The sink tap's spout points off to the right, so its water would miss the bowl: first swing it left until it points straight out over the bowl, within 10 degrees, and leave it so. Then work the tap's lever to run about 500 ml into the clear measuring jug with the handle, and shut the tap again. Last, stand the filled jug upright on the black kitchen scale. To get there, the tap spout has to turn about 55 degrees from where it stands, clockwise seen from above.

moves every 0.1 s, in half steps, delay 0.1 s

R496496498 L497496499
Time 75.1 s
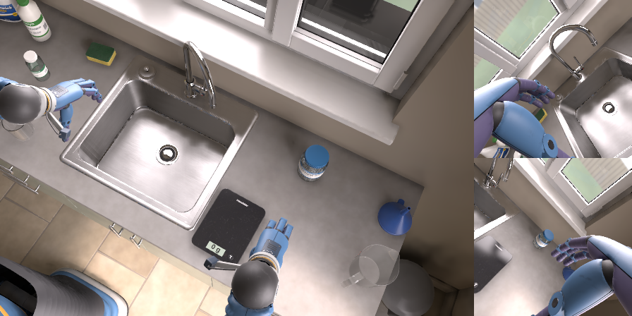C567 R527766298500600500547500588116t515473639i523611642m506611642r489611637e485769173 L409767387500600500453500412116t515527639i523389642m506389642r489388637e288756409

Rt500499500i500502499 L497496499
Rt500493496i500509495m500505497r500502499
Rt500485491i500517489m500514492r500510495
Rt500480486i500520486m500516489r500513492
R496496500t500485488i500516488m500517487r500515489
Rm500512490r500515488
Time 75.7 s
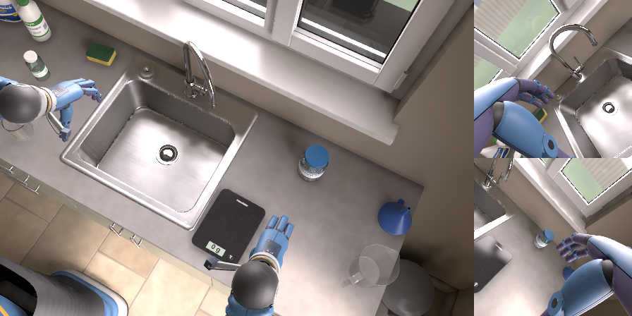C567 R527766298500600500547500588116t515456628i523630630m506625633r489622631e485769173 L409767387500600500453500412116t515527639i523389642m506389642r489388637e288756409

Rt500496496i500503497r500511491
hold
hold
hold
R498496497
R500496496500502500500
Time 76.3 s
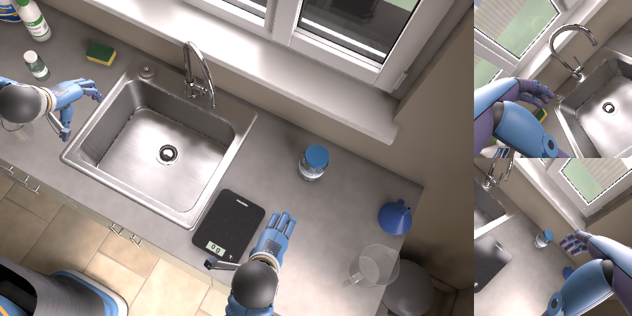C567 R527766299500600500547500588116t515451623i523635625m506635625r489635621e485769174 L409767387500600500453500412116t515527639i523389642m506389642r489388637e288756409

R503498494503504501500
R505498493503506501500
R506500490501506502500e501508497
R507500489502506503500e500508496
R511502487504508502500e503518494
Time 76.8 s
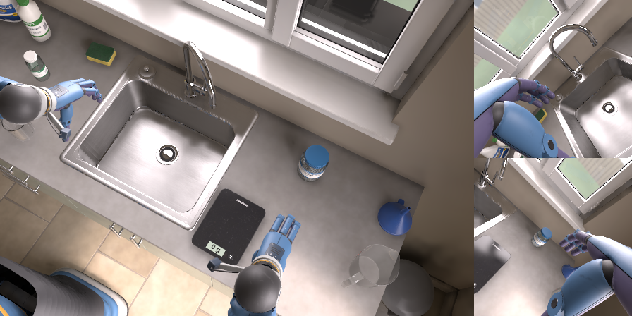C567 R529767297499600501550500586116t515451623i523635625m506635625r489635621e485771173 L409767387500600500453500412116t515527639i523389642m506389642r489388637e288756409

R514502485504510502500e503518494
R516504484505510504500e503520494
R516506484505512504500e504522495
R519508484505514504500e504522495
R519508484506514506500e506528494
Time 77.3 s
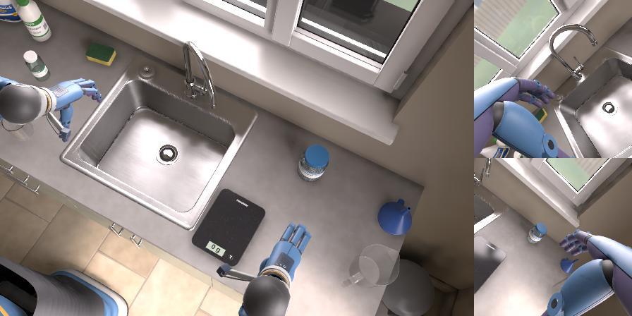C567 R533769293495600506558498581116t515451623i523635625m506635625r489635621e485775170 L409767387500600500453500412116t515527639i523389642m506389642r489388637e288756409

R519510484506514506500e507530496
R520512483506514506500e507532496
R521512485506514506500e505528497
R522512487507516508500
R522516490507516508500
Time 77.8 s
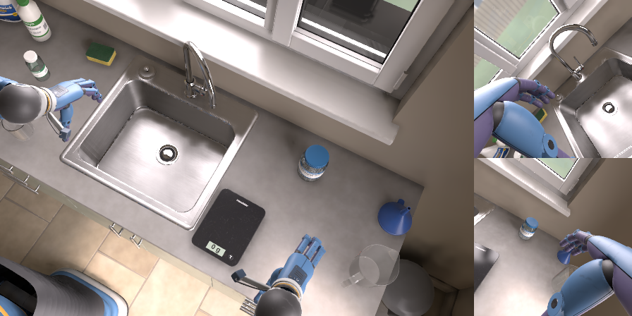C567 R539773290490599512569498573116t515451623i523635625m506635625r489635621e486782169 L409767387500600500453500412116t515527639i523389642m506389642r489388637e288756409

R523516491508516507500e511538503
R522516494508516507500e513540506
R522516499507516508500e512536509
R522516501507518508500e515538514
R521516504507518508500e516540516
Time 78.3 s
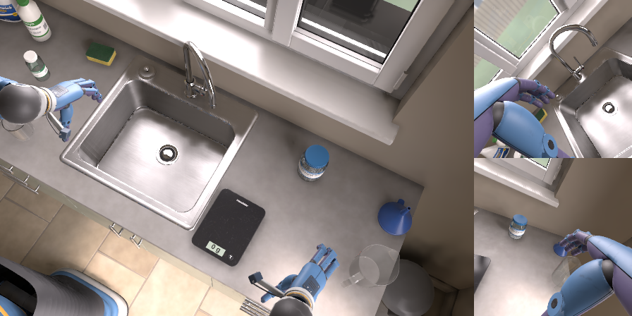C567 R546778289485596522579499561116t515451623i523635625m506635625r489635621e488791169 L409767387500600500453500412116t515527639i523389642m506389642r489388637e288756409

R518514508507516508500e514534515
R518516511507516508500e515534517
R518514515507516508500e515532521
R516510519508514507500e518528522
R515514521506514506500e515530526
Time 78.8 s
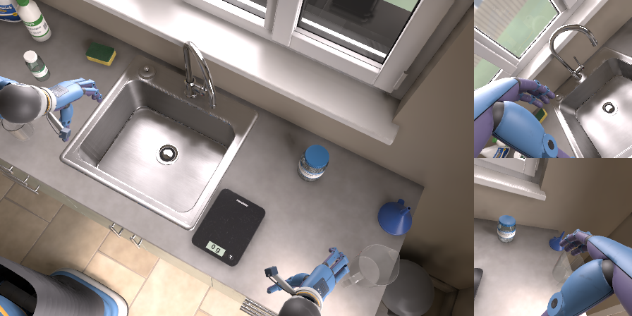C567 R552783292482593531588501548116t515451623i523635625m506635625r489635621e491799173 L409767387500600500453500412116t515527639i523389642m506389642r489388637e287756409

R515504526508516507500e519522528
R514508529506516506500
R515504526505514504500
R513506527504514502500
R515506526501514502500e515512530
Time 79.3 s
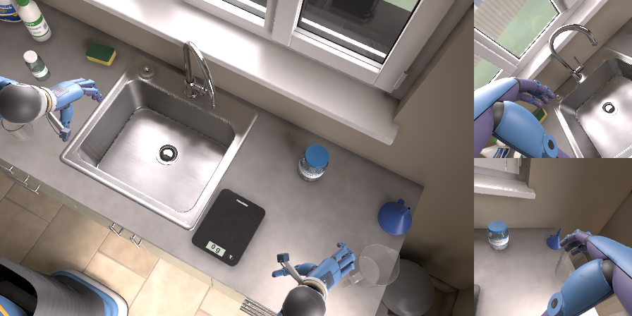C567 R557786300481590539593505536116t515451623i523635625m506635625r489635621e495805180 L409767387500600500453500412116t515527639i523389642m506389642r489388637e288756409

R519508524497512499500e514506531 Le508498498
R521510520494510497500e514504531
R524514518490510494500e515504533 Le509506499
R525514515487510494500e513502534
R526516508486510492500e513500530
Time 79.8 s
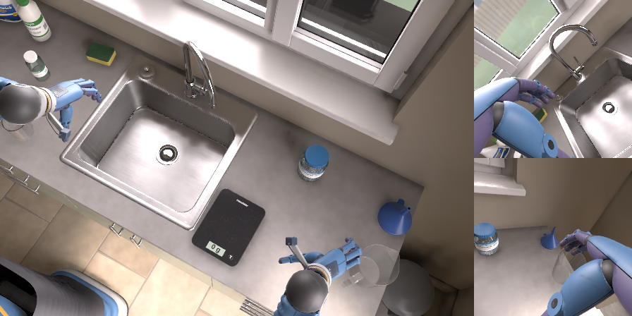C567 R563790306485591538597505525116t515451623i523635625m506635625r489635621e499807187 L409767387500600500453500412116t515527639i523389642m506389642r489388637e287755409

R526516505484508493500e511494526 Le508498498
R526512501483508491500e511494526
R523510500482508489500e509494527 Le511504498
R522508501483508491500e505492525
R522504499483508491500e506490522 Le513510502
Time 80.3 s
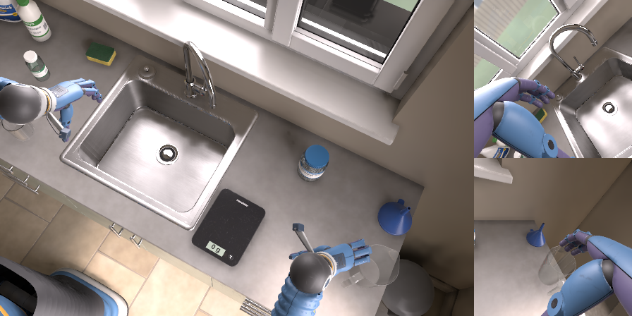C567 R572796307495597525599501517116t515451623i523635625m506635625r489635621e501806194 L409767387500600500453500412116t515527639i523389642m506389642r489388637e287755409

R520500498485506490500e506488522
R517498497485506490500e503488521
R516496495486508492500
R513494495488508491500
R511492496489506493500e503490517
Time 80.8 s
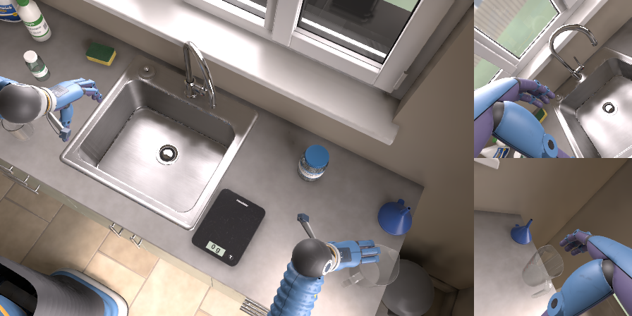C567 R578797306504599511599495510116t515451623i523635625m506635625r489635621e502803199 L409767387500600500453500412116t515527639i523389642m506389642r489388637e288756409

R510492494489504493500e504488514
R509488495490504494500e502486515
R509490495492504493500
R506490494493504495500
R504490495493504495500
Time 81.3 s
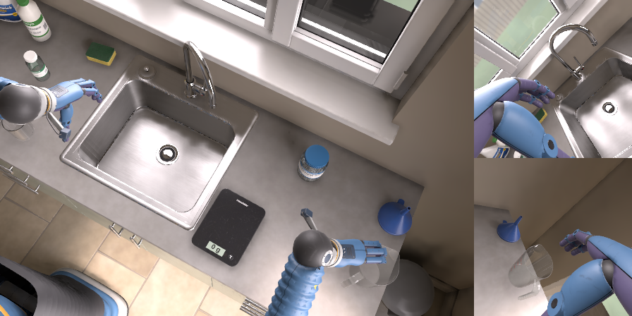C567 R583796304510599501599490506116t515451623i523635625m506635625r489635621e503800202 L409768387500600500453500412116t515527639i523389642m506389642r489388637e288756409

R502490496495504496500
R501492497496502498500
R499492498496502498500e499494503
hold
hold
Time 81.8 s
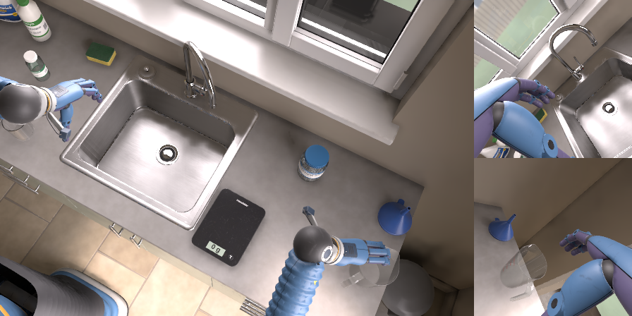C567 R584795303513599496599487504116t515451623i523635625m506635625r489635621e503799204 L409767387500600500453500412116t515527639i523389642m506389642r489388637e288756409

hold
hold
hold
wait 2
R496494498
R495490499
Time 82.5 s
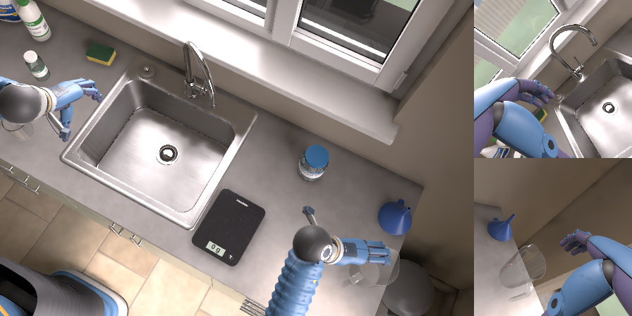C567 R584795303513599496599487504116t515451623i523635625m506635625r489635621e503798204 L409767387500600500453500412116t515527639i523389642m506389642r489388637e287756409

R495490499
hold
hold
R507500500502506499500 L506502503499496494500t500498501i500502500m500502500r500502500e501490495
R519508501501512497500 L519506510500492488500t500495502i500506500m500506500r500506500e497480490
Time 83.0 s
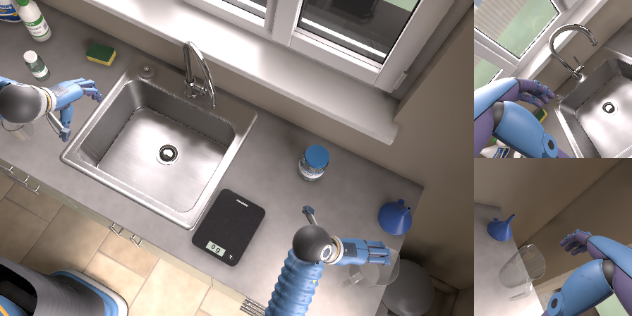C567 R584794303513599496599487504116t515451623i523635625m506635625r489635621e503798204 L409767387500600500453500412116t515527639i523389642m506389642r489388637e287756409

R533514501501518497500 L530512515499488482500t500492502i500509500m500509500r500509500e509494495
R542518501501524497500 L539516519499484478500t500490502i500510500m500511500r500511500
R550524503500528496500 L546520524498482473500t500490502i500511500m500511500r500511500
R556526504499532494500 L552524525499480470500t500492502i500511500m500511500r500511500
R558526503500534493500 L552524525499480470500t500490500i500511500m500511500r500510500
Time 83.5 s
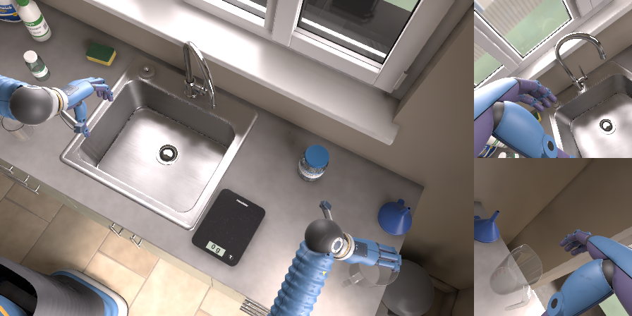C567 R594799303514599494598485485116t515451623i523635625m506635625r489635621e505798211 L419771392517599500465506407099t515515642i523402642m506402642r490401637e288756409

R558524503501532495500e506490559 L553522523499480470500i500511500m500511500r500510500
R557524502501532495500 L553524523499480470500i500511500m500511500r500511500
R555522503500530493500 L553524523499480470500t500495500i500511500m500511500r500511500
R549522504499526494500 L553526523499480470500t500493499i500505500m500505500r500505500
R540516505500524496500 L553524523499480470500t500491499i500505500m500505500r500505500
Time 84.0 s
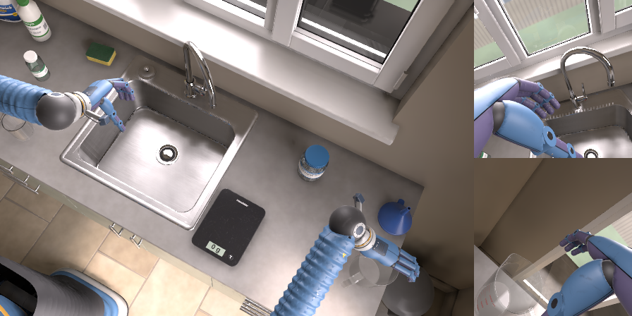C567 R611808304516598491588482456116t515451623i523635625m506635625r489635621e506796226 L436778400542591505486512402074t515508644i523420642m506419642r490419637e295763411

R527510503500518496500 L554524524499480470500t500493501i500503500m500503500r500504500
R516504500500512496500 L553524523499480470500
R508500498 L553526520499480470500t500495501
L554524522498480469500t500495500
L555526523499480470500
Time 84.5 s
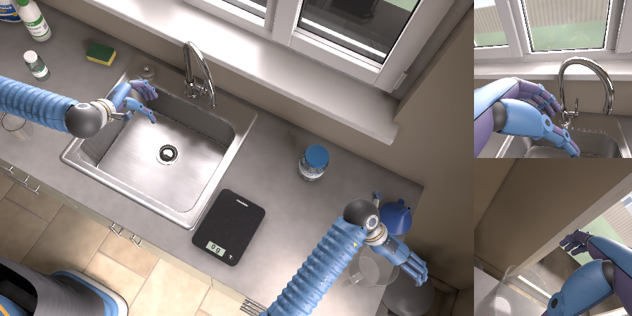C567 R619812305517598488580479444116t515451623i523635625m506635625r489635621e507795237 L453785407563576514508511401057t515497643i523425642m506425642r490424637e304772412

L555526523499480470500t500495501i500504500m500502500
L556526521499480470500t499500500i500501500m500501500
L554524522499480470500m500499500
L548522518498482473500i500498500m500499500
R496494500 L540518516499484478500t500501500
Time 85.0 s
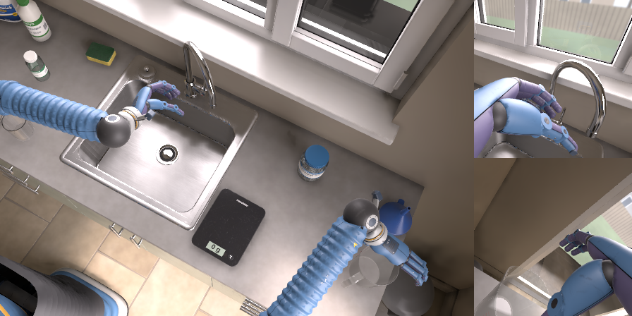C567 R619812305517598488580479444116t515451623i523635625m506635625r489635621e507795237 L470792414578558526528505404051t515492644i523426642m506426642r490425637e317783410

L528512512500488484500
L517506506500492488500e530508487
L506502503e519496489
L500498500501498497500
hold
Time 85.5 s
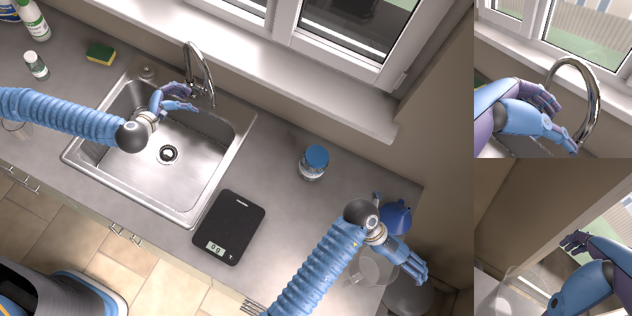C567 R619812305517598488580479444116t515451623i523635625m506635625r489635621e507795237 L478796418582547533537500407053t515493644i523425642m506425642r490425637e324786407

hold
hold
hold
L495494499
L492492498
hold
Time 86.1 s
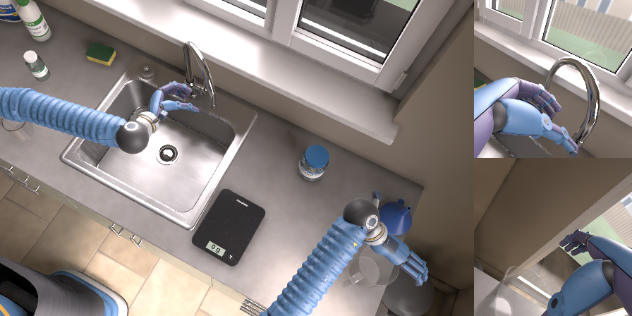C567 R619812305517598488580479444116t515451623i523635625m506635625r489635621e507795237 L478796418582547533538500407053t515493644i523425642m506425642r490425637e324786407

hold
R497496499 L497496499
hold
R496500498 L503498501t500499500i500501500m500501500r500501500
R494514497 L517506506t500496501i500502500
R491532496 L535514512t500501500i500501500
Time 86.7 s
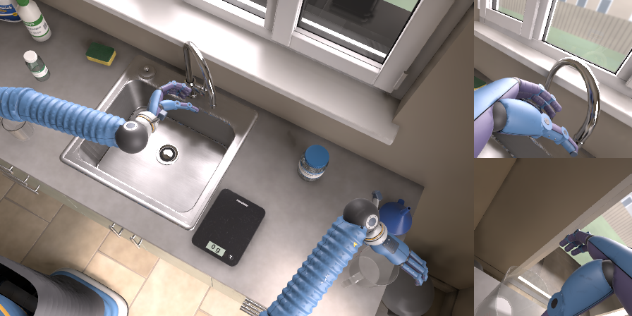C567 R619812305517598488580479444116t515451623i523635625m506635625r489635621e507795237 L478795418582547533538500407052t515493644i523425642m506425642r490425637e324786407

R488552495e500520488 L551522516t500500499
R488562495 L560526520t500501499
R491562496 L560526520e561496462
R493554500t500502502i500497502m500498502r500497502 L553522520t500499500i500503500m500502500r500502500e558488461
R495538499t500505505i500494505m500494505r500494505 L540512516t500495500i500506500m500506500r500506500
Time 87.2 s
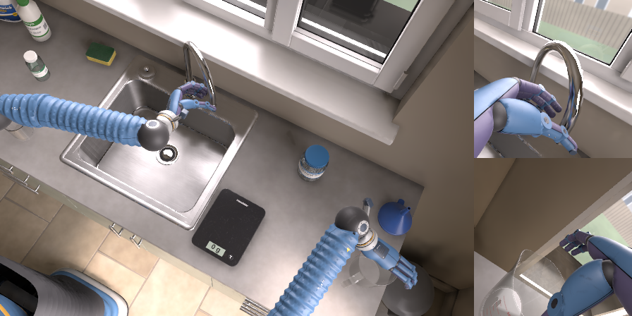C567 R617827305517598488580479444116t515451623i523635625m506635625r489635621e507801231 L492802423582547533538500407049t515491644i523426642m506426642r490425637e336788401

R495524499t500508509i500491508m500491508r500491508 L525508511t500492500i500509500m500509500r500509500
Rt500510508i500490508m500489508r500490508 L510502506t500501500i500510500m500511500r500511500
Rt500506504i500489508m500489508r500489508 Lt500503500i500511500m500511500r500511500
R497494499t499490492i500489507m500489507r500489507 Li500511500m500511500r500511500
R497496499i500489507m500489507r500489507 Li500505500m500505500r500505500
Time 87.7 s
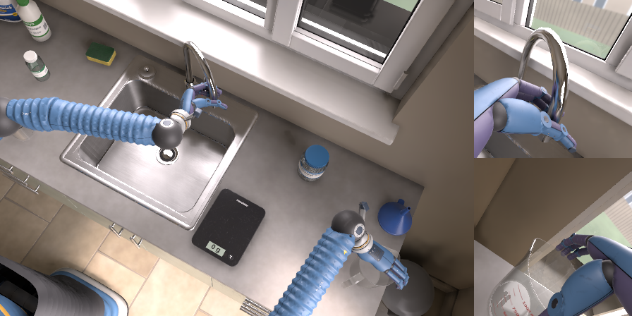C567 R617834304517598488580479444116t515463633i523623635m506622635r489623631e507803230 L499805426582547533538500407035t515489644i523439642m506438642r490438638e342788397

Ri500489505m500489505r500489504 L496496498i500505500m500505500r500500499
Ri500499500m500489502r500489502 Lt500489501i499505498m500502499r500503499
Rm500489501r500489501 Lt501471501i498513494m500506497r500504498
Rt500508505i500494501m500499500r500498500 Lt502455498i496519490m500509495r500506498
Rt500522513i499482504m500495501r500500501 Lt502456496i497516491m500509495r500507497
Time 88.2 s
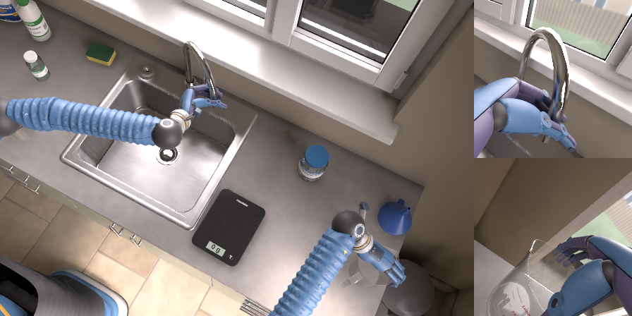C567 R617834304517598488580479444116t515454626i523614640m506608642r489606637e507803230 L499805425582547533538500407020t515484645i522451640m506447641r489441638e342788397

Rt499536518i499473505m500490501r500501500 Lt503459493i498514494m499511496
R496494500t499534515i499475503m500486501r500491501 Li498514494r501511496
R496496500t500530510i498470501m500480499r500490501 L486496508498502501500i499515494r501511495
Rt501531510i498469501m500479499 L470496504498508501500i499517491m500504498
L453494499497516499500t505468494i496513493m501503499r501510496
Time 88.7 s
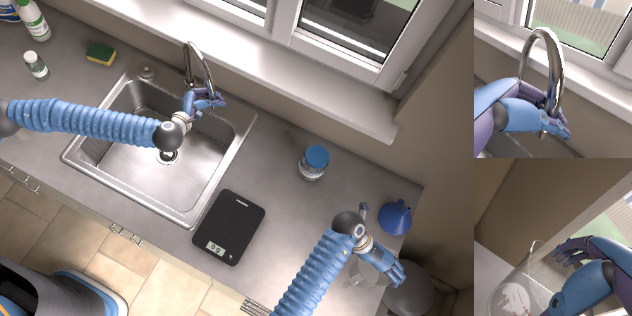C567 R617834304517598488580479444116t514468636i524607642m506608642r489606638e507803230 L500805424582547533537501407000t513469646i523458638m505456638r489440638e342788397

Rt500529509r501490501 L436494498497524499500t506472495i497512494m501501500
R496496500t500530510 L426494499497530499500t505471495i499510495m500502499r500506498
L420496502497532499500t505468494i502512494m500503498r500505498
L421496507496532500500t506464493i502512493r500505498
Rt501528509 L420494514497534502500t505467494i498510495
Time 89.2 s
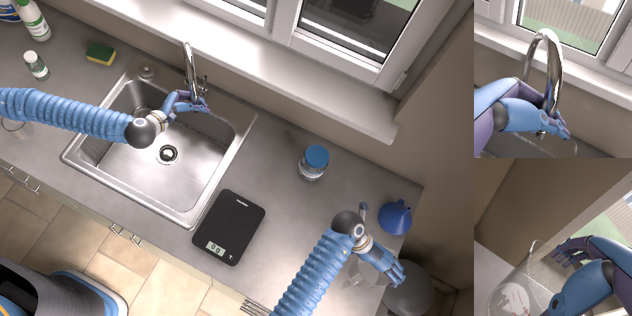C567 R617834304517598488580479444116t514467636i524606642m506607642r489605638e507803230 L486805418587546515516502401000t512470646i521460637m506458638r490444637e322788409

L419494520498534501500t505473496i496505498m500501500r500505498
Rt500526509m500480500 L418496527497534499500t505478497m499500500r500504498
L421494532496534500500t505480497i498505498
L428496535497534502500t505481497i499505497
Rt499525509 L438496536498530501500t505479497
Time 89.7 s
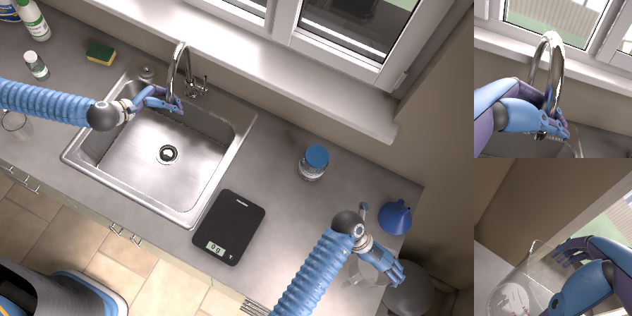C567 R617834304517598488580479444116t515467636i524606642m506607643r489604638e507803230 L466805417588546489487501401000t511470646i520460638m505457638r490445637e295791418

R498498501 L452496533498524501500m501500500e448488507
L467496526497516502500e469482502
Lt505477497r500503499e488490500
L495496515499506503500
L500496512499504503500t505478498
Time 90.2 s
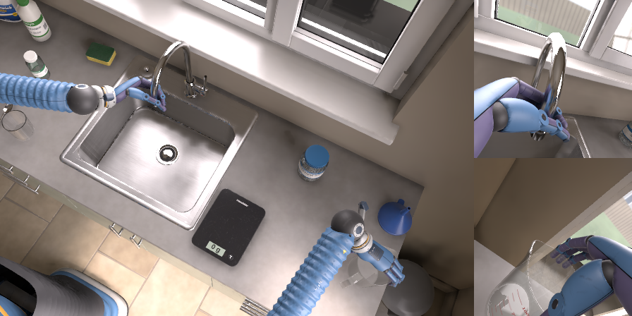C567 R617834305517598488580479444116t514465635i524605642m506606643r489604638e507803231 L456805420585546475471501404000t511471646i520460637m506457638r490446637e281791420

L498496513t505478498
L497498499500500500500r500503499
R497496499 Lt505480497
Ri497470501m501480500 Lt505478496i498510496m499505499r500504499
Lt504478496i498512496m499506499
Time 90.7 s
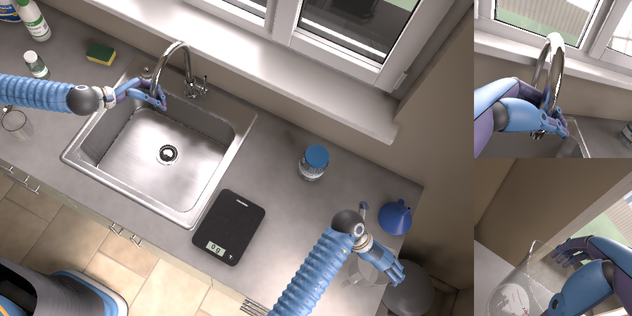C567 R617834305517598488580479444116t514466635i523605642m505606643r489604638e507803231 L456805420585546475471502404000t512467646i521459638m506455639r490447637e281791421

Lt505476496i498513495m500507499
Lt505475496m500507498
Lt505474496i497513494
Lt505474496r500502499
L497496499500500500500t505474496
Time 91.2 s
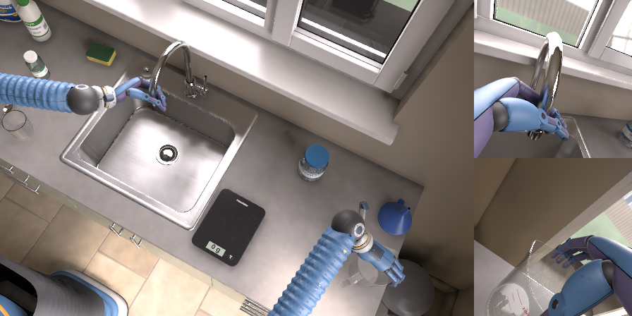C567 R617834305517598488580479444116t514466635i523605642m506606643r489604638e507803231 L456805420585546475471502404000t510469645i518460639m506459640r490449636e281791421

hold
Lr500501500
R496496498 Lt504475496i500513493
R496490498 Lt502484499i501509495m499503499
R496472498 Lt500498500i502500499m499499500r500500499
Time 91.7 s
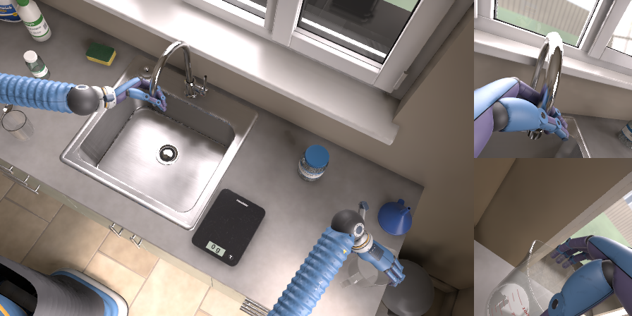C567 R617834305517598488580479444116t514466635i523605642m506606643r489604638e507803230 L456805420585546475471502404000t510470644i518460640m505459640r490450636e281791421

R494450501 Lt500503500i502496500m500498500r500499500
R481430511502496499500 Lt498504500i499496501m500497500r500498500
R462430522500490500500 Li500497501
R436456537500484500500 Lt500501500i500498500m500498500r500498500
R417484553500478500500e500504477 L497498502t500503500i499497500m500497500r500496500
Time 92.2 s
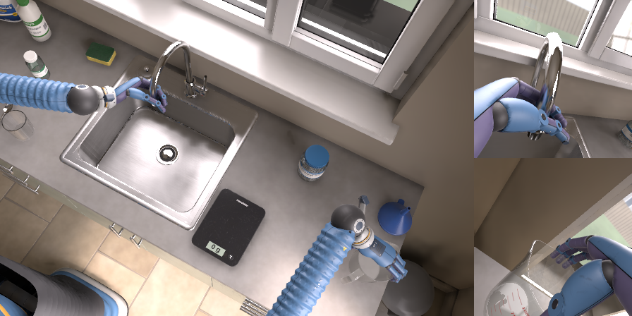C567 R613822307518598489582479447116t514466635i523605642m506606643r489604638e507800230 L456805420585546475471502404003t509474645i520456640m505456640r490449636e281791421

R410496557500476500500e500504479 L498498508498502501500t503508500i500488502m501489501r500492501
R409498558500474500500e500506484 L499496514497502502500t505512500i501483503m501482502r500489501
R407498559501474502500e501506490 L498496513t506515499i502482502m501482502r500487501
R408498561499476503500e501504497 Lt506515498i502485501m500484501r500488501
R408498561499476503500e499502503 L497496502500502500500t504515497i502487500m500487500r500488500
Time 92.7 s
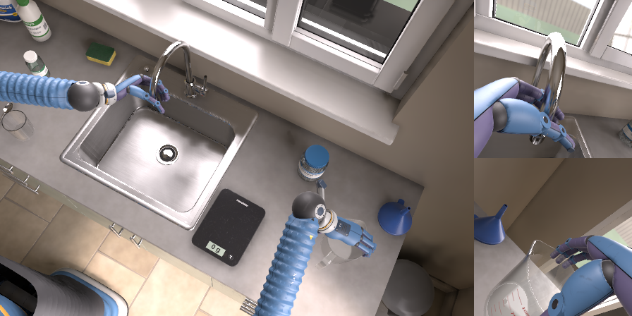C567 R590821322520598493592478466116t514466635i523605642m506606643r489604638e507801222 L456805422585546473470500405034t514488644i521439642m506439642r490437637e281790420

R408496561501474502500 L498496501t503515497i501488500m500488500r500489500
R409496558501474502500 Lt499506499i501491500m500491500r500491500
R408498556501476502500 L493494500t497500500r500495500
R409500558500476500500e503500517 L478484506t497495501
R409498558500474500500e502496520 L460476512t498495501i500499500
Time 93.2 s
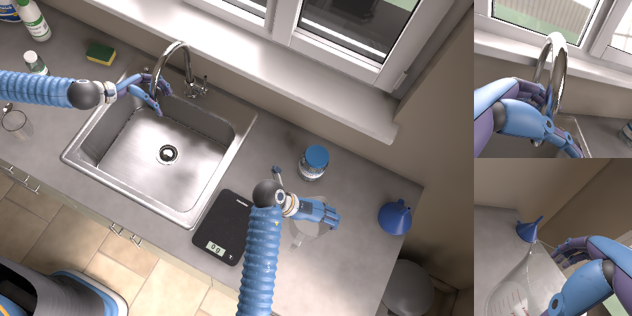C567 R566821338521598498597479489116t514466635i523605642m506606643r489604638e507802222 L456805423584546473469500405066t516503642i523422642m506422642r489421637e280789420

R407494559501474502500e502498524 L449470516t500496501
R407496559501476502500e503500529 L445470513501498502500t500497500
R409498558501476502500e502500536 L438476508500496504500t500498500
R410500557498474501500e502500536 L430482499501492506500
R410498557500474500500e502498538 L416490491501488509500
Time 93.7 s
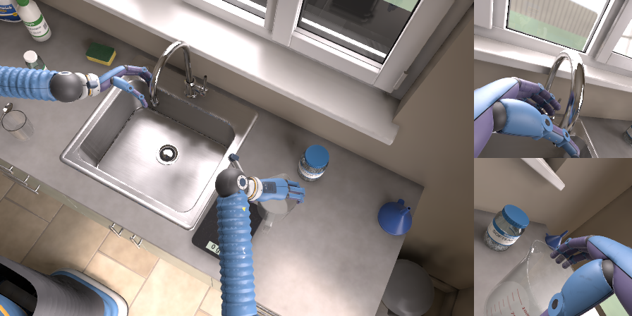C567 R541822354521598503597479511116t514466635i523605642m506606643r489604638e507801228 L443799426584548474471500404061t515497643i523421642m506421642r489420637e268785420

R409496558501476502500e502498538 L403496485500484512500
R410494557501476502500e501498541 L395496483501482513500
R409496558500476500500e500500548 L394498481502482515500
R410498557500476500500e499498547 L397498482502482515500
R409498558500474500500e498496552 L397500482502480515500
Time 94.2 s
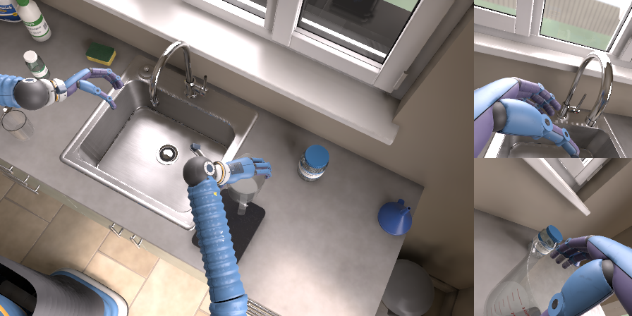C567 R517823370520598507592479534116t514466635i523605642m506606643r489604638e507800238 L417798423582556487486499401060t515496643i523421642m506421642r489420637e248780417

R411494559501474502500e497494550 L396496480502480515500
R410500557501476502500 L394502481500482516500
R410496557500476500500 L397496482500482516500
R410500557500476500500 L399500482500482516500
R411498559500474500500e491498561 L412498484501484513500e448488479
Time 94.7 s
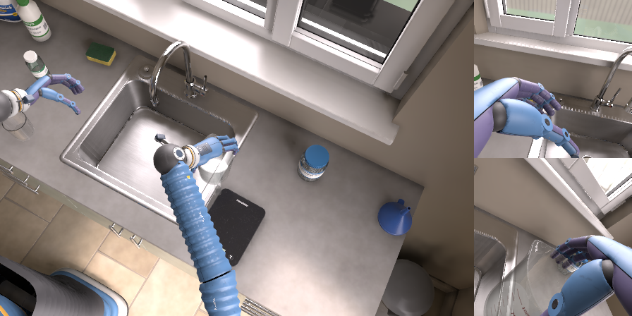C567 R493823386517598511581479554116t514466635i523605642m506606643r489604638e506799251 L389799419575566502504499400060t515496643i523421642m506421642r489420637e229775412

R411502559500476500500e490494562 L427498487502486511500e457488481
R415512557501478502500e488502563 L446498490501490509500
R423530559501482502500e488514563 L464496493500494507500
R437552555502490499500e486524564 L482498497
R449570551502494499500e486532559
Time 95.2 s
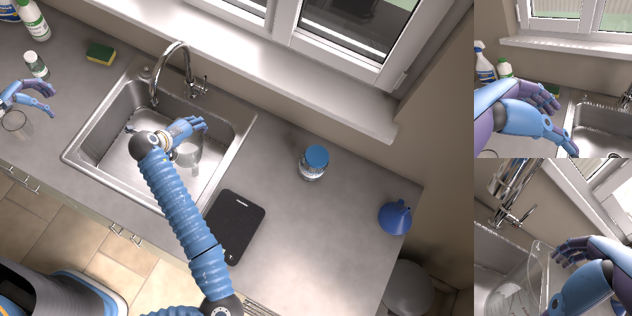C567 R470827402514598515568480570116t514466635i523605642m506606643r489604638e503799268 L372800416568573511516500401060t515496643i523421642m506421642r489420637e218772407

R457576549e483532558
R460584546e481536559 L500496496
R463584544
R463584544
R465580543
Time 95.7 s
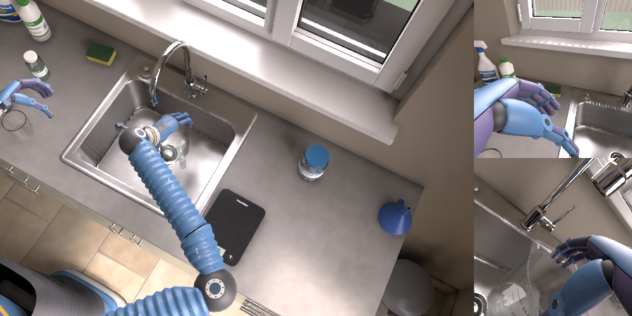C567 R458850415514598515566479572116t514466635i523605642m506606643r489604638e498808283 L371800416567573511516500401060t515496643i523421642m506421642r489420637e218772406

R467574538e476536551
R473562530e481528539
R480550521500500500500e482528533
R488540512e489526520
R495532503e495520507
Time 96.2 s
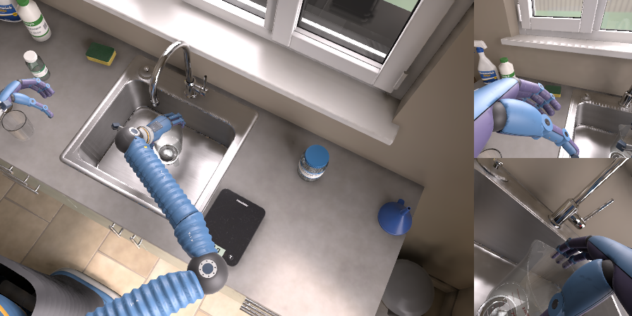C567 R450869425514598515567479572116t514466635i523605642m506606643r489604638e493817294 L371800416567573511516500401060t515496643i523421642m506421642r489420637e218772406

R499524498
R499518498
R499510498
hold
hold
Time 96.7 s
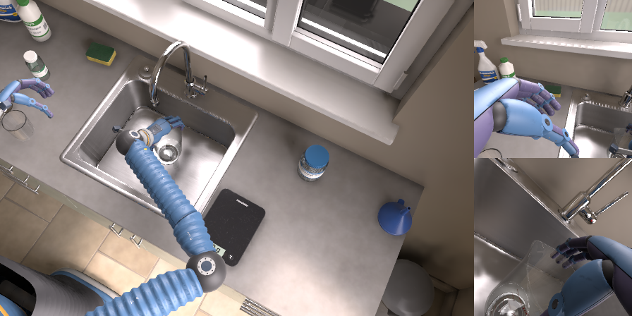C567 R449876426514598515566479572116t514466635i523605642m506606643r489604638e492821295 L371800416567573511516500401060t515496643i523421642m506421642r489420637e218772406

hold
hold
L502496496
L504496495
hold
L502496496
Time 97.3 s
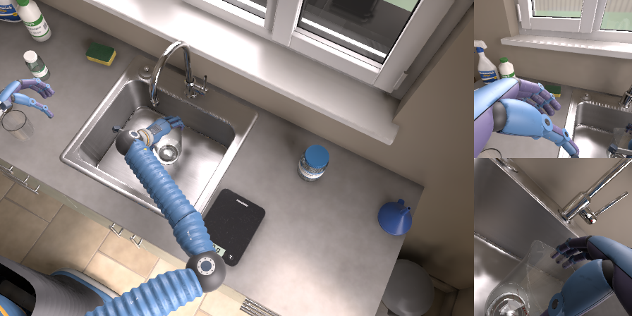C567 R449876426515598515566479572116t514466635i523605642m506606643r489604638e492821295 L371800416567573511516500401060t515496643i523421642m506421642r489420637e218772407

hold
hold
R501496497
hold
hold
hold
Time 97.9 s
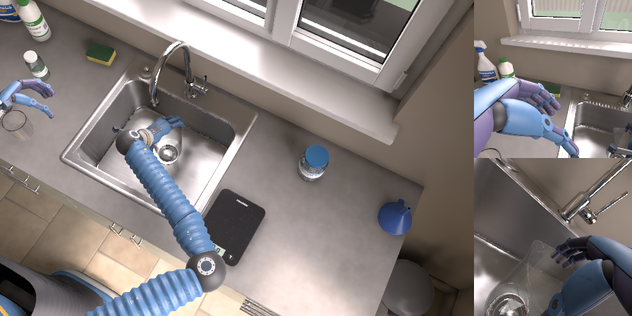C567 R449876426515598515566479572116t514466635i523605642m506606643r489604638e492821295 L372800416567573511516500401060t515496643i523421642m506421642r489420637e219772407

hold
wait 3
Rt499521508i498476502m500485500r501493501
Rt500508503i499491501m500494500r500497500
Rt500499499i500500501m500500501r500501500
Ri500500501m501500500
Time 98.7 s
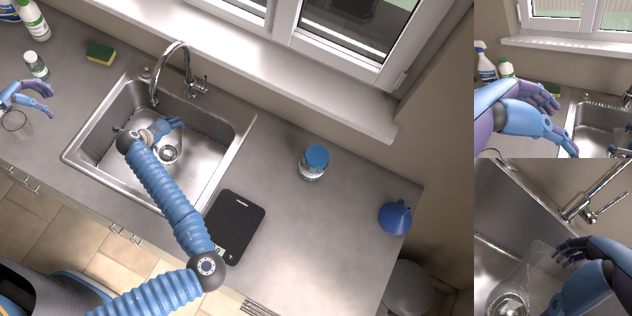C567 R449876426514598515566479572116t515468637i523606642m506607643r489605638e492821295 L371800416567573511516500401060t515496643i523421642m506421642r489420637e219772407

Rt499495498m500501500
Ri500499500r500501500
Rt500499499i500501500m500502499r500503500
Rt500493495i499505498m500507496r500508498
Rt500491494i499511494m500511493r501514494
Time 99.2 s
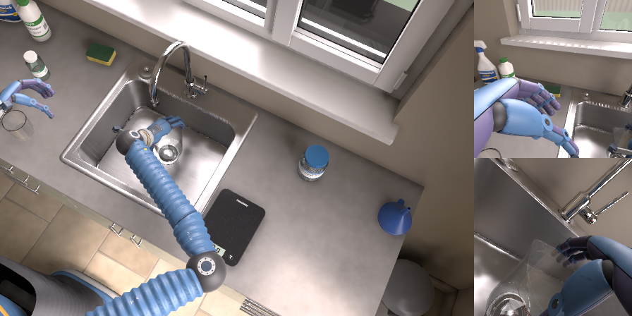C567 R449876426514598515566479572116t515465635i524611642m506610643r489608638e492821295 L372800416567573511516500401060t515496643i523421642m506421642r489420637e219772407

Ri499512493
Rt500499500i500507496m500505498r500506496
Rt500503502i500501500
Rt500505503i500498501m500499500
Rt500505502i500498501m500499500
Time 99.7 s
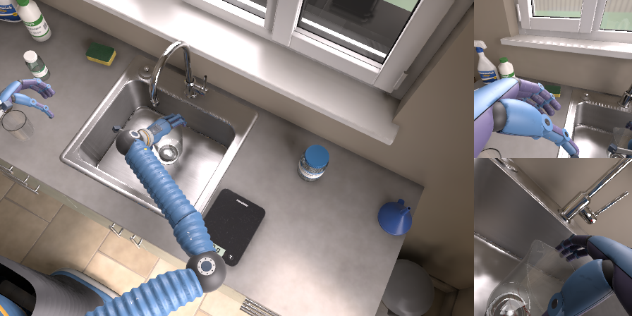C567 R449876426514598515567479572116t515459631i523622636m506621637r489620632e492821295 L371800416567573511516500401060t515496643i523421642m506421642r489420637e219772407

Rt500504502
hold
hold
R501498497
R502498496t500499499
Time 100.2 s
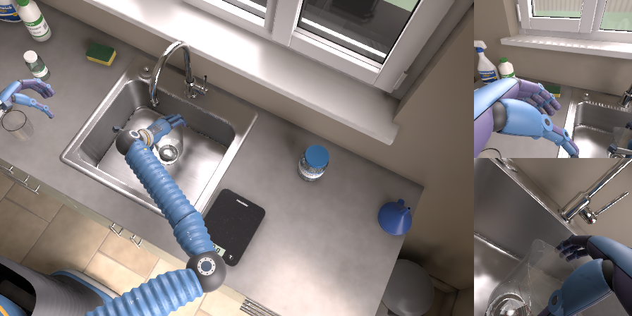C567 R449876426514598515567479572116t515464633i523620637m506620637r489620632e492821295 L371800416567573511516500401060t515496643i523421642m506421642r489420637e219772407

Rt500498498
Rt500497498
Rt500497498
Rt500496498
R501496497t500501501
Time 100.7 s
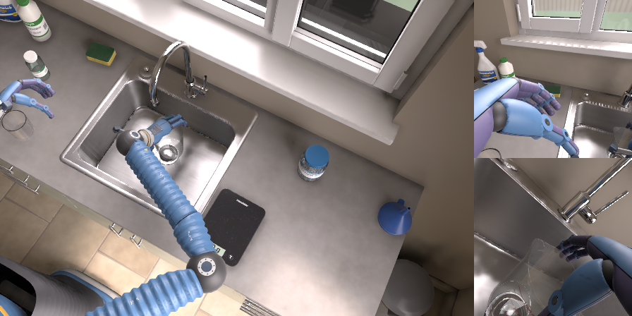C567 R449876426514598515567479572116t515461631i523620637m506620637r489620632e492821295 L371800416567573511516500401060t515496643i523421642m506421642r489420637e219772407

R501482497t500504503
R501462497
R506436494501500502500
R516418491504502502500t500498499i500499501m500499501e507470489
R542416480512506509500t500501501i500496503m500495503r500496503e521472457
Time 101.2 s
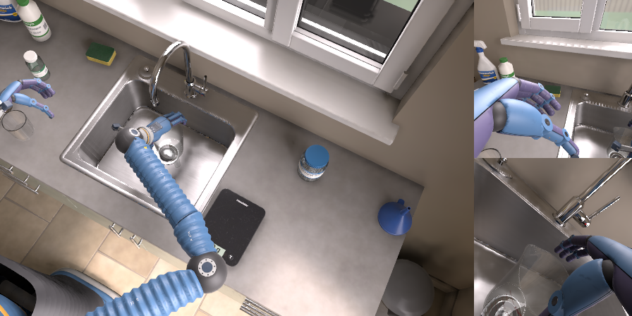C567 R450869426514598515567479572116t515463633i523620637m506620637r489620632e493818294 L372800416567573511516500401060t515496643i523421642m506421642r489420637e219772407

R570430469518508515500t500504502i500492504m500492504r500493505e532488428
R591444461521510520500t500509504i500490504m500490504r500490505e535504413 L502498496
R597452460524510521500t500509505i500489503m500489503r500489503e531510410
R592454467525512523500t500509504i500490501m500489501r500489501e527512412
R583456479526512524500t500508504i500491501m500490501r500489500e519514429 L499496498
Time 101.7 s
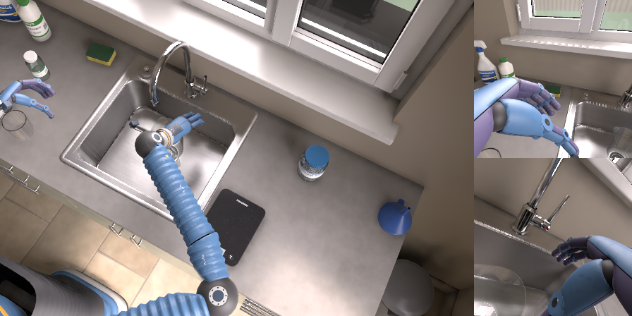C567 R468852419502595530575478563116t515470637i523609642m506609642r489610637e501815275 L372800416567573511516500401060t515496643i523421642m506421642r489420637e219772407

R566462498527512523500t500508503i500491500m500490500r500489500e511516455
R548462518527512523500t500507502i500490500m500490500r500489500e504514479
R532470535527512523500t500507501i500489500m500489500r500489500
R523472544527512523500t500507500i501489500m500489500r500489500
R520474546526512522500t500506502i501489500m500489500r500489500
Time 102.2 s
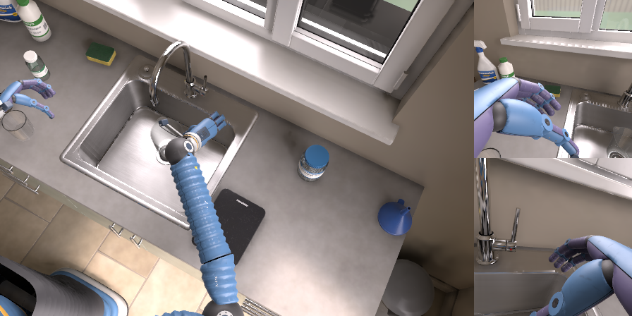C567 R484841422486584553585483549095t515483642i522593642m506592642r489592637e504818264 L372800416567573511516500401060t515496643i523421642m506421642r489420637e219772407

R518472547526512522500t500510500i500489500m500489500r500489500
R518470547527514523500t500509500i500490500m500489500r500490500e491522528
R519474549527514523500t500512499i500489500m500489500r500490500e489526529
R517474548526512522500t500511500i500489500m500489500r500489500e488526535
R512478549524510518500t500509501i500489500m500493500r500489500e486528536
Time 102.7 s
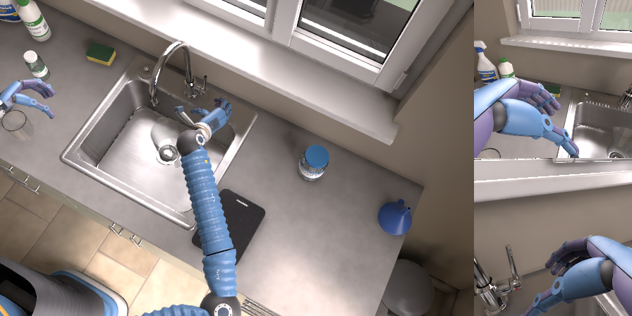C567 R489834437476564573593493536066t515495642i523576642m506574642r489575638e502824270 L372800416567573511516500401060t515496643i523421642m506421642r489420637e219772407

R505482548519508512500t500509501i500495500m500495500r500495500e484522544
R494488550511506507500t500509501i500495500m500496500r500497500
R488492551505504504500t500510501
R485496550t500510501
R485496546t500503500i500498499m500498499
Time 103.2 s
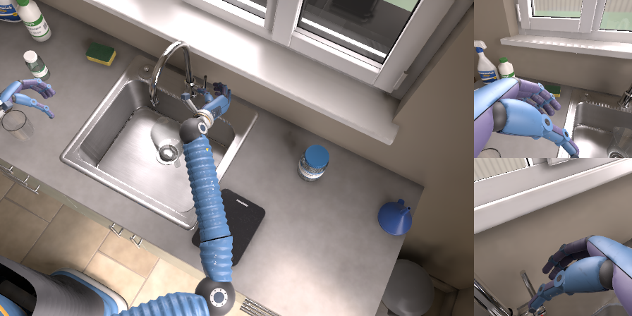C567 R490830451475551582596500529039t515510644i523565642m505565642r489565638e498828281 L372800416567573511516500401060t515496643i523421642m506421642r489420637e219772407

R486496536t500513501i499492497m500496498
R493496520t499501500i500500501m501500500
R496496505t500502500i500501500m501500500
Ri500505501m500502501
Rt501499499i500499500m500499500r500499500
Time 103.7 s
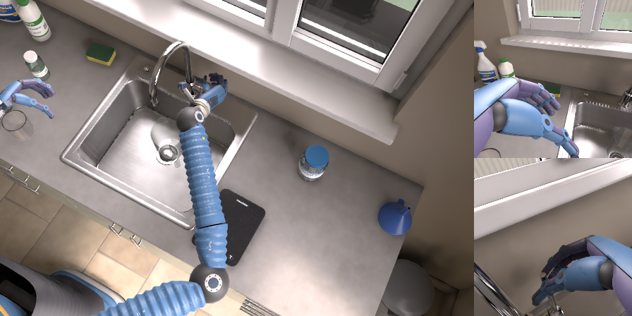C567 R487830459475550583596500529029t514518645i523562642m506563642r489565638e494829289 L372800416567573511516500401060t515496643i523421642m506421642r489420637e219772407

Rt500499500i500497501m500496501r500495500
Rm500495500r500495500
R499496498i500495500m500495500r500495500
Ri500495500m500494500r500495500
Ri500495500m500495500r500495500
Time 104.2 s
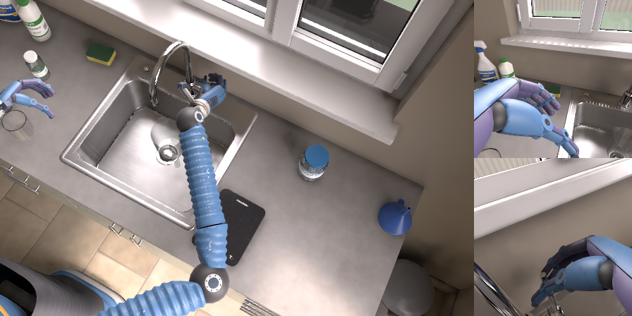C567 R487830460475550583596500529027t515517645i523559642m506558642r489560638e494829289 L372800416567573511516500401060t515496643i523421642m506421642r489420637e219772407

Ri500495500m500495500r500495500
Ri500495500m500495500r500495500
Ri500495500m500495500r500495500
Ri500495500m500495500r500495500
Ri500495500m500499500r500495500
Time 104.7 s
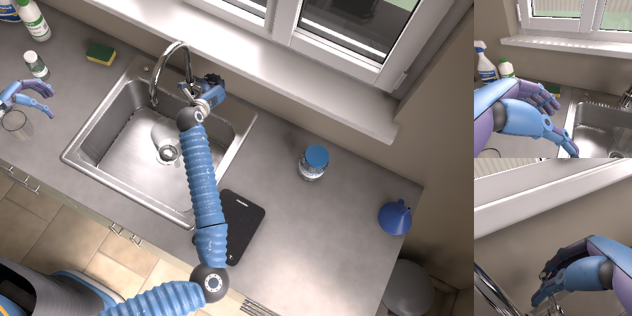C567 R487830460475550583596500529019t515517645i523551642m506550643r489552638e494829289 L372800416567573511516500401060t515496643i523421642m506421642r489420637e219772407

R499496498t500504500i500498499m500498499r500494500
Rt501522500i498491495m499494496
Rt502539497i496484491m499489494
Rt504545494i496482489m499486492r501493496
Ri496484490m500485491r501491495
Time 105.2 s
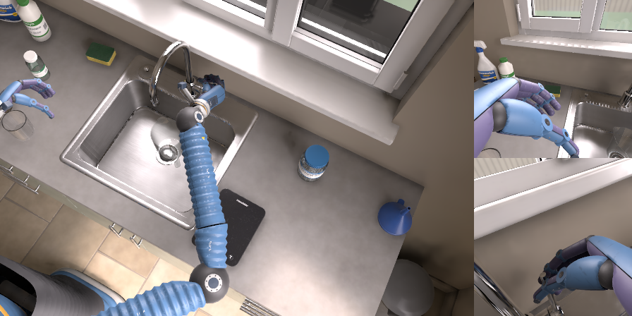C567 R487830460475550583596500529008t514524645i522544640m506549643r489546638e494829289 L372800416567573511516500401060t515496643i523421642m506421642r489420637e219772407

R502498499501500502500t506542493i496480490m499481491r501489494
Rr501490494
Ri496481490
hold
R498500489504500500500e502500496
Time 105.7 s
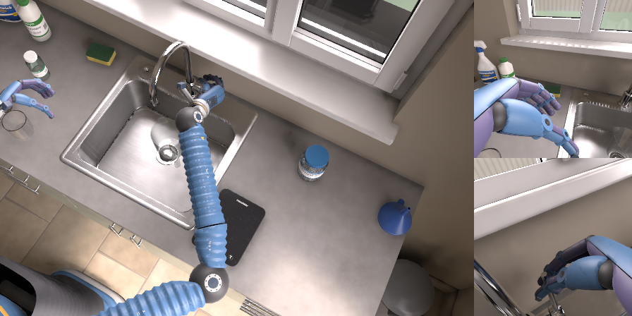C567 R487830460475550583596499529003t513526645i522542641m510547643r489547638e494829289 L372800416567573511516500401060t515496643i523421642m506421642r489420637e219772407

R492500479508500498500t507542492i496483489m495483489e506512483
R488504468511500496500e507526473
R483510459515500494500
R481516456517498493500t509540492i495483490m501479487r501488494
R482520457515498494500
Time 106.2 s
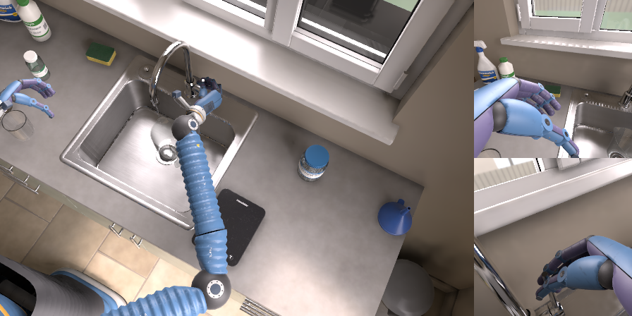C567 R484830456478543587596492528004t512528645i522542641m502552645r489550639e496833283 L371800416567573511516500401060t515496643i523421642m506421642r489420637e219772407

R484522465513500495500t510540493i495484491m501476486
R489520469511500496500t509537494i493482489m497472483r500499500
R494514478506498499500m495470482e501520481
Rt510535493e502504492
R502506492
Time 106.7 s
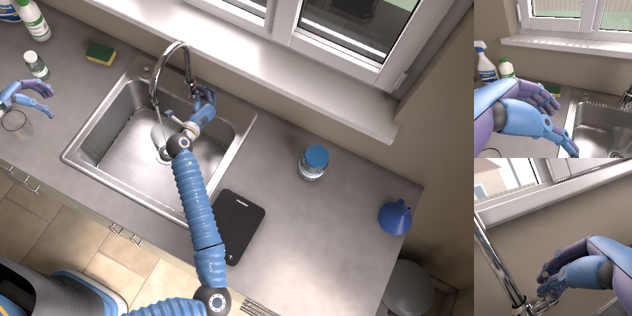C567 R481834449480534592595482527003t512533645i524544642m509557647r490540634e496843276 L371800416567573511516500401060t515496643i523421642m506421642r489420637e219772407

Rt512536493m496469481
hold
hold
R502506492498500504500t513536492m497468480r500499500
hold
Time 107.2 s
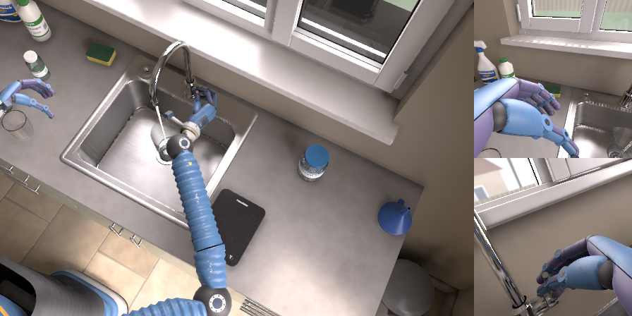C567 R481834449480533592594481527002t512533646i524544641m507557647r490540635e497843276 L371800416567573511516500401060t515496643i523421642m506421642r489420637e219772407

hold
hold
Rt514536492i493482490m496468479
hold
hold
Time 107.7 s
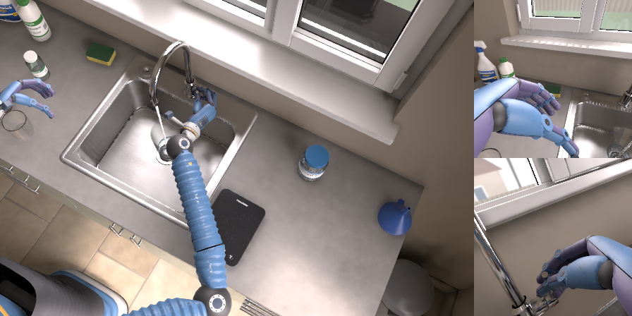C567 R481834449480533592595481527003t513532645i525544641m508556647r490539635e496843276 L371800416567573511516500401060t515496643i523421642m506421642r489420637e219772407

hold
hold
Rt515537492m497467478
hold
hold
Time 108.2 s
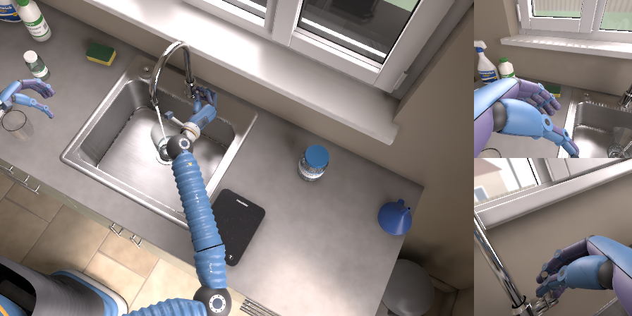C567 R481834449480532592594481527004t514531645i525544642m508557647r490539635e496843276 L371800416567573511516500401060t515496643i523421642m506421642r489420637e219772407

hold
R500502493
hold
hold
Rt515538492i492481488
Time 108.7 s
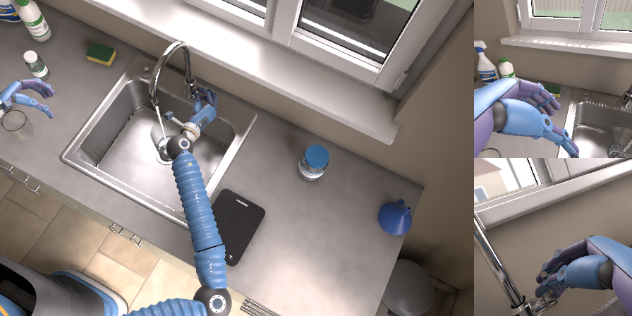C567 R481834449481533592594481527005t515530645i525544642m506557646r490539635e496843276 L372800416567573511516500401060t515496643i523421642m506421642r489420637e219772407

hold
hold
hold
hold
hold
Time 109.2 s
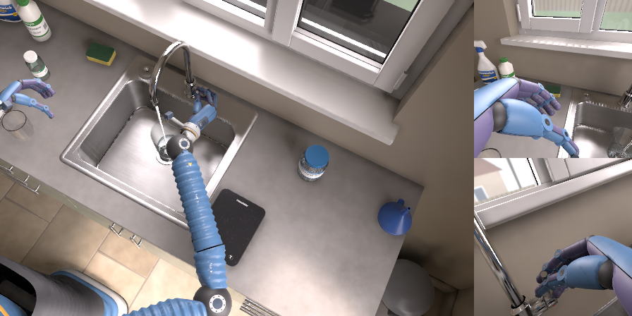C567 R481834449481533592594481527005t515530645i525545642m506557646r490539635e496843276 L372800416567573511516500401060t515496643i523421642m506421642r489420637e219772407

hold
hold
hold
hold
hold
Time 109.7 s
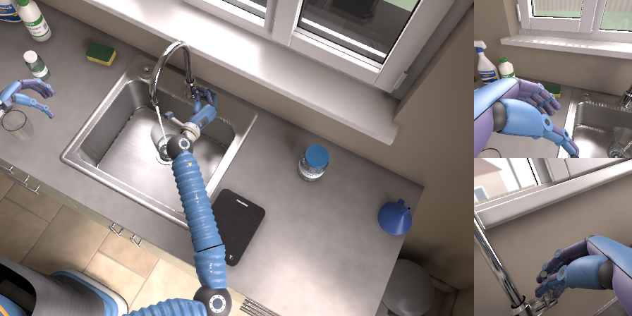C567 R481834449481533593594481527005t515530645i525545642m506557646r490539635e496843276 L372800416567573511516500401060t515496643i523421642m506421642r489420637e219772407

hold
Rt516538492i492479487m498466478
hold
hold
hold
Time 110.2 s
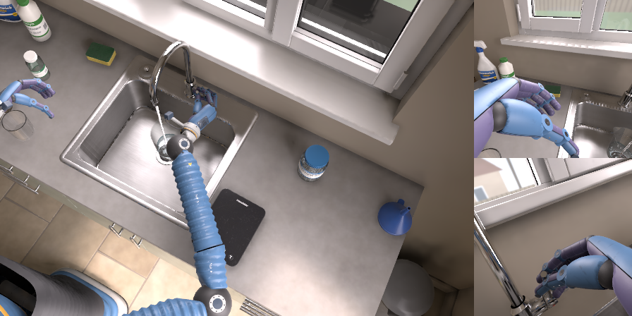C567 R481834449481533592594481527006t516530645i525545642m507556646r490539635e496843276 L372800416567573511516500401060t515496643i523421642m506421642r489420637e219772407

hold
hold
hold
hold
hold
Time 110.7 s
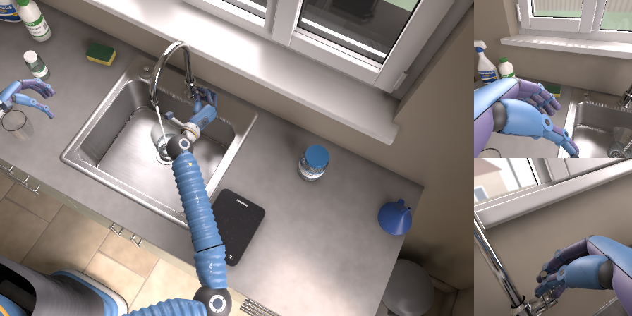C567 R481834449481533592594481527006t516530645i525545642m507556646r490539635e496843276 L372800416567573511516500401060t515496643i523421642m506421642r489420637e219772407

hold
hold
hold
hold
hold
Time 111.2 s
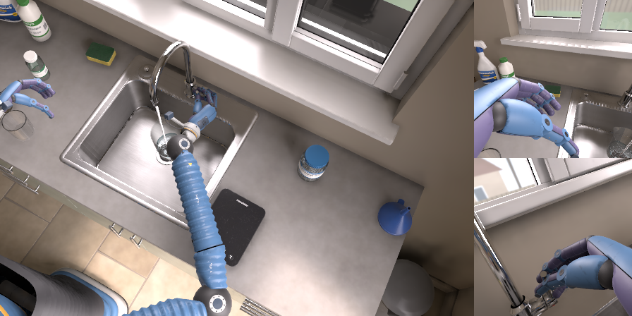C567 R481834449481533592594481527006t516530645i525545642m507556646r490539635e496843276 L372800416567573511516500401060t515496643i523421642m506421642r489420637e219772407

hold
hold
hold
hold
hold
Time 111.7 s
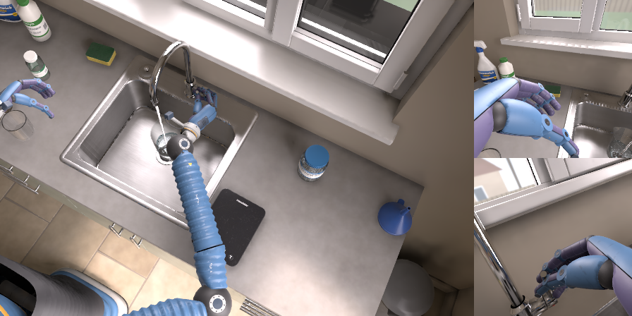C567 R481834449481533592594481527006t516530645i525545642m507556646r490539635e496843276 L372800416567573511516500401060t515496643i523421642m506421642r489420637e219772407

hold
hold
hold
hold
hold
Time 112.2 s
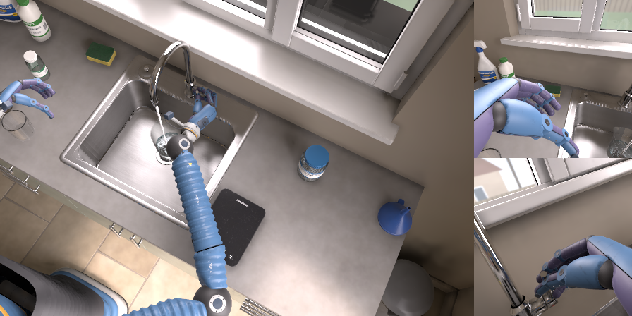C567 R481834449481533592594481527006t516530645i525545642m507556646r490539635e496843276 L372800416567573511516500401060t515496643i523421642m506421642r489420637e219772407

hold
hold
hold
hold
hold
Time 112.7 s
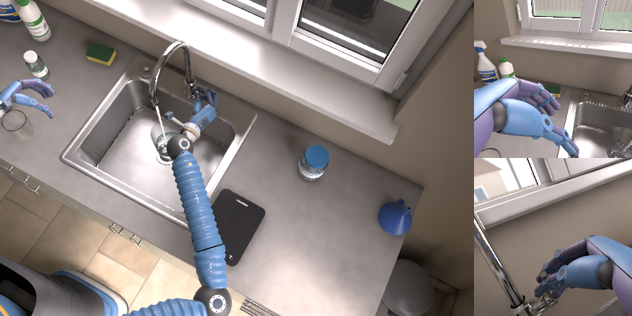C567 R481834449481533592594481527006t516530645i525545642m507556646r490539635e496843276 L372800416567573511516500401060t515496643i523421642m506421642r489420637e219772407

hold
hold
hold
hold
hold
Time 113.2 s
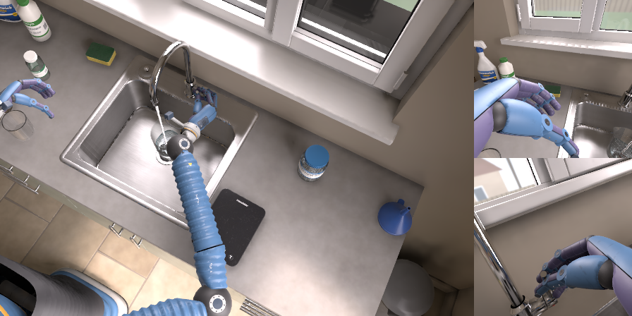C567 R481834449481533592594481527006t516530645i525545642m507556646r490539635e496843276 L372800416567573511516500401060t515496643i523421642m506421642r489420637e219772407

hold
hold
hold
hold
hold
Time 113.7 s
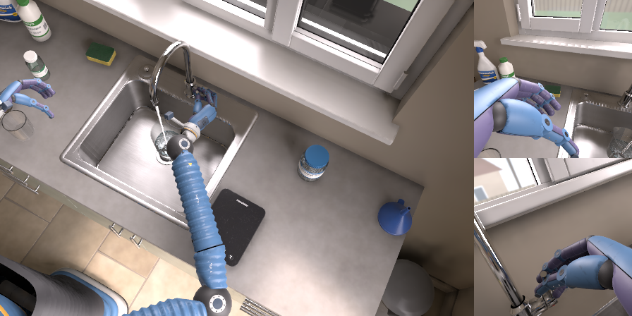C567 R481834449481533592594481527006t516530645i525545642m507556646r490539635e496843276 L372800416567573511516500401060t515496643i523421642m506421642r489420637e219772407

Rt514538492i492478486
hold
hold
R500500496
R504494502492498507500
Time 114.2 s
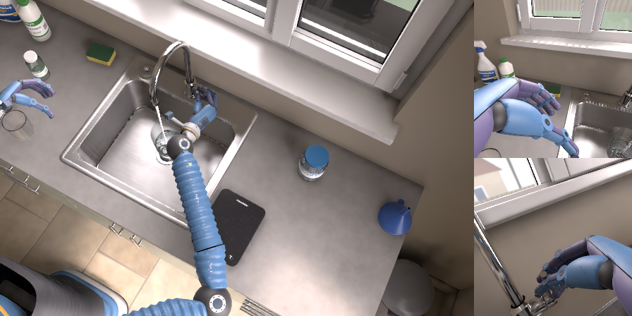C567 R481834449481533592594481527006t516530645i524546643m507556646r490539635e496843276 L372800416567573511516500401060t515496643i523421642m506421642r489420637e219772407

R509486511487498510500
R514480520482500513500
R518478527479500512500e497448539
R520480530479500512500e495448542
R520482530481500511500t511539492e491454544
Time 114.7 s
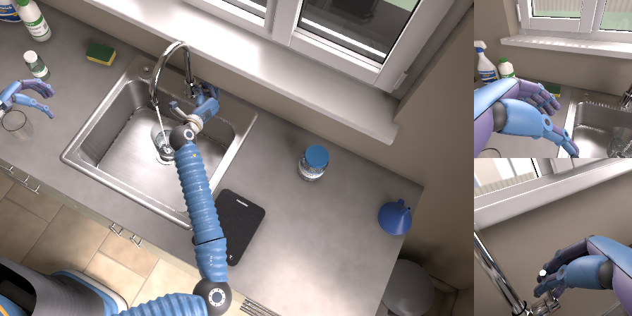C567 R483832453478541589595489528006t518529645i524545642m507554644r490539635e496836281 L372800416567573511516500401060t515496643i523421642m506421642r489420637e219772407

R518484527484500512500
R515486521487500510500t508540492m498471481
R509488511492500507500
Rt499543492i494480488m499483492
hold
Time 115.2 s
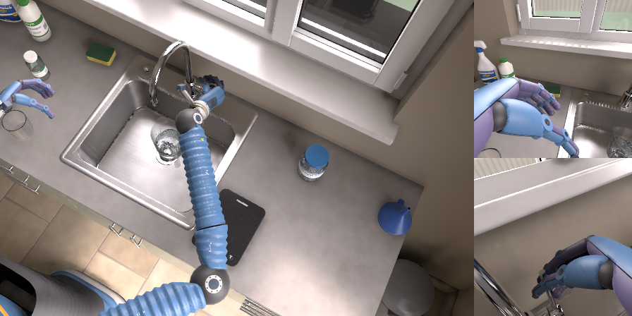C567 R487831459475550583596499529005t519527645i523544642m506550643r490539635e495828288 L372800416567573511516500401060t515496643i523421642m506421642r489420637e219772407

hold
R501500497500500500500t506542492m498481490
R501500497
Rt508540492m500479488r500502502
hold
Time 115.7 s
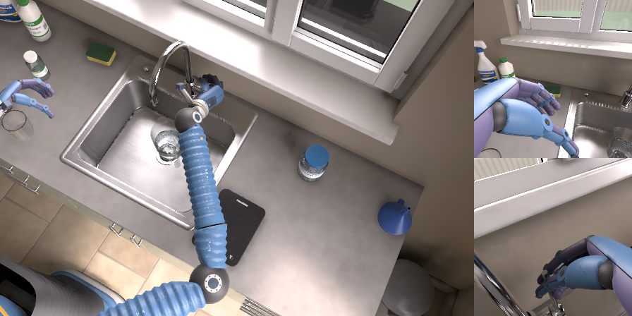C567 R486830459475550583596499529003t514530645i523543641m500552645r490537633e494828288 L371800416567573511516500401060t515496643i523421642m506421642r489420637e219772407

R501496497500500500500t509540492i494480488m505478487
hold
hold
hold
Rt508537492i494480488m501479488
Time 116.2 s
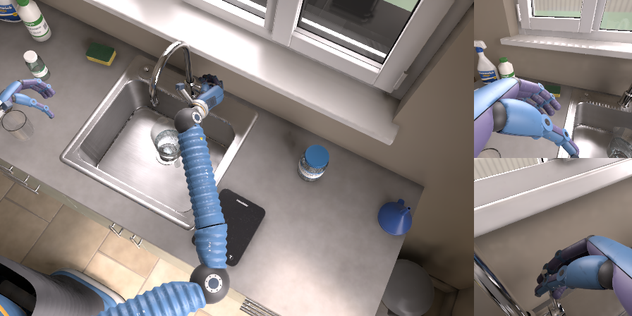C567 R486830459475550583596498529002t516531646i523544642m504552645r490538634e495828288 L372800416567573511516500401060t515496643i523421642m506421642r489420637e219772407

Rt504518498i497490495m501489494r500501501
Rt500499500i501500500m501500500r500501500
R501496497i501500500
Ri500501500m500501500
Rt501501500m500501499r500502500
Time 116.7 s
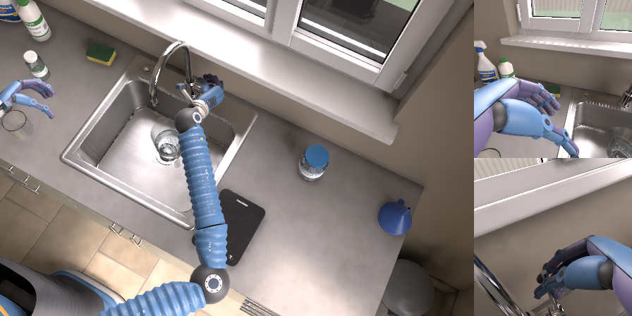C567 R486830459475550583596498529007t515527646i524545642m504553646r490538634e495828288 L372800416567573511516500401060t515496643i523421642m506421642r489420637e219772407

Rt501501500i499501499m500502499r500502500
Rt501496500i499505499m500505499r500507501
Rt500489500i501513499m501510498r500511502
Rt500483499i500521499m501511498r500520503
Rt500487498i499515500m502507498r500520503
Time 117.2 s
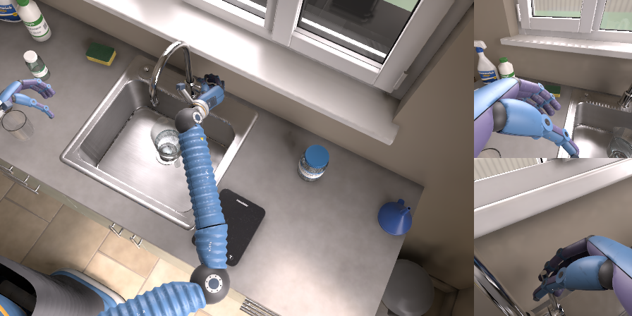C567 R486830459475550583596499529017t515523646i524552641m504559644r490543633e495828288 L372800416567573511516500401060t515496643i523421642m506421642r489420637e219772407

Rt500495499i499506501r499518502
Rt500502499r499509501
Rt500504500r499503501
Rt500504500
Rt499503500
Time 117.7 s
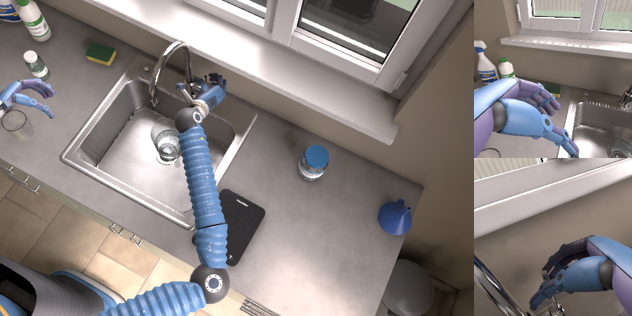C567 R486830459475550583596499529037t515513644i523565642m506566642r489567637e495828288 L372800416567573511516500401060t515496643i523421642m506421642r489420637e219772407

Rt499503500
Rt500503500
hold
hold
hold
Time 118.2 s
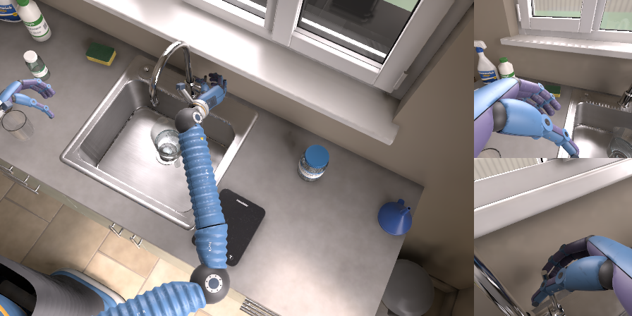C567 R486830459475550583596499529032t515518644i523565642m506566642r489566637e495828288 L372800416567573511516500401060t515496643i523421642m506421642r489420637e219772407

R510496481499500503500t500498500i500502500m500501500r500502500
R518496459498500504500i500501500r500501500
R523498436497500499500t500495500i500505500m500504500r500504500
R516500421494498494500t500492500i500507500m500507500r500507500e524492435
R504506424486492487500t500490499i500510500m500510500r500510500e522478443
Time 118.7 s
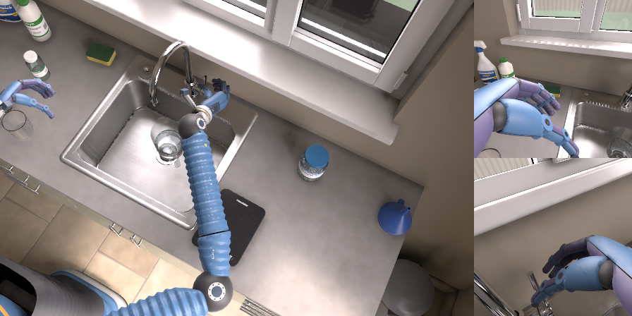C567 R489830452475551582596500529036t515516644i523567642m506567642r489568637e498828281 L372800416567573511516500401060t515496643i523421642m506421642r489420637e219772407

R488508435477488481500t500489499i500511500m500511500r500511500
R480514447473488477500t500489498i500511500m500511500r500511500
R479512452473488477500t500489498i500511500m500511500r500511500
R479512452473488477500t500489498i500511500m500511500r500511500
R476512451473486477500t500489501i500511500m500511500r500511500e505474485
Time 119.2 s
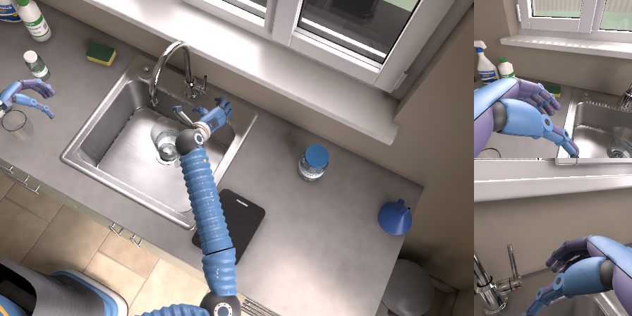C567 R488835434479569569592489538068t515500643i523584642m506584642r489584638e502822269 L372800416567573511516500401060t515496643i523421642m506421642r489420637e219772407

R476512451474486478500t500489500i500511500m500511500r500511500e505472488
R477512453474488478500t500490500i500511500m500511500r500511500e504476491
R468516461473488477500t500488498i500511500m500511500r500511500e500482504
R456520472473488477500t500488497i500510500m500511500r500511500e497484518
R437524491473488477500t500488496i500510499m500511499r500510499e491486540
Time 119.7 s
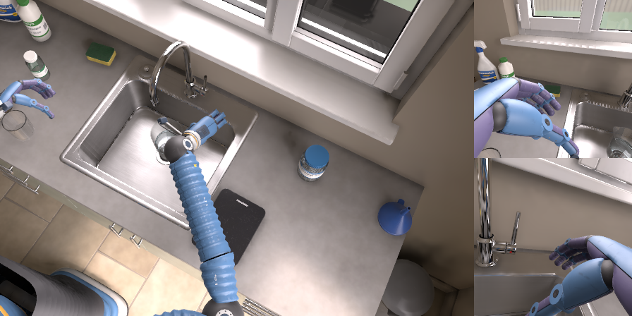C567 R482841420490587548583481552102t515484643i523602643m506601643r489602638e504815265 L372800416567573511516500401060t515496643i523421642m506421642r489420637e219772407

R418530506473488477500t500489495i500510497m500511497r500510497e483490566
R407532519475488477500t500489494i500511495m500511495r500511495e475490584
R403532529476488479500t500488494i500511494m500511494r500511494e468492595
R409530527478490483500t501490494i500511493m500510493r500511493e466494592
R424524524482492485500t500492495m500507495e467494579
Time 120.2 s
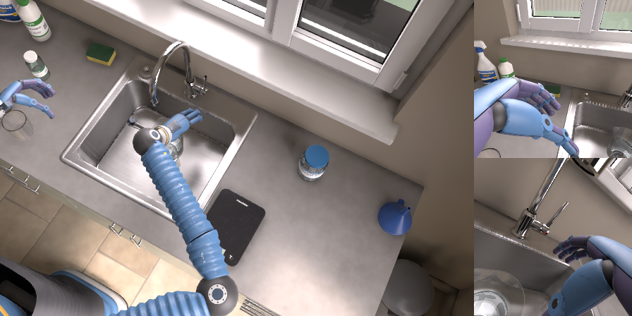C567 R462850421505597526572478566116t515466635i523618638m506619638r489619633e499812281 L372800416567573511516500401060t515496643i523421642m506421642r489420637e219772407

R444518514486494487500
R461512509490496492500
R481504504
hold
hold
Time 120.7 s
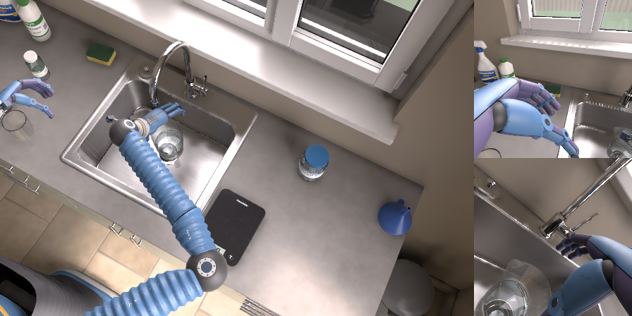C567 R448856425514598515567479572116t515458630i523626633m506626633r489627628e493810295 L371800416567573511516500401060t515496643i523421642m506421642r489420637e219772407

R501498497
R501500497
R501512497
R502528499
R502546499e498524504
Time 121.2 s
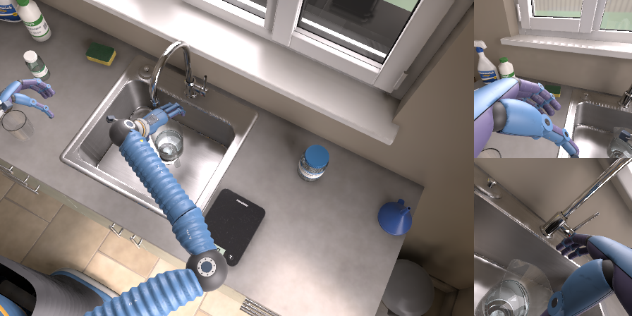C567 R449857425514598515567479572116t515458630i523626633m506626633r489627628e493811295 L371800416567573511516500401060t515496643i523421642m506421642r489420637e219772407

R501556502e495526507
R500556500e496530505
R501552497t500502501i500499501m500498501r501498501e496530505
R501538497t500506504i500495504m500494504r501495504
R498528497t500509506i500492506m500491506r500492506
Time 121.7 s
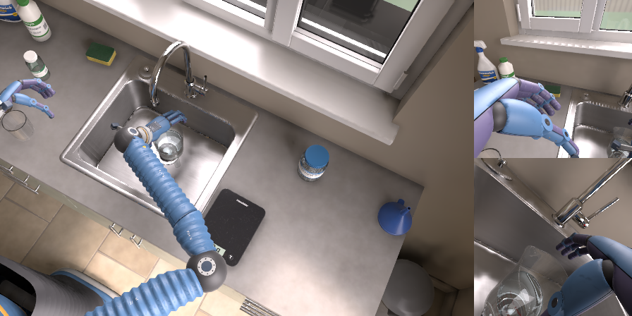C567 R449871426514598515567479572116t515458630i523626633m506626633r489626628e492818295 L372800416567573511516500401060t515496643i523421642m506421642r489420637e219772407

R499510498t500511506i500489507m500490507r500490507
Ri500489506m500489506r500489506
Rt500505502i499499500m500500499r500489503
Rt500499500r500489501
Rt500504502i499489503m500494501r500497501
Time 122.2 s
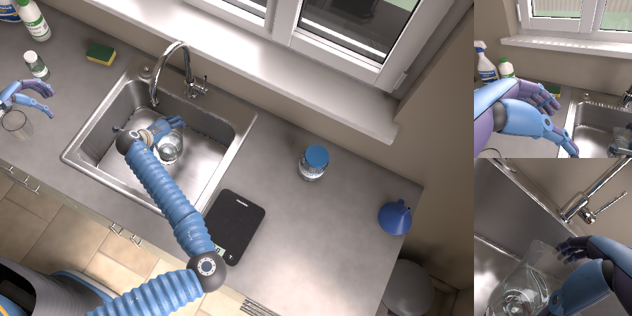C567 R449875426514598515567479572116t515471637i524615640m506614641r490612637e492820295 L372800416567573511516500401060t515496643i523421642m506421642r489420637e219772407

Rt500524507i499475506m500484504r500494501
Rt500540509i499467505m500479504r500491502
Ri499472503
Rt500542506i498460498m500471498r501491501
Rt500540506i498461498m500472498
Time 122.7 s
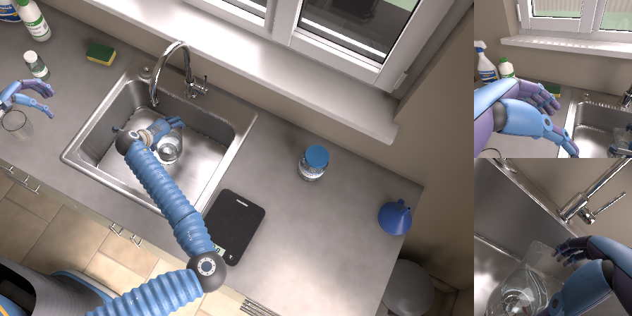C567 R449875426514598516567479571115t515480640i523609642m506610642r489608638e492820295 L371800416567573511516500401060t515496643i523421642m506421642r489420637e219772407

Rt501541506m500472498
Rt501544506r500491501
R501496497i498462499
R501480497
R502460496
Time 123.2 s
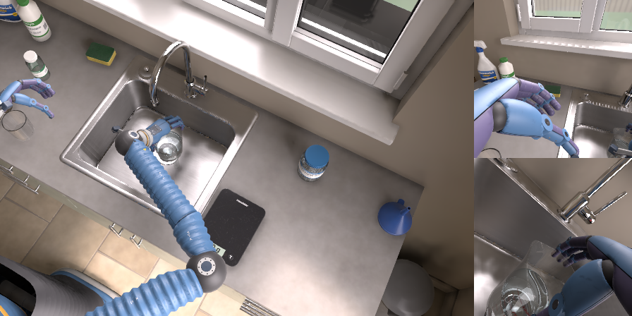C567 R449876425514598515567479572116t515478640i524608640m506610641r489608638e492820295 L371800416567573511516500401060t515496643i523421642m506421642r489420637e219772407

R508434486i497461500e507472489
R514420473e514462476
R522410459e516464468
R526410453e520466456
R529412451e519466454
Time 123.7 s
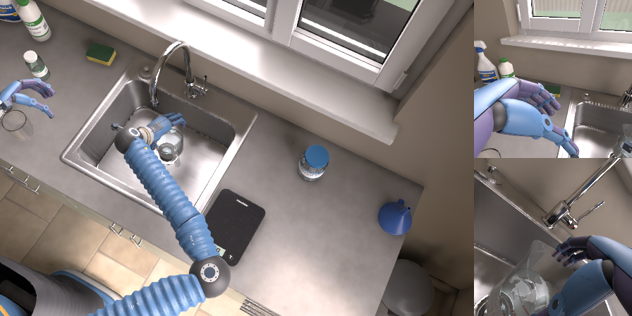C567 R452860421514598515567479572116t515478640i523609640m506610641r489608638e495813289 L372800416567573511516500401060t515496643i523421642m506421642r489420637e219772407

R528412453e518468455
R527410454e514466460
R527406454e512466461
R527406454e510466462
R526412453e512470456
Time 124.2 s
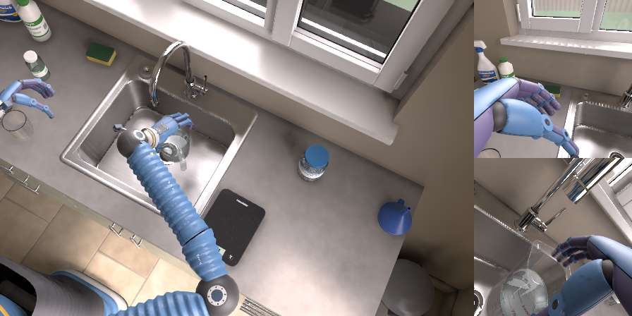C567 R460838408514598515567479571116t515478640i523609640m505610641r489608638e500803276 L372800416567573511516500401060t515496643i523421642m506421642r489420637e219772407

R534424443t501544507i497460500r501491501e513476446
R542436434499498498500e515484434
R549458425e516496421
R554476422500498500500e517504409
R557488418500498500500e513512407
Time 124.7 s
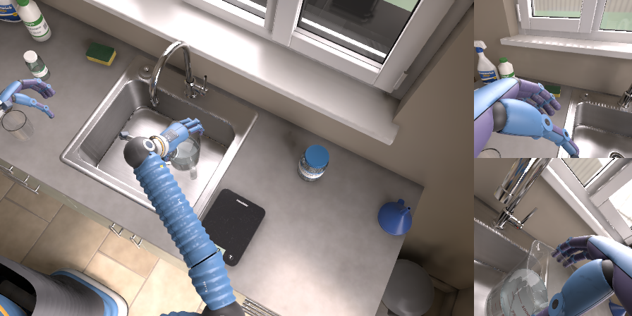C567 R471821392514598515566479572116t515476640i523608641m505609642r489607638e505797258 L372800416567573511516500401060t515496643i523421642m506421642r489420637e219772407

R558488420500498500500e511510403
R555490419500498500500
R555490419500498500500
R555490419500496500500
R555490419
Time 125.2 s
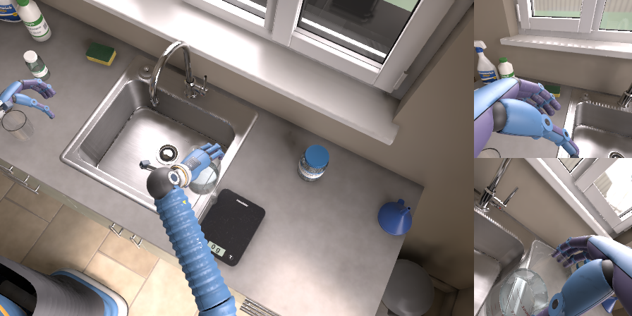C567 R487820371513598516564479574116t515476640i523608641m505609642r489607638e507801231 L372800416567573511516500401060t515496643i523421642m506421642r489420637e219772407

R555490419e490512408
R554490422499498498500e485508411
R552488423e484510417
R548492428498498501500e482510425
R537504444
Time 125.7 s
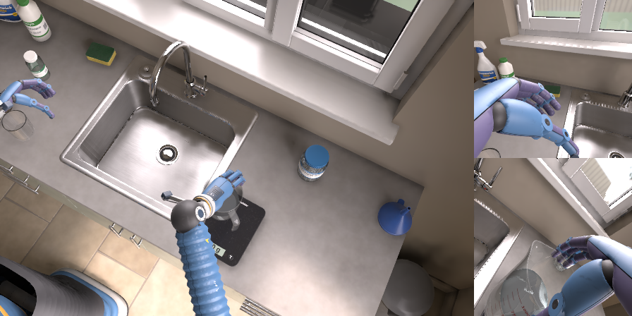C567 R503819350514598516562479575116t515476640i523608641m505609642r489607638e504804205 L372800415567573511516500401060t515496643i523421642m506421642r489420637e219772407

R524514463500498500500t501546507m501473498
R511522482
R501520495
R497510499
Ri497459499
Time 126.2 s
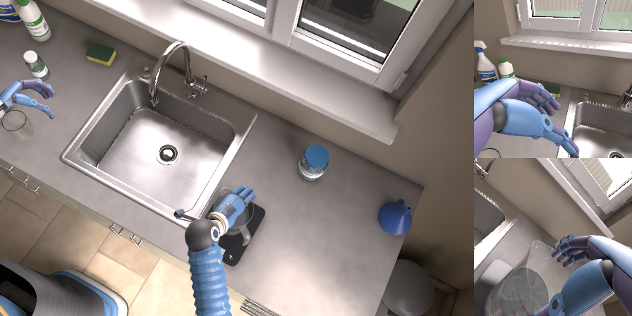C567 R510825341513598516561480576116t515478640i523608641m506610641r489607638e501806195 L372800416567573511516500401060t515496643i523421642m506421642r489420637e218772407

hold
R495490499
hold
hold
hold
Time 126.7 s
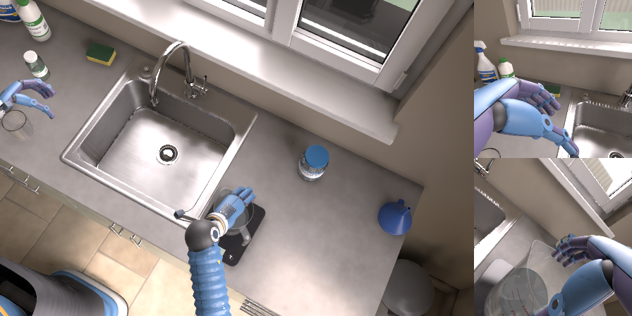C567 R510826341513598516561480576116t515477640i523608641m506610641r489607638e501806195 L372800416567573511516500401060t515496643i523421642m506421642r489420637e219772407

R493490500
Rt500543507
hold
hold
R497500499
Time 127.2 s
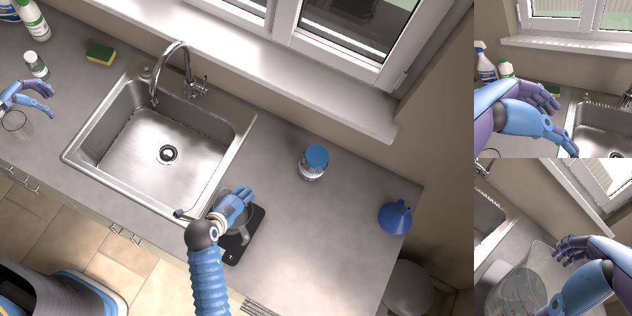C567 R509826342513598516561480576116t515476640i523608641m506610641r489607638e501806195 L372800416567573511516500401060t515496643i523421642m506421642r489420637e218772407

R497506499
R496510498
R496512498t500533507i498469501m501480500r501493501
Rt500511504i499490502m501493501r500498500
Rt500499500i499500500m500500501r500501500
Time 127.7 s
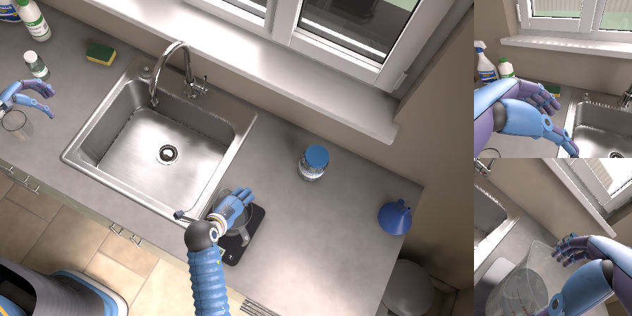C567 R509828342513598516561479576116t515476640i523608641m506610641r489607638e501807194 L372800416567573511516500401060t515496643i523421642m506421642r489420637e219772407

R500502500i499500500m500501500
Rt500503501i499500500r500501500
Rt500504502i500500501m500500499
Rt500502501i500502501m500502499r500503500
R499500498t500498499i499504500m500506497r500506498
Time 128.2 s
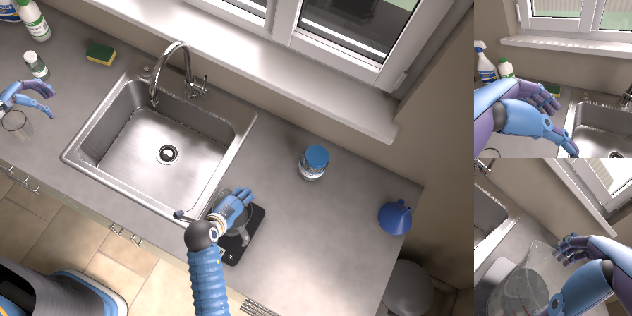C567 R509829342513598516561480576116t515471638i523612640m506612641r489609638e501807194 L372800415567573511516500401060t515496643i523421642m506421642r489420637e219772407

Rt500496498i499506498m500510495r500510495
Rt500493495i499509495m500510493r500511494
Rt500494495i500506496m500505496
Rt499495496i501502498m500501499r500503498
Rt499497498i501499500m500498502r500499500
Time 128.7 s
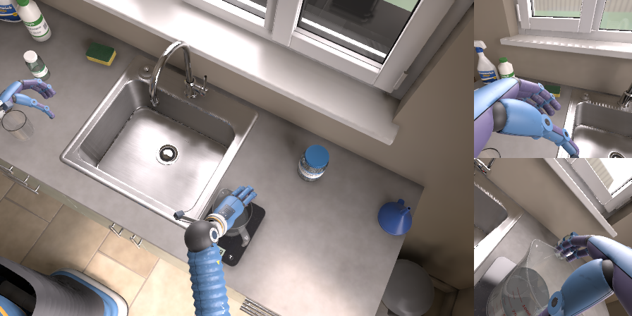C567 R509829342513598516561480576116t515461632i522622637m506623634r489622632e501807194 L372800416567573511516500401060t515496643i523421642m506421642r489420637e219772407

Rt499497498m500497502
Rt499497498
Rt499497498i500499500m500499501
hold
Rt500502502
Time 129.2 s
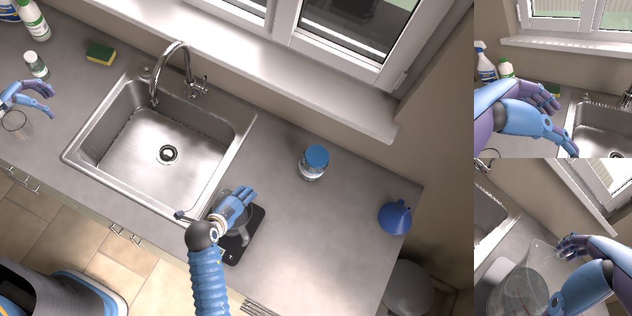C567 R509829342513598516561480576116t514456628i523621637m506620636r489621632e501807194 L372800416567573511516500401060t515496643i523421642m506421642r489420637e219772407

Rt501506504
Rt501506504
Rt501504503
Rt501503502
hold
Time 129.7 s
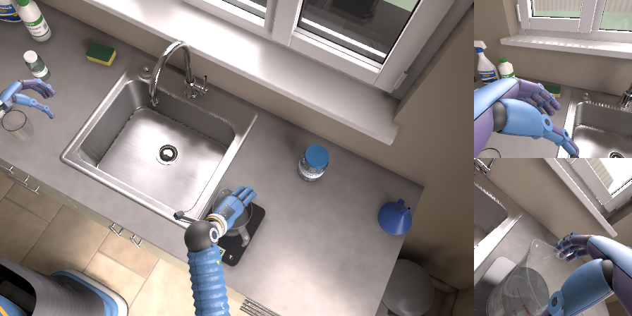C567 R509829342513598516561479576116t515461632i523620637m506620637r489621632e501807194 L372800416567573511516500401060t515496643i523421642m506421642r489420637e219772407

Rt500502501
hold
hold
hold
hold
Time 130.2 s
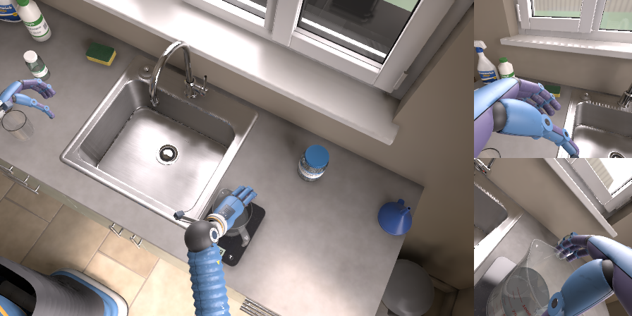C567 R509829342513598516561479576116t515464634i523620637m506620637r489621632e501807194 L372800416567573511516500401060t515496643i523421642m506421642r489420637e219772407

hold
hold
R496478498t500495497i500504497m500504497r500504497
R496458498t500492494i500508495m500507494r500507495
R496436498t500490492i500511492m500510492r501510493
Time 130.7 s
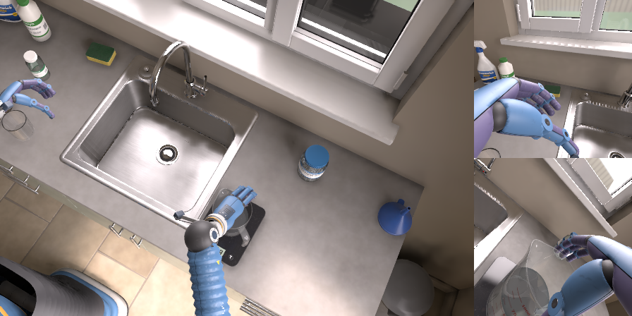C567 R509828341513598516561479576116t515463634i523620636m506621636r489622631e501807194 L372800416567573511516500401060t515496643i523421642m506421642r489420637e219772407

R493424495t500491490i500511491m500511491r501510492
R483416482r500508493
R471416466
R458424452
R452434445
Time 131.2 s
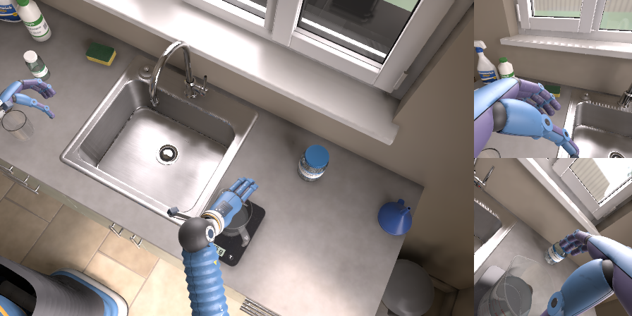C567 R506809338513598516561479576116t515451622i523634625m506635625r489635620e501804195 L372800416567573511516500401060t515496643i523421642m506421642r489420637e219772407

R455446447
R461454458
R471464470
R479474480
R488486488
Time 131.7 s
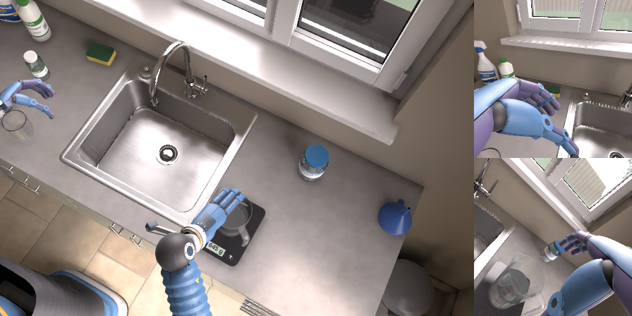C567 R496796325513598516561479576116t515451622i523634625m506635625r489636620e500803190 L372800415567573511516500401060t515496643i523421642m506421642r489420637e219772407

hold
hold
R497496499
hold
hold
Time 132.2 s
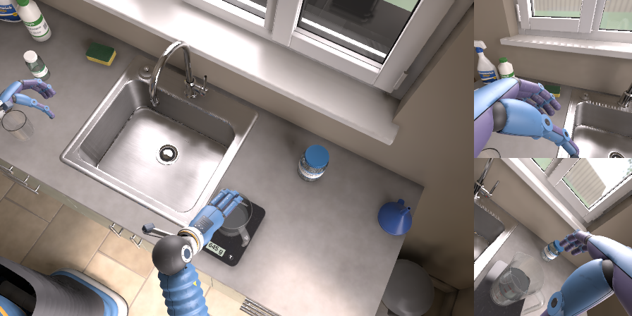C567 R495794324513598516561479576116t515451622i523634625m506635625r489636620e499803190 L372800416567573511516500401060t515496643i523421642m506421642r489420637e219772407

hold
hold
hold
hold
hold
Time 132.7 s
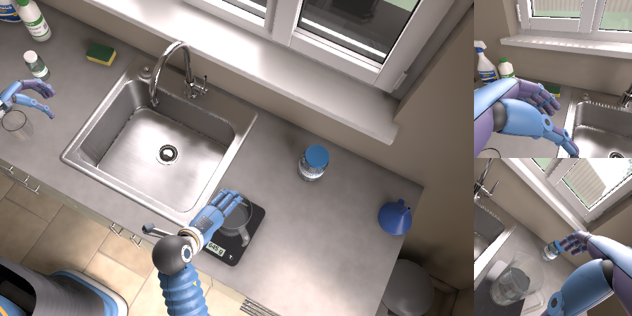C567 R495794324513598516561479576116t515451622i523634625m506635625r489636620e499803190 L372800416567573511516500401060t515496643i523421642m506421642r489420637e219772407

hold
hold
hold
hold
hold
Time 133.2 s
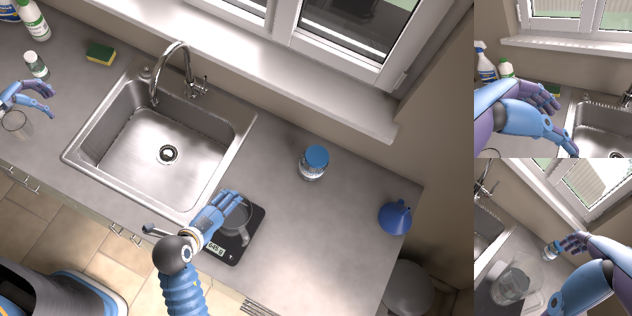C567 R495794324513598516561479576116t515451622i523634625m506635625r489636620e499803190 L372800416567573511516500401060t515496643i523421642m506421642r489420637e219772407

hold
hold
hold
hold
hold
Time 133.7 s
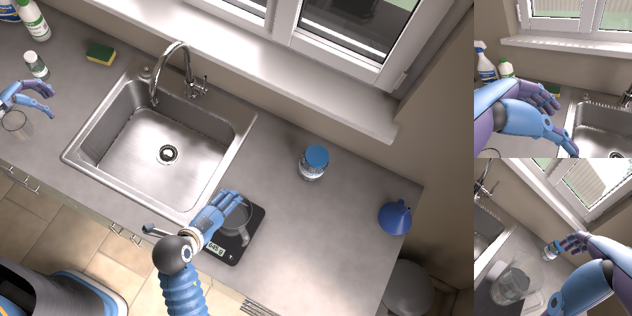C567 R495794324513598516561479576116t515451622i523634625m506635625r489636620e499803190 L372800416567573511516500401060t515496643i523421642m506421642r489420637e219772407

done
